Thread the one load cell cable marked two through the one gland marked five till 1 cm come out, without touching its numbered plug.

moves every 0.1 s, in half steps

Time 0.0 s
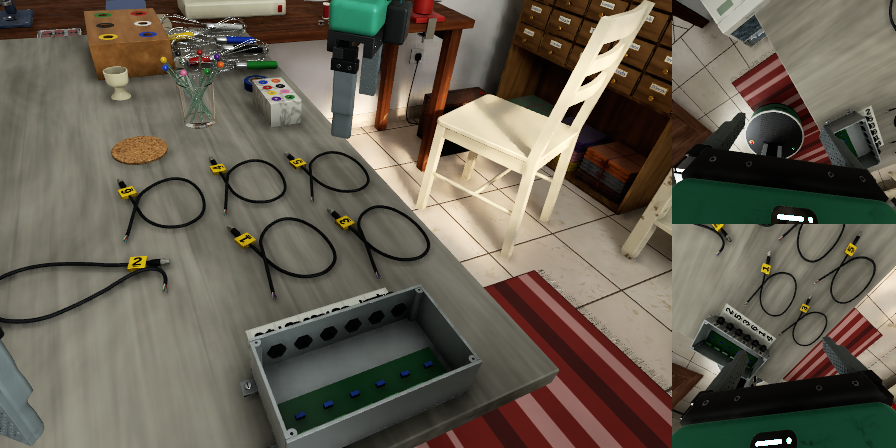C539 R510560377500600501529499596110e599488382 L460561265500600500529500596110e462517176

R498504504 L498504504
hold
R499502506
R503502512500502500500
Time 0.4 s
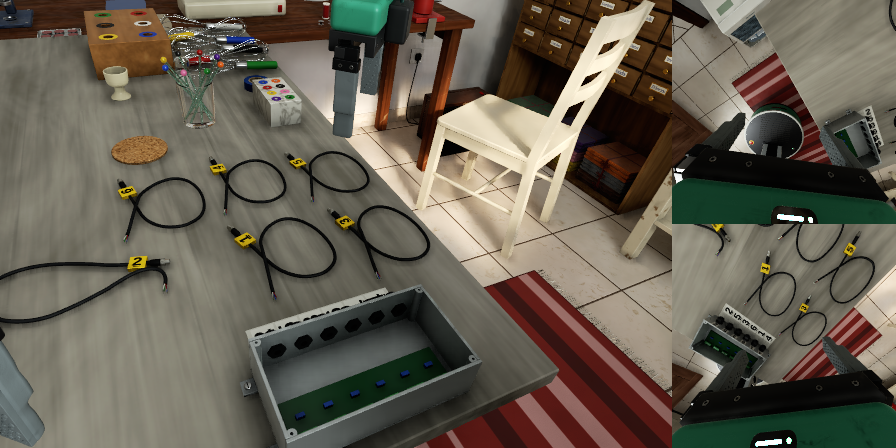C539 R510560377500600501529499596110e599488382 L460561265500600500529500596110e463517175

R509502519
R513502524499504502500
R518502528499506502500e534502498
R522502533499506502500e538504498
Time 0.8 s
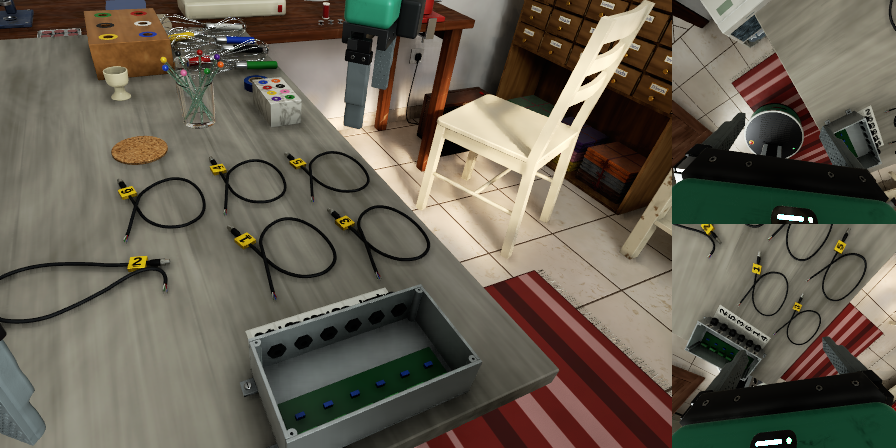C539 R514559382499600501532500595110e604490383 L460561265500600500529500596110e463517176

R523502535499506502500e541510502
R527506537499506502500e545518503
R529508538499506502500e546522501
R529512538497506501500e547528502
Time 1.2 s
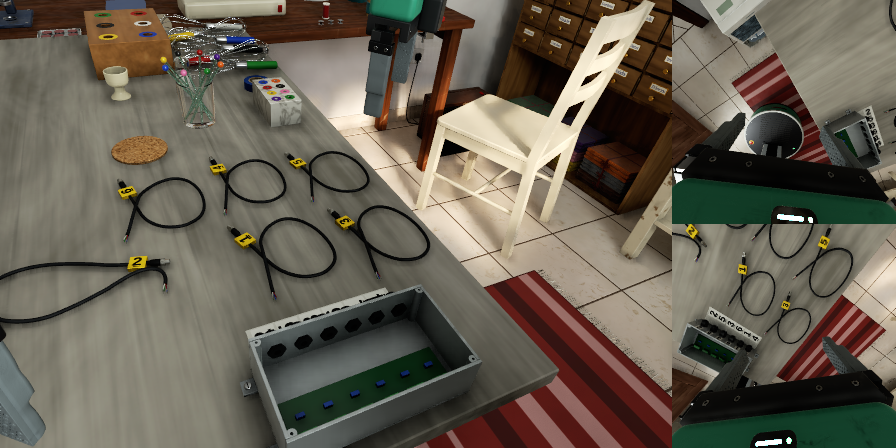C539 R521560390497600500537501593110e612495384 L460561265500600500529500596110e462517176

R530516536496504503500e545534503
R529522531495504502500e547540504
R525526527495504502500e540546505
R519530525495502502500e533548504
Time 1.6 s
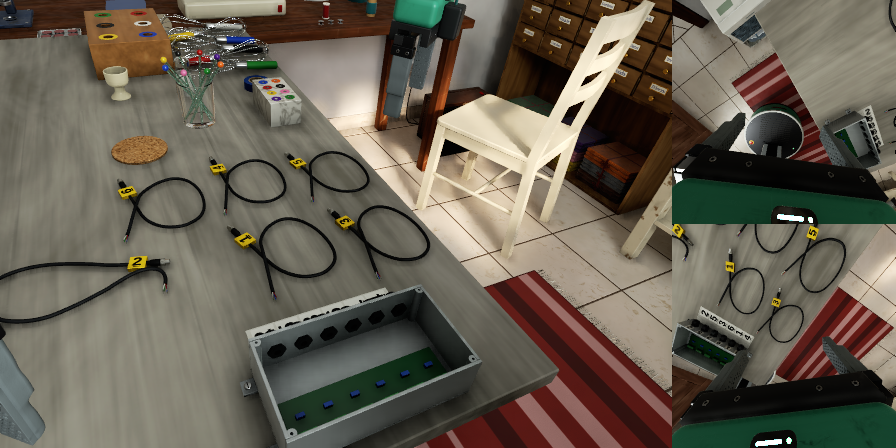C539 R528564396494600496539506592110e620506386 L460561265500600500529500596110e462517175

R513534519493500501500e524552505
R507536512493498501500e520556505
R499538506493496501500e514554504
R491538500493494501500e500544504
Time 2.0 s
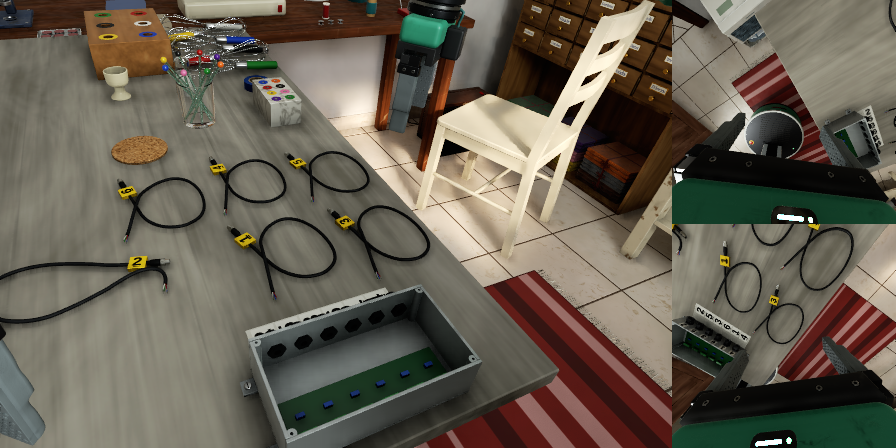C539 R529572397493599490537512592110e623522388 L460561265500600500529500596110e462517175

R483540494493492501500e490542507
R474536490493488501500e484542506
R467532485496486500500e477540507
R461530480496486500500e471532506
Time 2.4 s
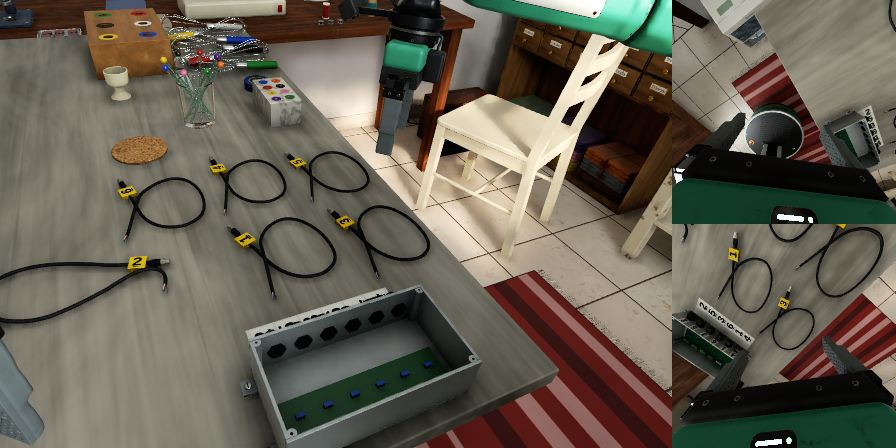C539 R524579393494599485528516595110e618535389 L460561265500600500529500596110e462517175

R455524474497484501500e460528506
R451518473500482500500e454528505
R447512471500482500500e452522504
R446506470502482501500e450514503
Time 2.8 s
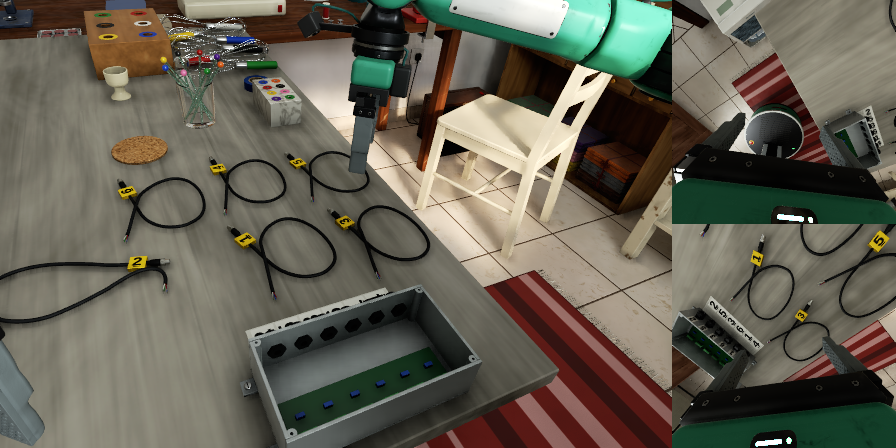C539 R513581387496599484515517597110e607543390 L460561265500600500529500596110e463517175

R446500468504482500500e446512501
R448496469504482500500e445506501
R448492469506482501500e443498500
R451488473509482500500e445494499
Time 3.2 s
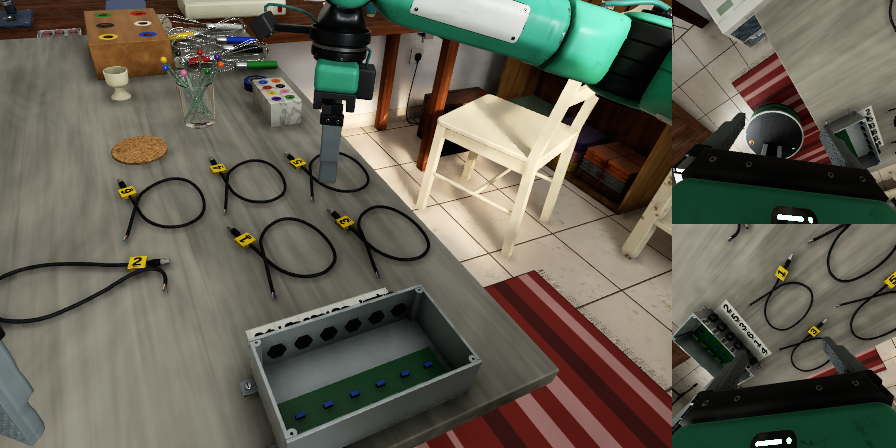C539 R501579379498599488501512599110e594546390 L460561265500600500529500596110e462517175

R455484474507484499500e448490498
R459484479507486499500e451488497
R464484479509486500500e455484497
R469484481509488500500e464486496
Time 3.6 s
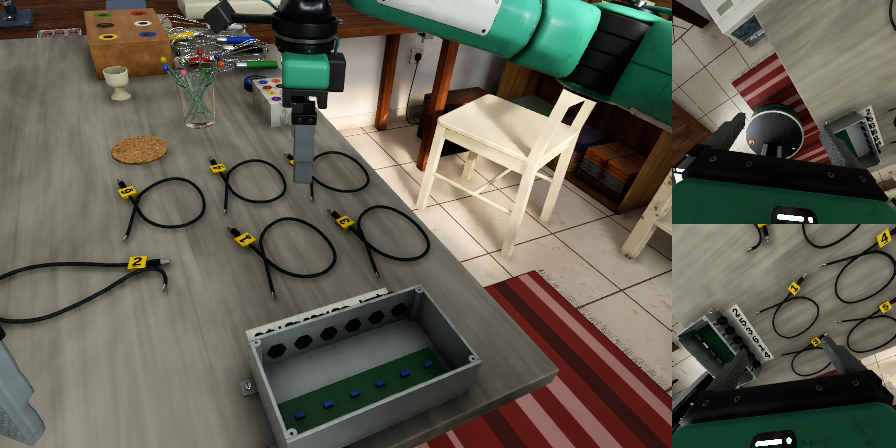C539 R493575374500600495490505599110e583544390 L460561265500600500529500596110e463517176

R472486485506490501500e469486496
R476488489506492501500e475484497
R482490492504494500500e475484497
R486494496503496499500e481486498
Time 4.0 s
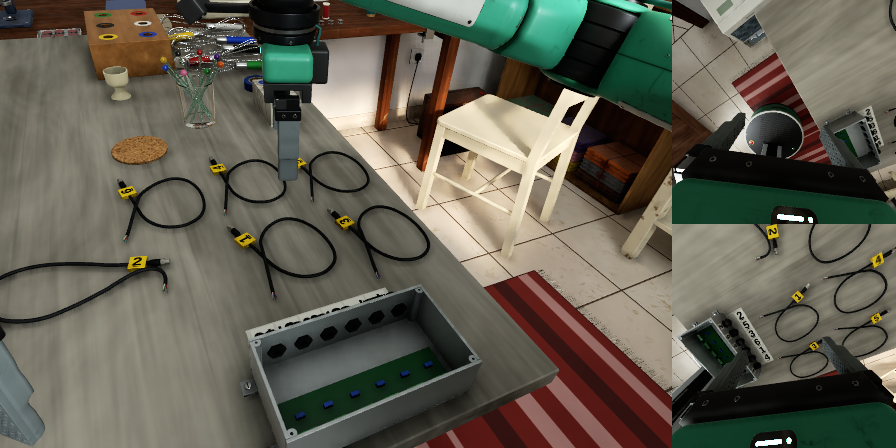C539 R489571371500600499485501599110e577542389 L460561265500600500529500596110e462517176

R490498498503496499500
R494502499502498501500
hold
R498504504
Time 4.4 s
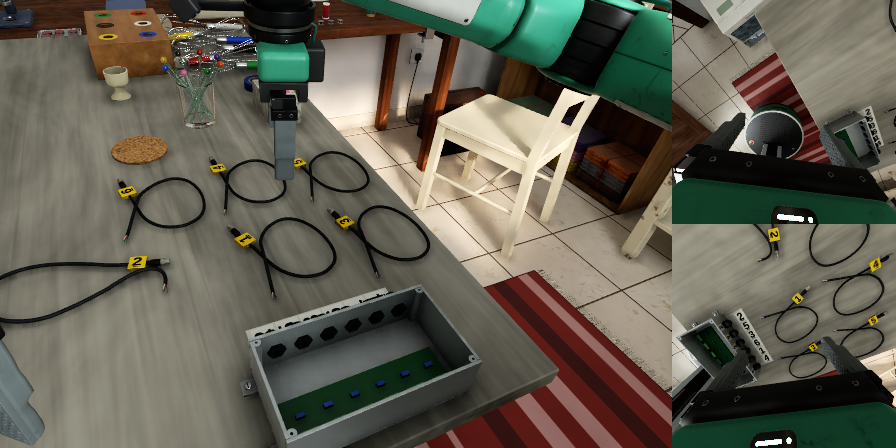C539 R488571370500600500484500599110e576541389 L460561265500600500529500596110e463517176

hold
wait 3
R497506505
R496508505
hold
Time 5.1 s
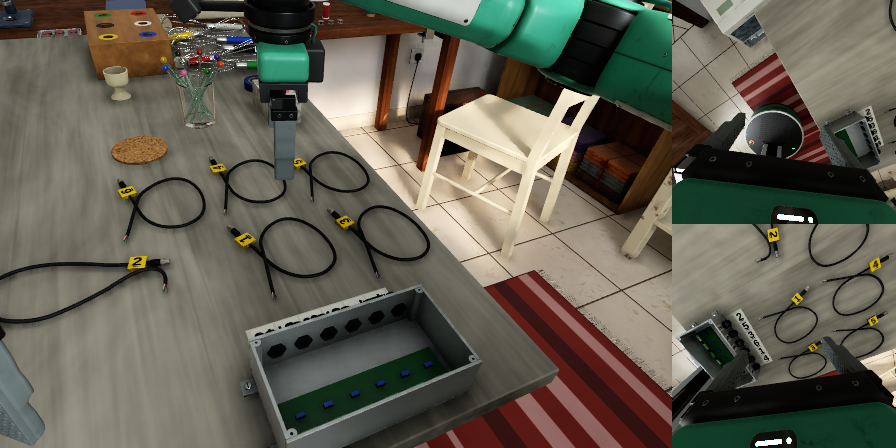C539 R488571371500600500484500599110e576541389 L460561265500600500529500596110e462517176

hold
R498504504
R498504504500500500460
R485510500500494500460
R468518494498486499460
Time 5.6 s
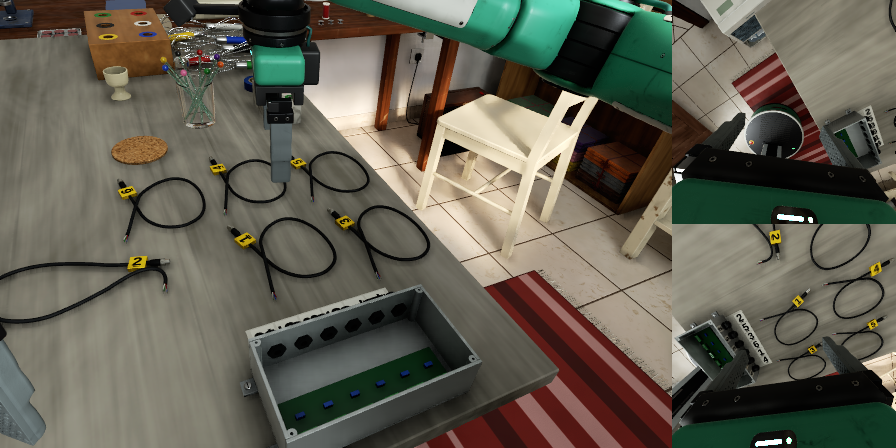C539 R486572370500600500480500598110e574542388 L460561265499600500529500596110e462517176

R448528489498480499500
R432536486500478500500
R420542482500476500460
R412544481500474500460
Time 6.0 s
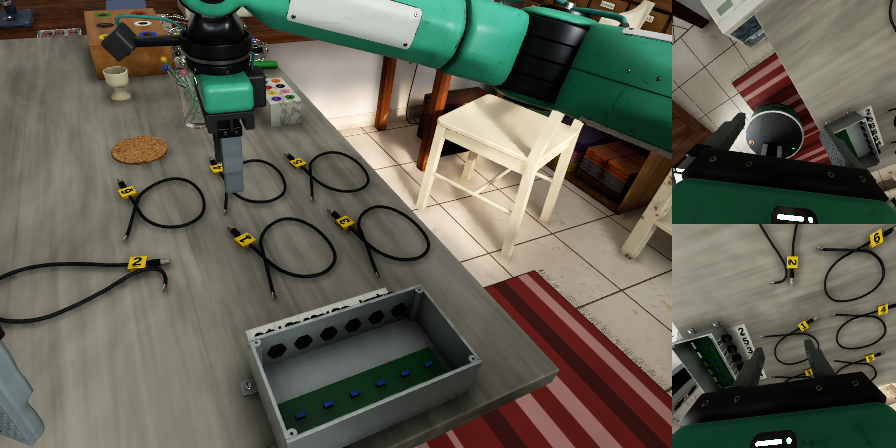C539 R470580366501600499463501593049e561545384 L460561265500600500529500596110e463517176

R406546478502472501460
R406546478501474503477
R408552479499474502500e425504454
R413558479499472502500e424498451
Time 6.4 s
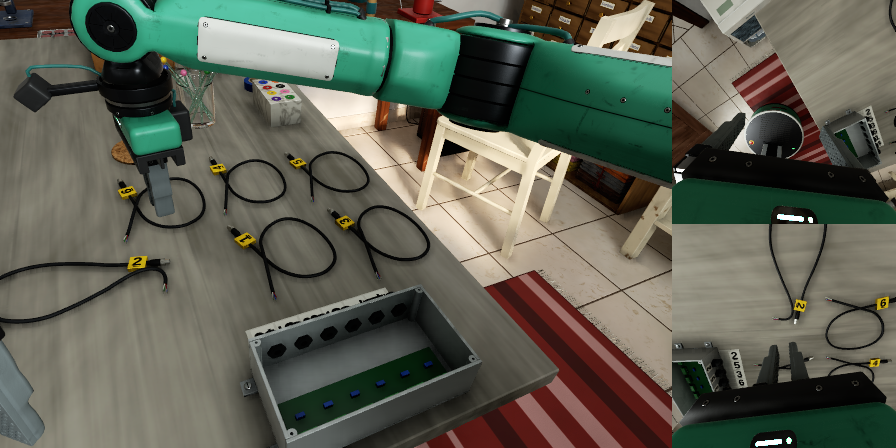C539 R451590361501600499445501583016e543548374 L460561265500600500529500596110e462517176

R423568481502472501500e435508450
R435576487502474501500e445514452
R453576491499478502500
R469568496499480502500
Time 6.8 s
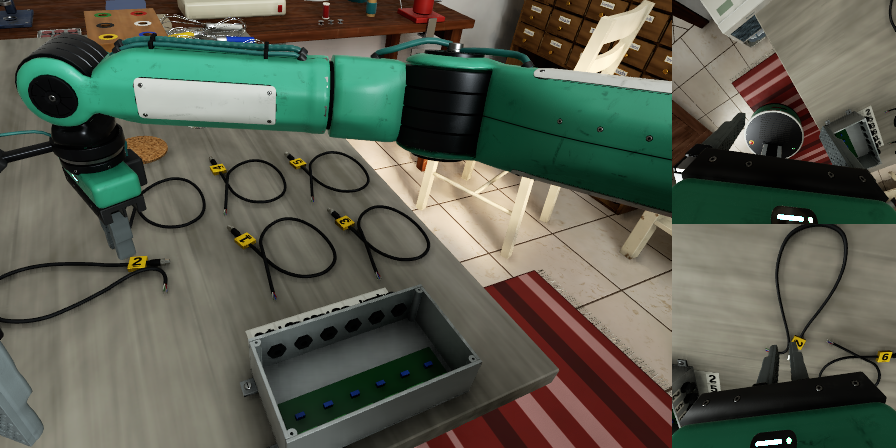C539 R438605358501600499430501571016e531551363 L460561265500600500529500596110e463517176

R480552500501488503500
R487538500
R493524501
R495510502500500500500
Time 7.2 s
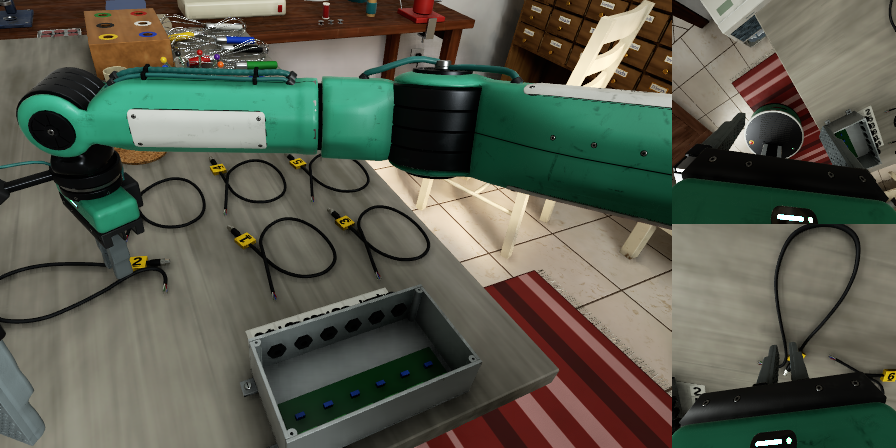C539 R436611357500600500428500569016e528555360 L460561265500600500529500596110e463517176

R496504503
hold
hold
hold
hold
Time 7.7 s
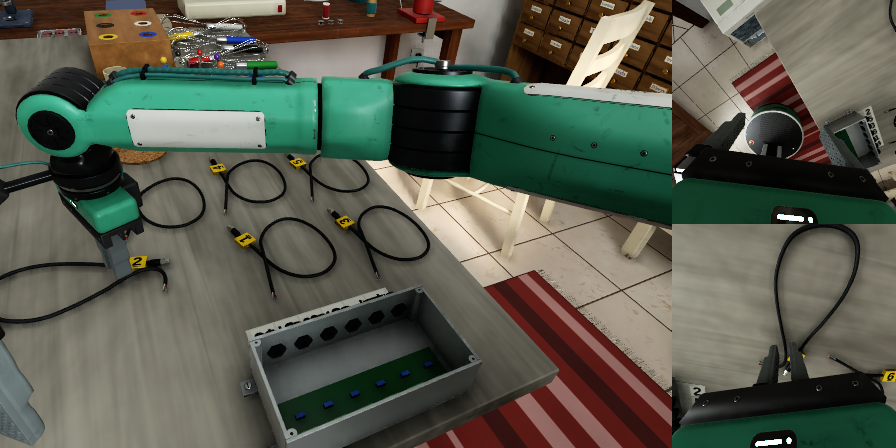C539 R436611357500600500427500569016e528555360 L460561265500600500529500596110e463517176

R496514503
R495522502
R494526499
R494526499
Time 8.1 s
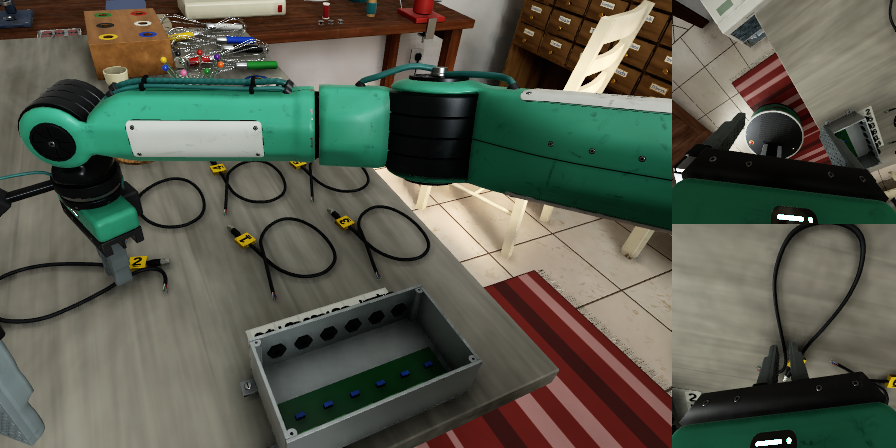C539 R436615357500600500428500569016e528556359 L460561265500600500529500596110e463517176

R495524502
R496520503
R497516501
R496512503
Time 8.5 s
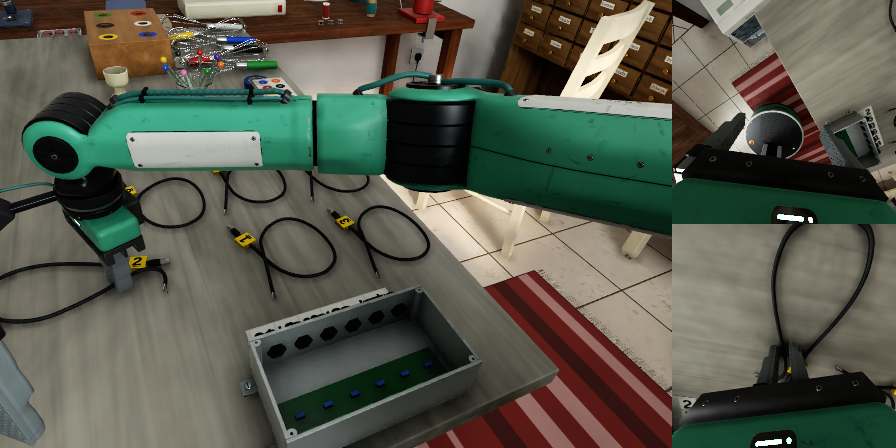C539 R436617357500600500428500569016e527557358 L460561265500600500529500596110e463517176

hold
hold
hold
R496510503500498500485
hold
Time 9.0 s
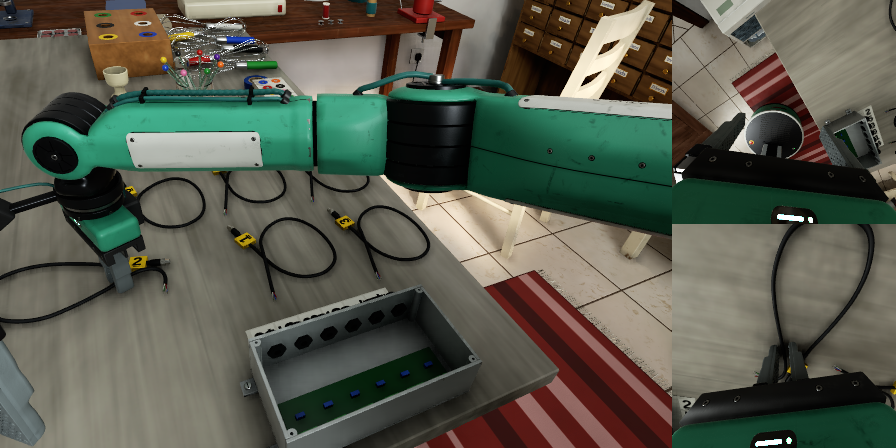C539 R436617357500600501427500569007e527557358 L460561265500600500529500596110e463517176

hold
R497508501497500501500
R502504501
R508494497
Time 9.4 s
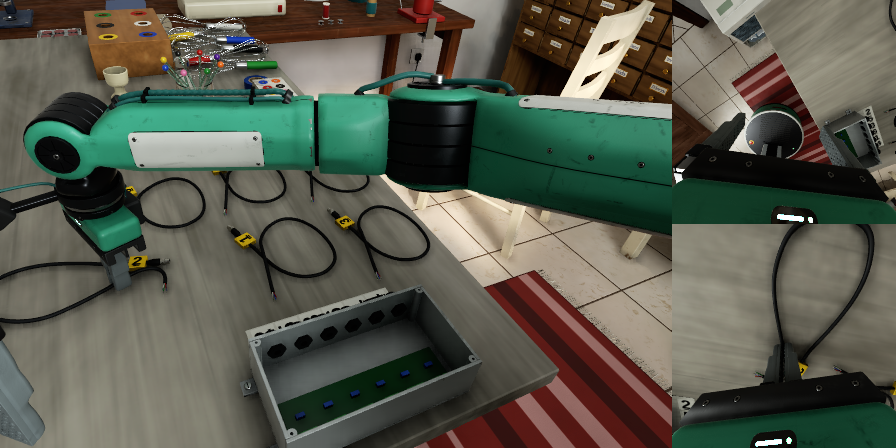C539 R436617357500600500427500568004e528558358 L460561265500600500529500596110e463517176

R519482493
R532472488500498500500
R545474484500494500500
R558482476499492497500e549492543
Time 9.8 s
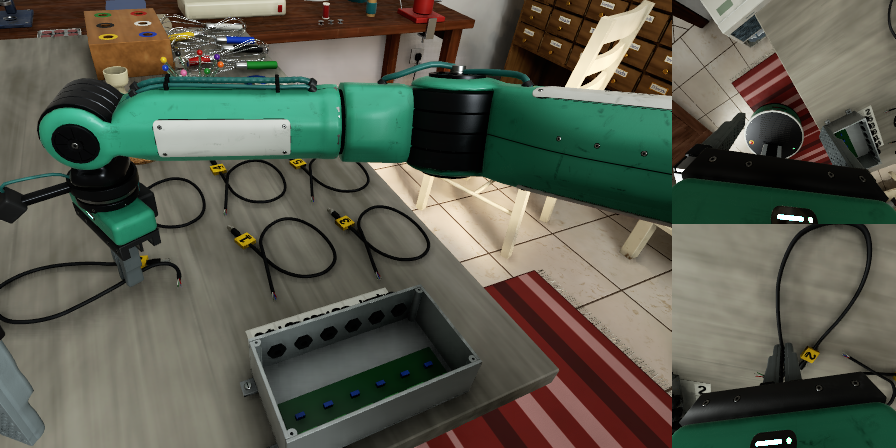C539 R443612354499600501426499567004e535557365 L460561265500600500529500596110e463517176

R566494471499490497500e551494542
R572502469498490499500e554496541
R572506469498490499500
R570506469499490497500
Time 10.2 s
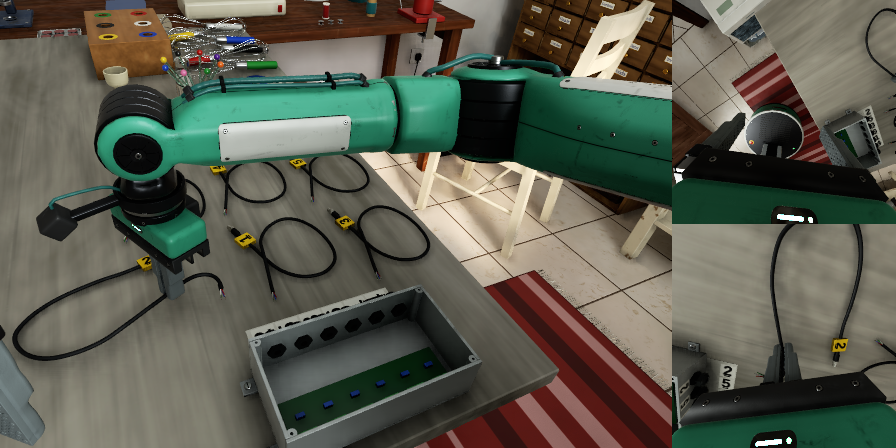C539 R456610348499600501422499562004e548557374 L460561265500600500529500596110e463517176

R567506470499490497500
R566506473498492499500
R558508479498492499500
R548508487498492499500
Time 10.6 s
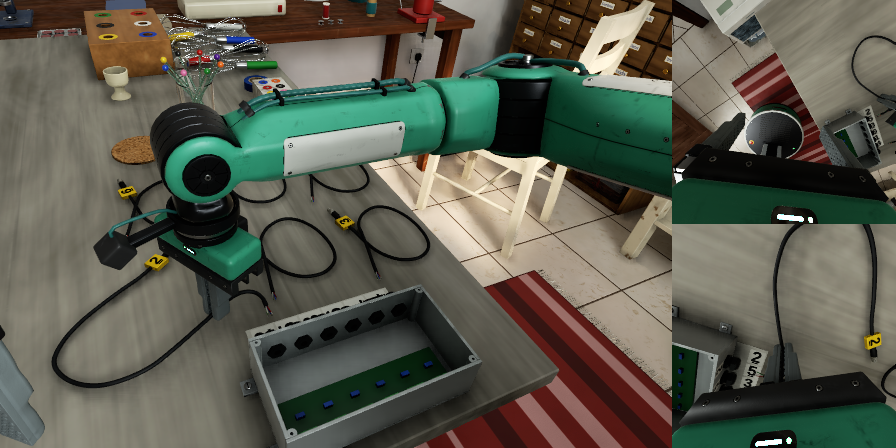C539 R473611340499600501417499556004e558558379 L460561265500600500529500596110e463517176

R534508494
R521506499
R510506502
hold
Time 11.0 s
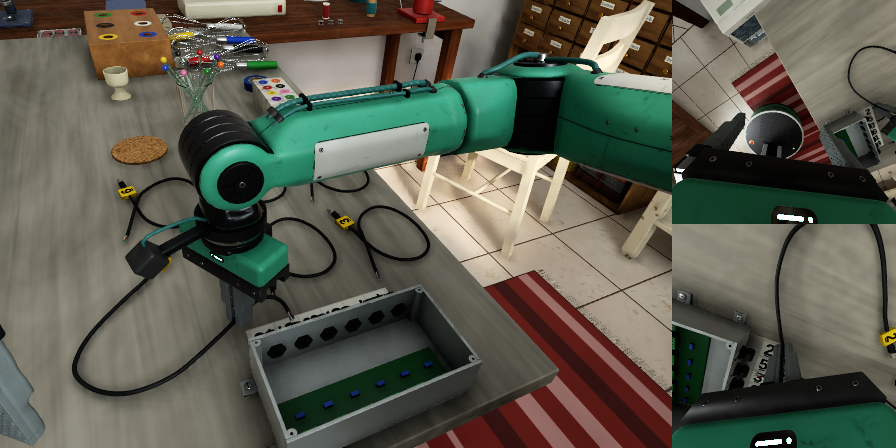C539 R478611339499600500416500554004e562558381 L460561265500600500529500596110e463517176

R499504502
hold
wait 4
R498502499
R500500496498502499500
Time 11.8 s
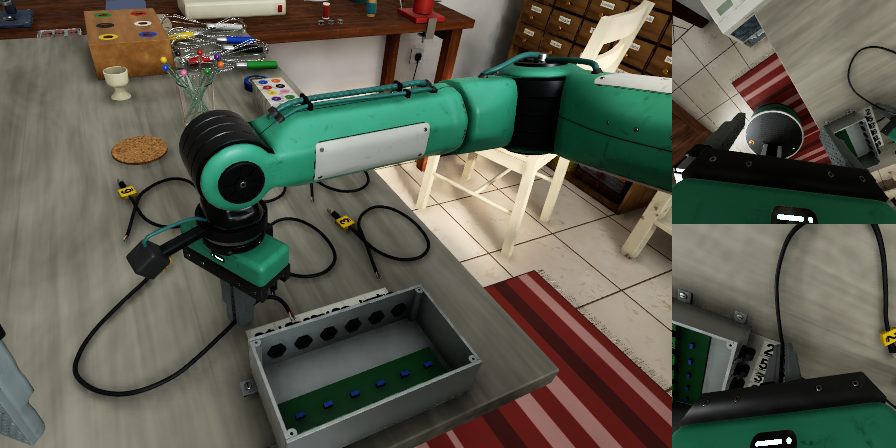C539 R479611339500600500416500554004e562558381 L460561265500600500529500596110e463517176

R500500496498504499500
R500500496
R499502497500502500500
hold
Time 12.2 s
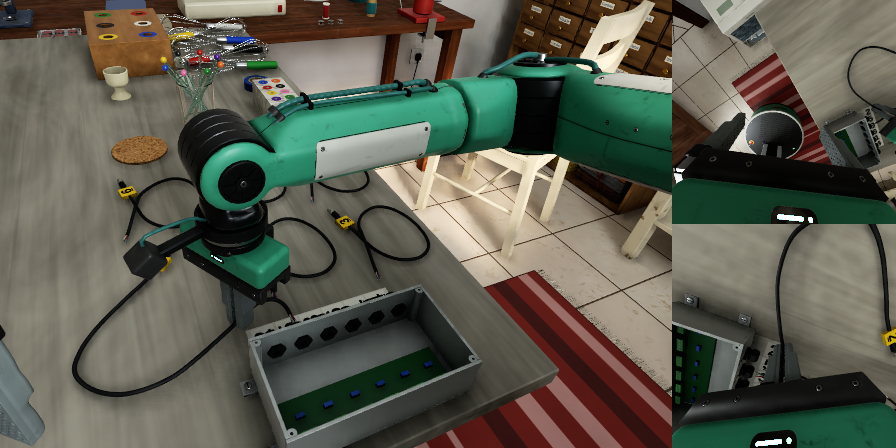C539 R479610338500600499417500556004e562558381 L460561265500600500529500596110e463517176

hold
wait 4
R499504502
R502504501
R504504497
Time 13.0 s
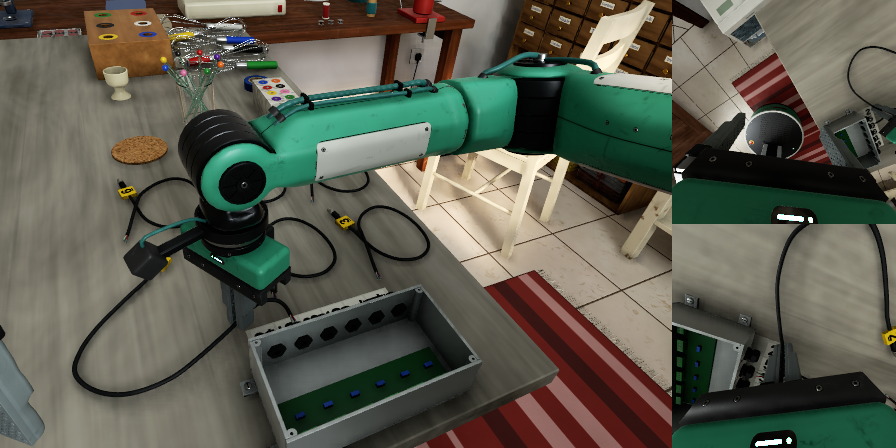C539 R479610338500600500417500556004e562558381 L460561265500600500529500596110e463517176

R503504495
R502504490
R504504486
R506504487500508500500
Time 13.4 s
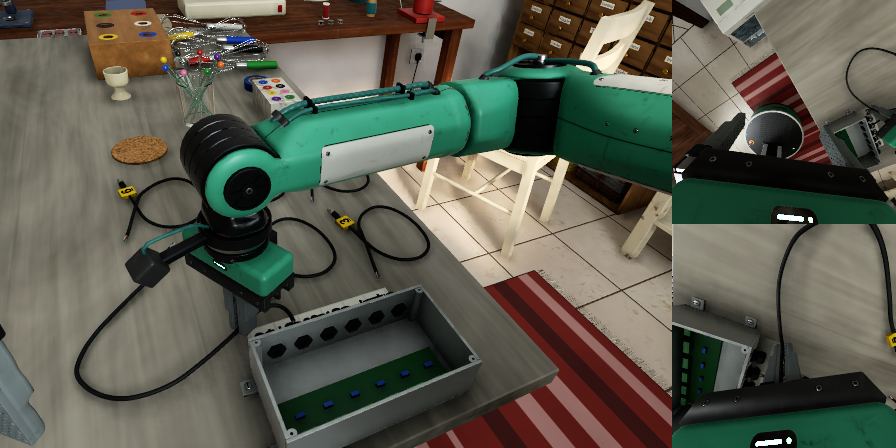C539 R480610335500600500417500556004e562558381 L460561265500600500529500596110e463517176

R505504489500516500500
R503504493498522499500e492494498
R502504496499524497500
R500504500500528500500
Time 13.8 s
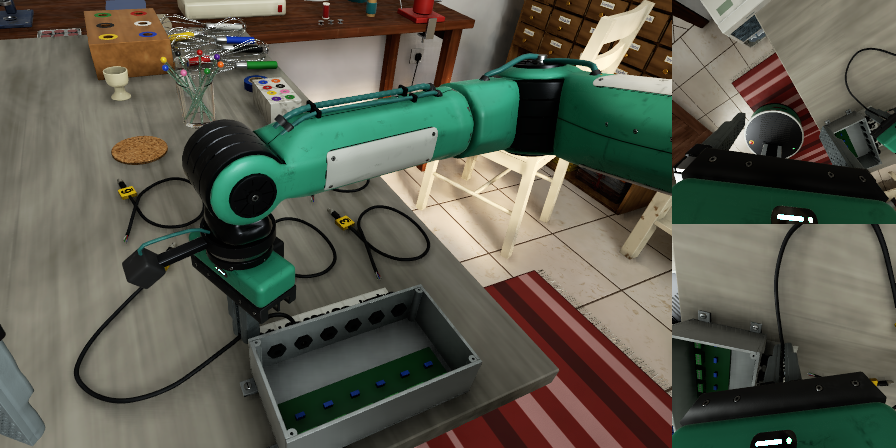C539 R481610333500600500427500568004e562558381 L460561265500600500529500596110e463517176

R499504502500530500500
R499504502500530500500
R500504500500532500500
R502504501498532499500
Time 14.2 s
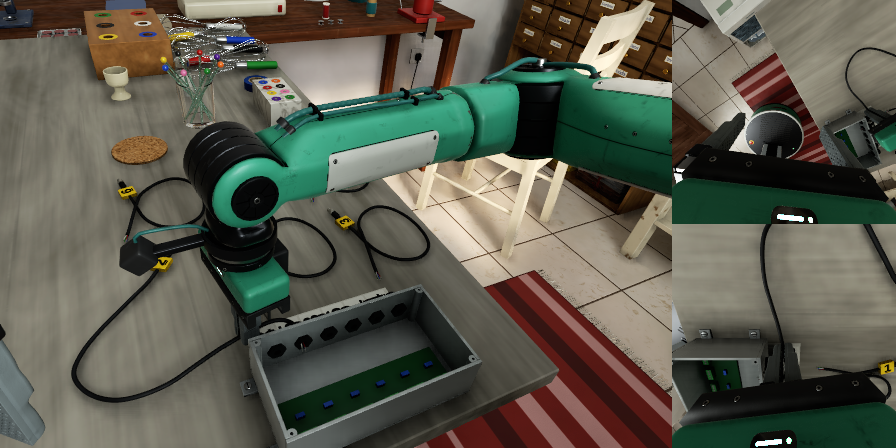C539 R482610333499600500445500584004e562559381 L460561265500600500529500596110e463517176

R501504503498530499500
R499504502500518500500
R499504502
hold
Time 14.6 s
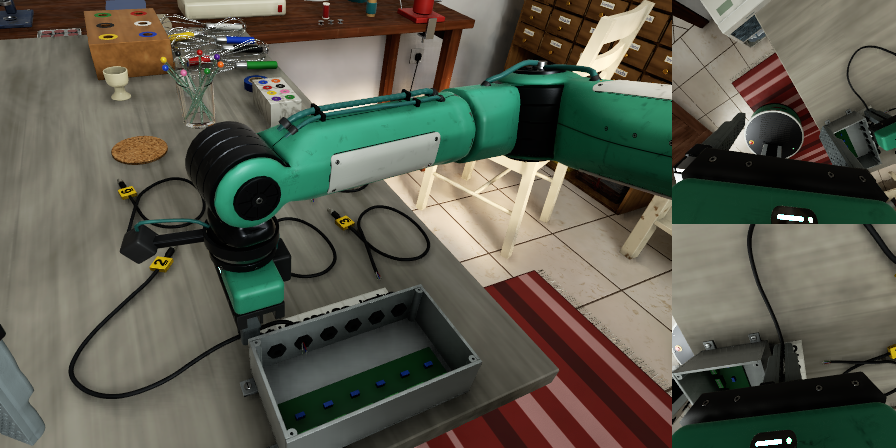C539 R482610333499600500458500591004e562560381 L460561265500600500529500596110e463517176

hold
hold
hold
hold
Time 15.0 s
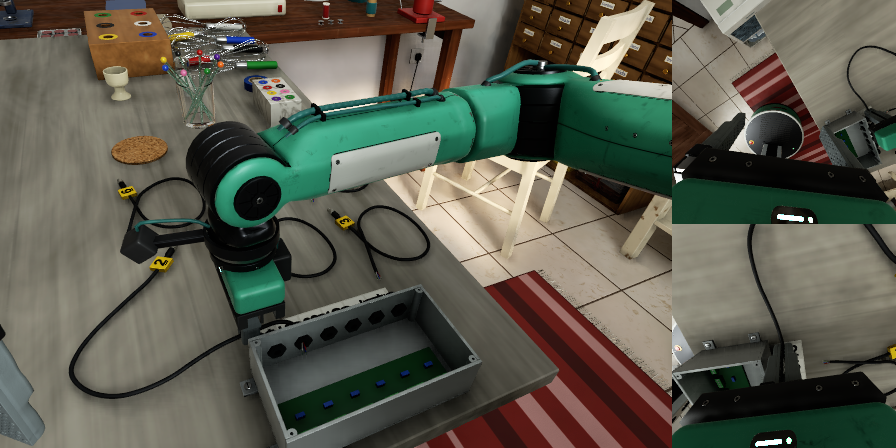C539 R482610333499600500458500591004e563560381 L460561265500600500529500596110e463517176

R496504509500514500500
R494504517499530502500
R493506523497540501500
R496504527499548502500
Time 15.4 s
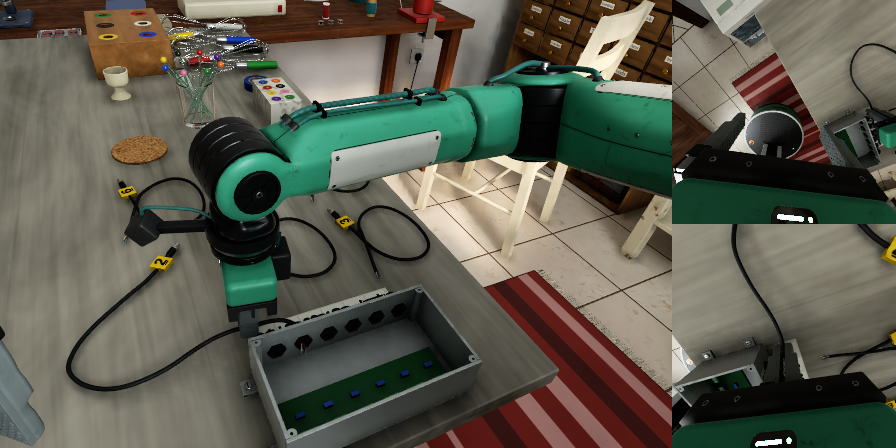C539 R482611335499600500472500596004e564560381 L460561265500600500529500596110e463517176

R499504530499554502500
R503504532500556504500e515488509
R505504531500558504500e518492508
R506504529501558503500e514494507
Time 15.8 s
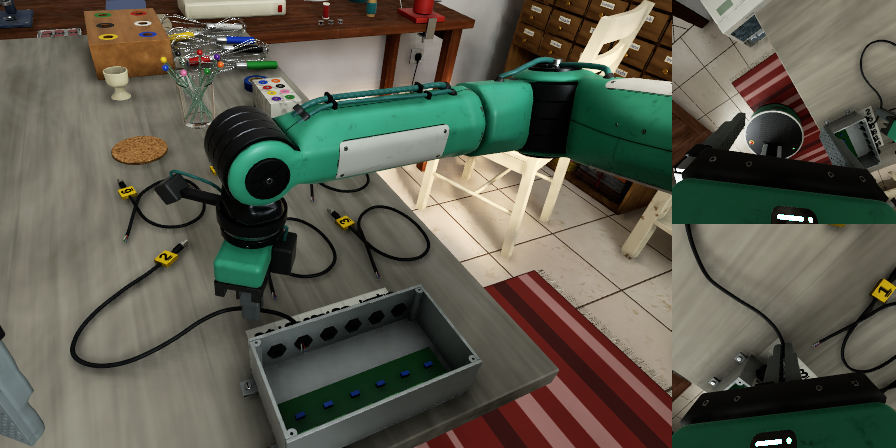C539 R482611342496600501519500598004e568560383 L460561265500600500529500596110e463517176

R508506526501558503500
R509504524501558503500
R512504521501558503500
R513506519501556503500
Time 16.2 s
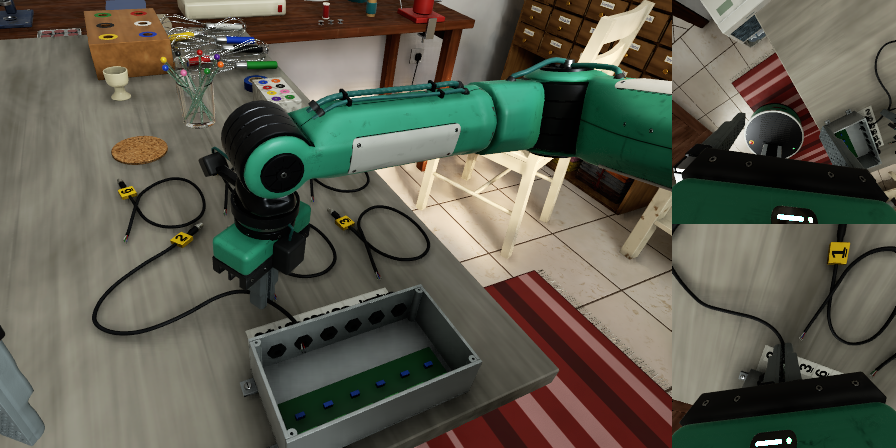C539 R485611347494600504559500580004e572560384 L460561265500600500529500596110e463517176

R512506517502550501500
R513504515502544501500
R510504511502538501500
R509504509502528501500
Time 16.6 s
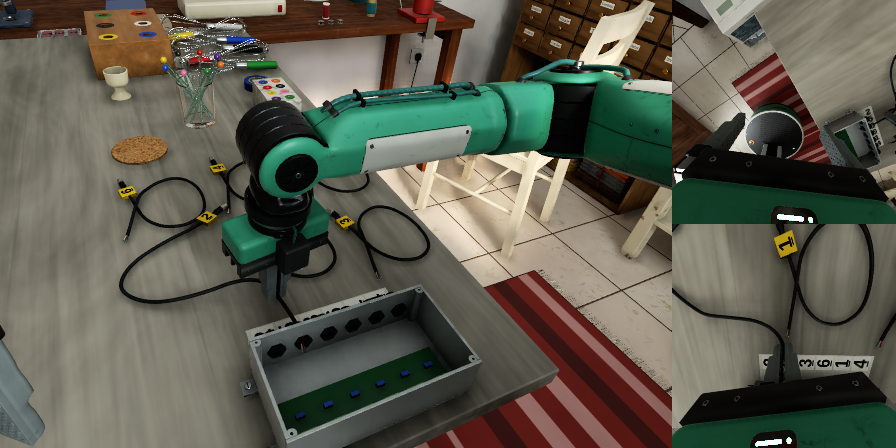C539 R488611349495600507583500555004e575561384 L460561265500600500529500596110e463517176

R505504503500514500500
R504504497
R502504492500496500500
R502504490
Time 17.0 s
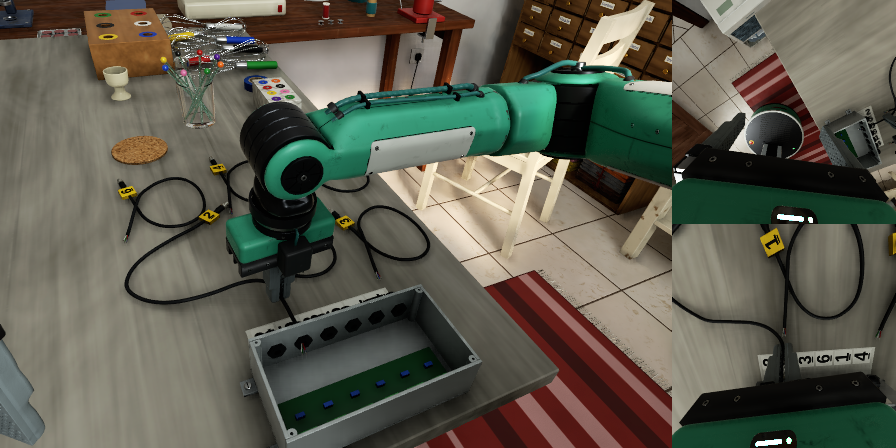C539 R489611349495600508586500551004e576561384 L460561265500600500529500596110e463517176

hold
hold
hold
hold
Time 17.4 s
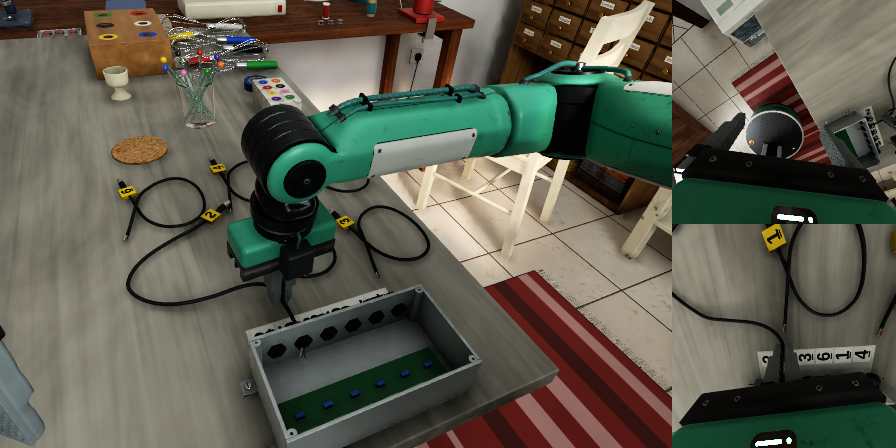C539 R489611348495600508586500552004e576561384 L460561265500600500529500596110e463517176

hold
hold
R502504496500498500500
R502504490500496500500
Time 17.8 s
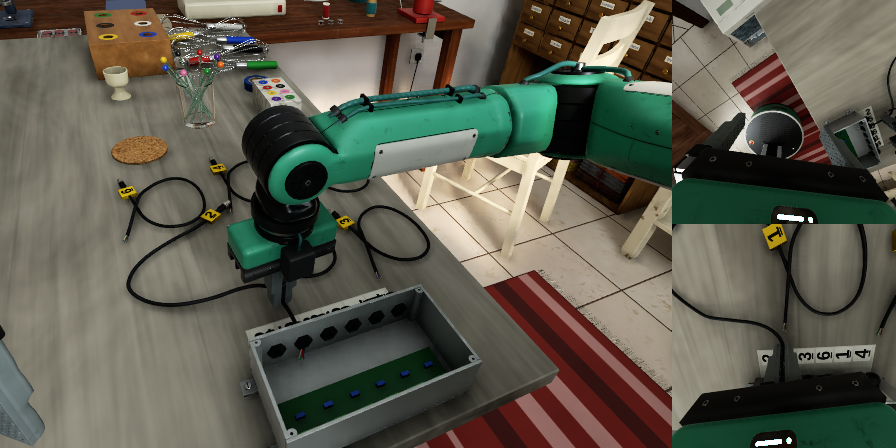C539 R490611347495600508585500552004e576561384 L460561265500600500529500596110e463517176

R503506488498494499500
R506504487498494499500
R505504489500494500500
R503504493500494500500
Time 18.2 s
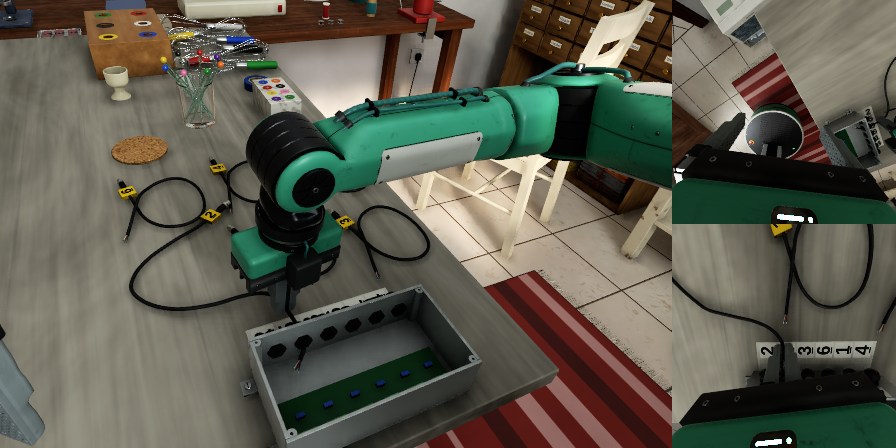C539 R491611344494600508583500556004e576561384 L460561265500600500529500596110e463517176

R500504496
hold
hold
R499504502
R499504502500498500530
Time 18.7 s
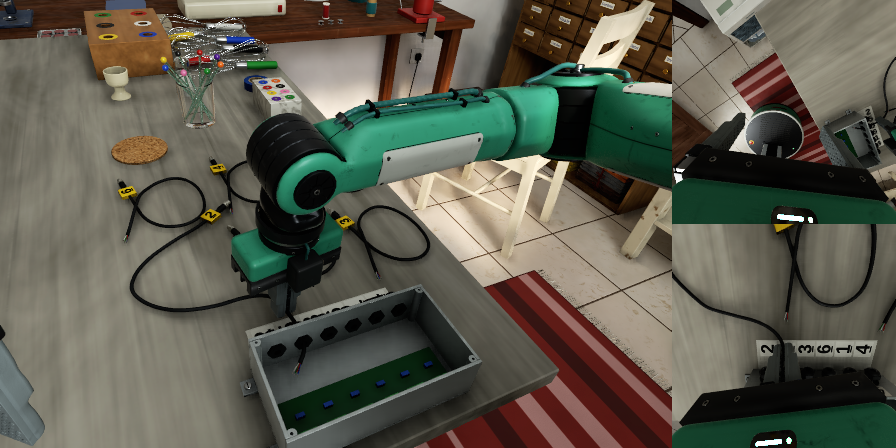C539 R491611343494600507582500557004e576561384 L460561265500600500529500596110e463517176

hold
hold
hold
hold
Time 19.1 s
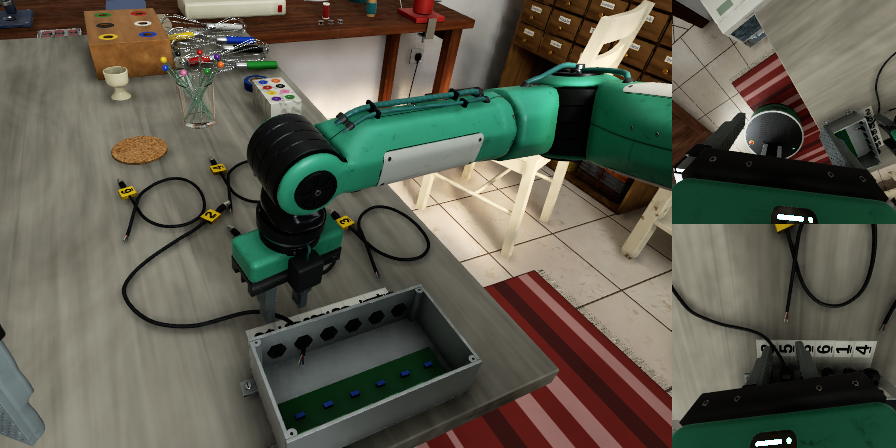C539 R491611343494600507582500558034e576561384 L460561265500600500529500596110e463517176

hold
hold
hold
R496504500497486496488
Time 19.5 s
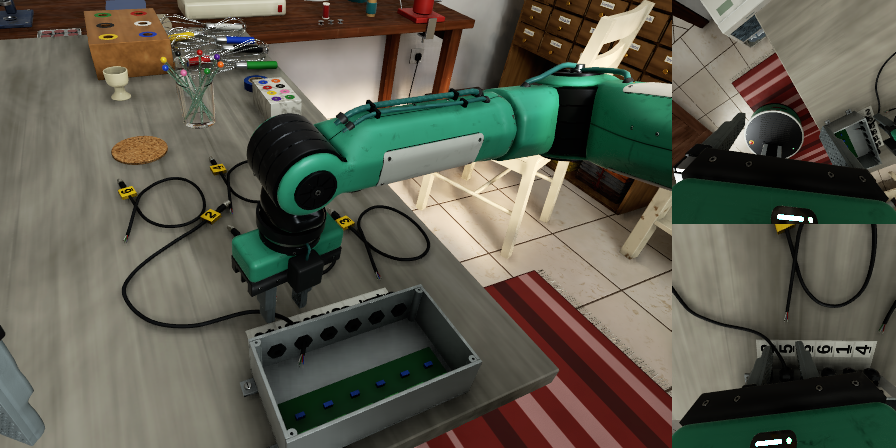C539 R491611343494600507582500558034e576561384 L460561265500600500529500596110e463517176

R490504498495472496500
R488506497494466495500
R488508497494464495500
R490510498494464493500
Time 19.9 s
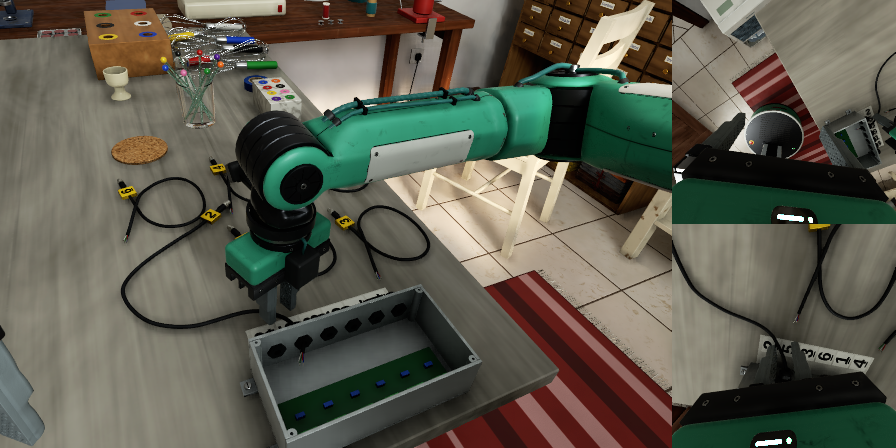C539 R489611342497600502565500576022e574561384 L460561265500600500529500596110e463517176

R492512498494468493500e481492498
R496514500495476496500
R499514502497486496500
R499508502499494497500
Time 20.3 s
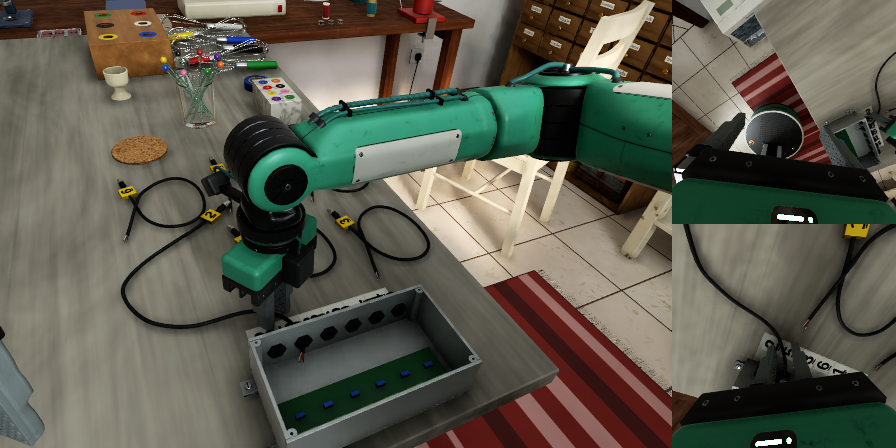C539 R488613342501600499550500587022e572561383 L460561265500600500529500596110e463517176

R499504502500498500500
hold
hold
R496504503500500500478
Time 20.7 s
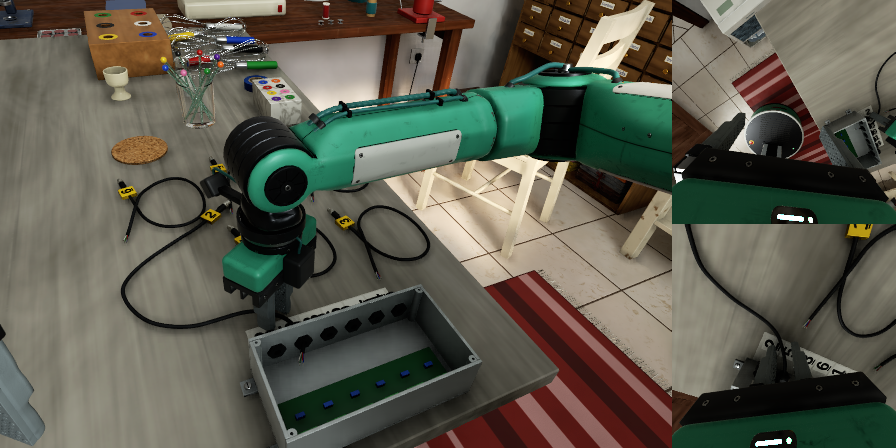C539 R488613342501600499549500587022e572561383 L460561265500600500529500596110e463517176

hold
R499504502
hold
hold
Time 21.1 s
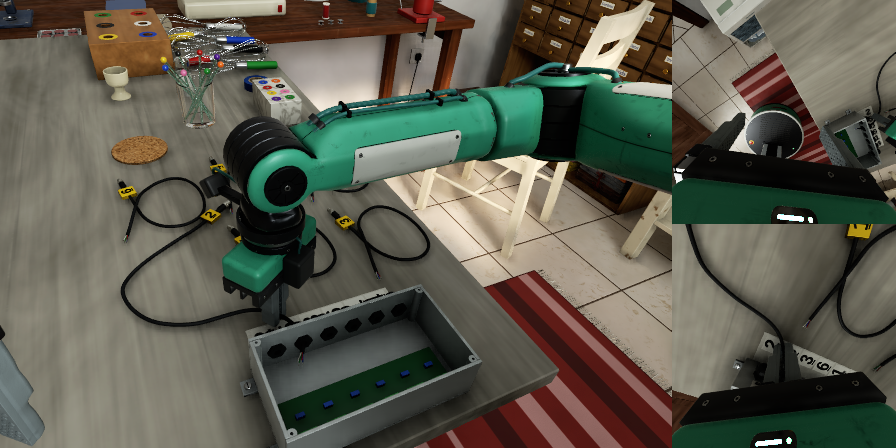C539 R488613342501600499549500587004e572561383 L460561265500600500529500596110e463517176

R500504500502504501500
R503504499503508504500
R508502497502510505500
R508500497502510505500
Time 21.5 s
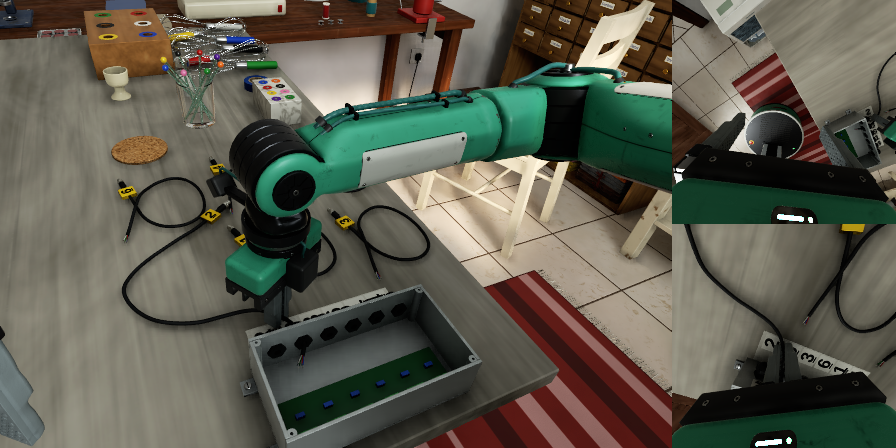C539 R489613341498600501553500585004e573561384 L460561265500600500529500596110e463517176

R508502497502510505500
R504504500503508504500
R500504500
hold
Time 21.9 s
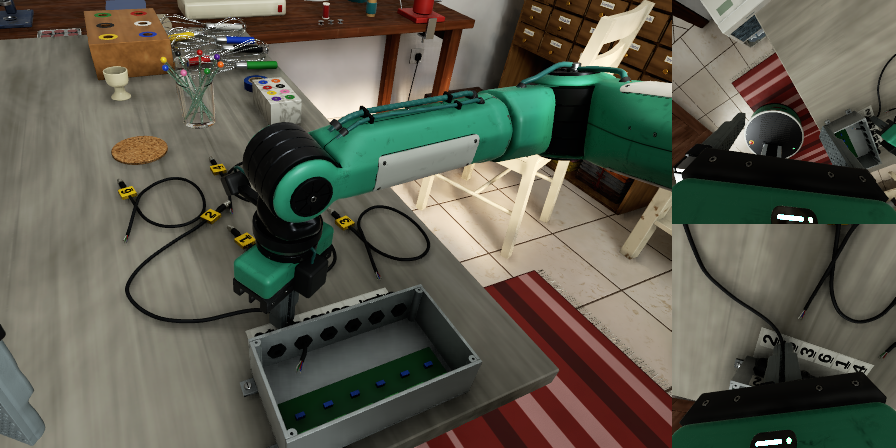C539 R491613340496600503558500582004e575561384 L460561265500600500529500596110e463517176

hold
hold
R499504502500500500512
hold
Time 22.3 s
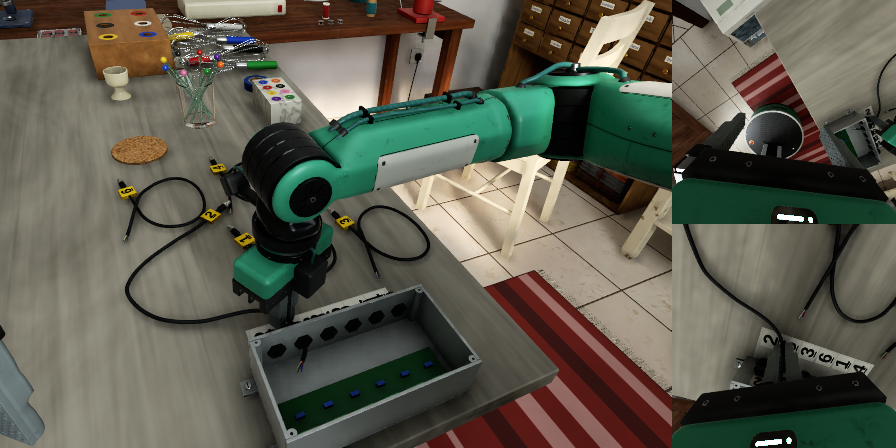C539 R491613340496600503558500582015e574561384 L460561265500600500529500596110e463517176

hold
hold
hold
hold
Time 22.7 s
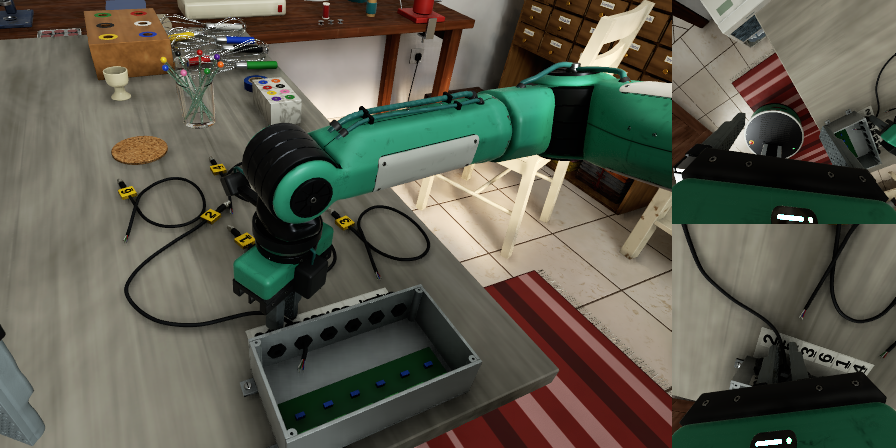C539 R491613340496600503558500582016e574561384 L460561265500600500529500596110e463517176

R498492504
R498480504
R497466505
R499456506
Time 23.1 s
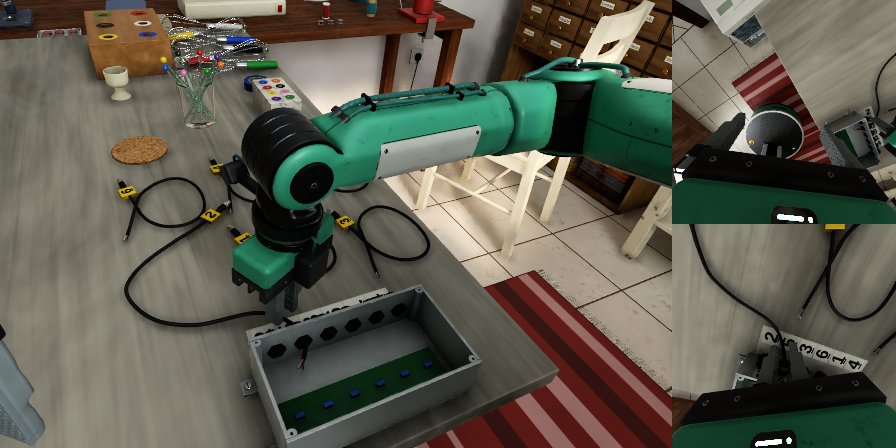C539 R491608341495600503558500582016e574559385 L460561265500600500529500596110e463517176

R499442506
R497434507
R497436507
R497444505
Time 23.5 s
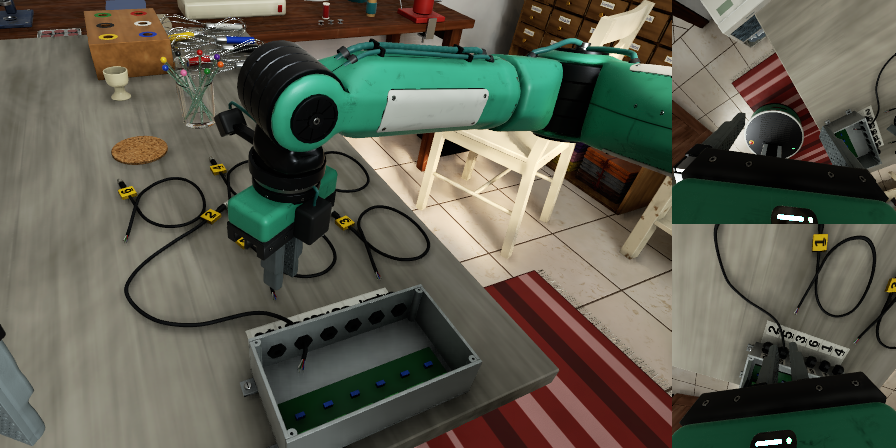C539 R490594342495600503558500582016e573555386 L460561265500600500529500596110e463517176

R497456505
R497468505
R498484504
hold
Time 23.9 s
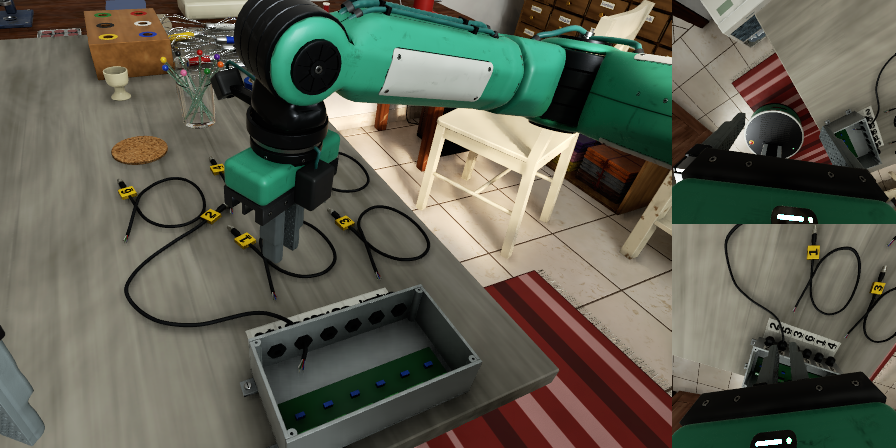C539 R490585342496600503558500581016e572552386 L460561265500600500529500596110e463517176

hold
hold
hold
hold
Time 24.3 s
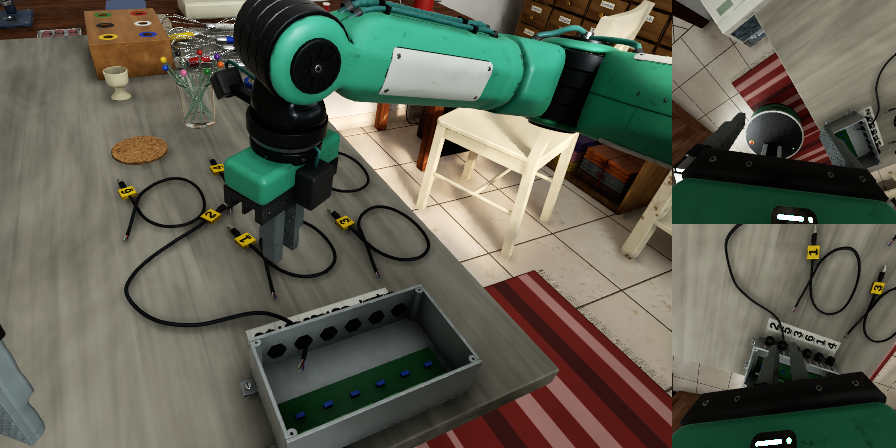C539 R490585342496600503558500581016e572553386 L460561265500600500529500596110e463517176

hold
hold
hold
hold
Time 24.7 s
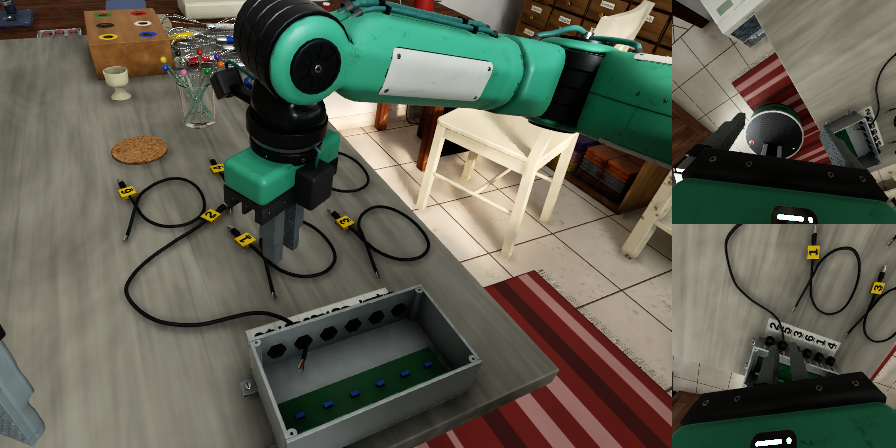C539 R490585342496600503558500581016e572553386 L460561265500600500529500596110e463517176

done
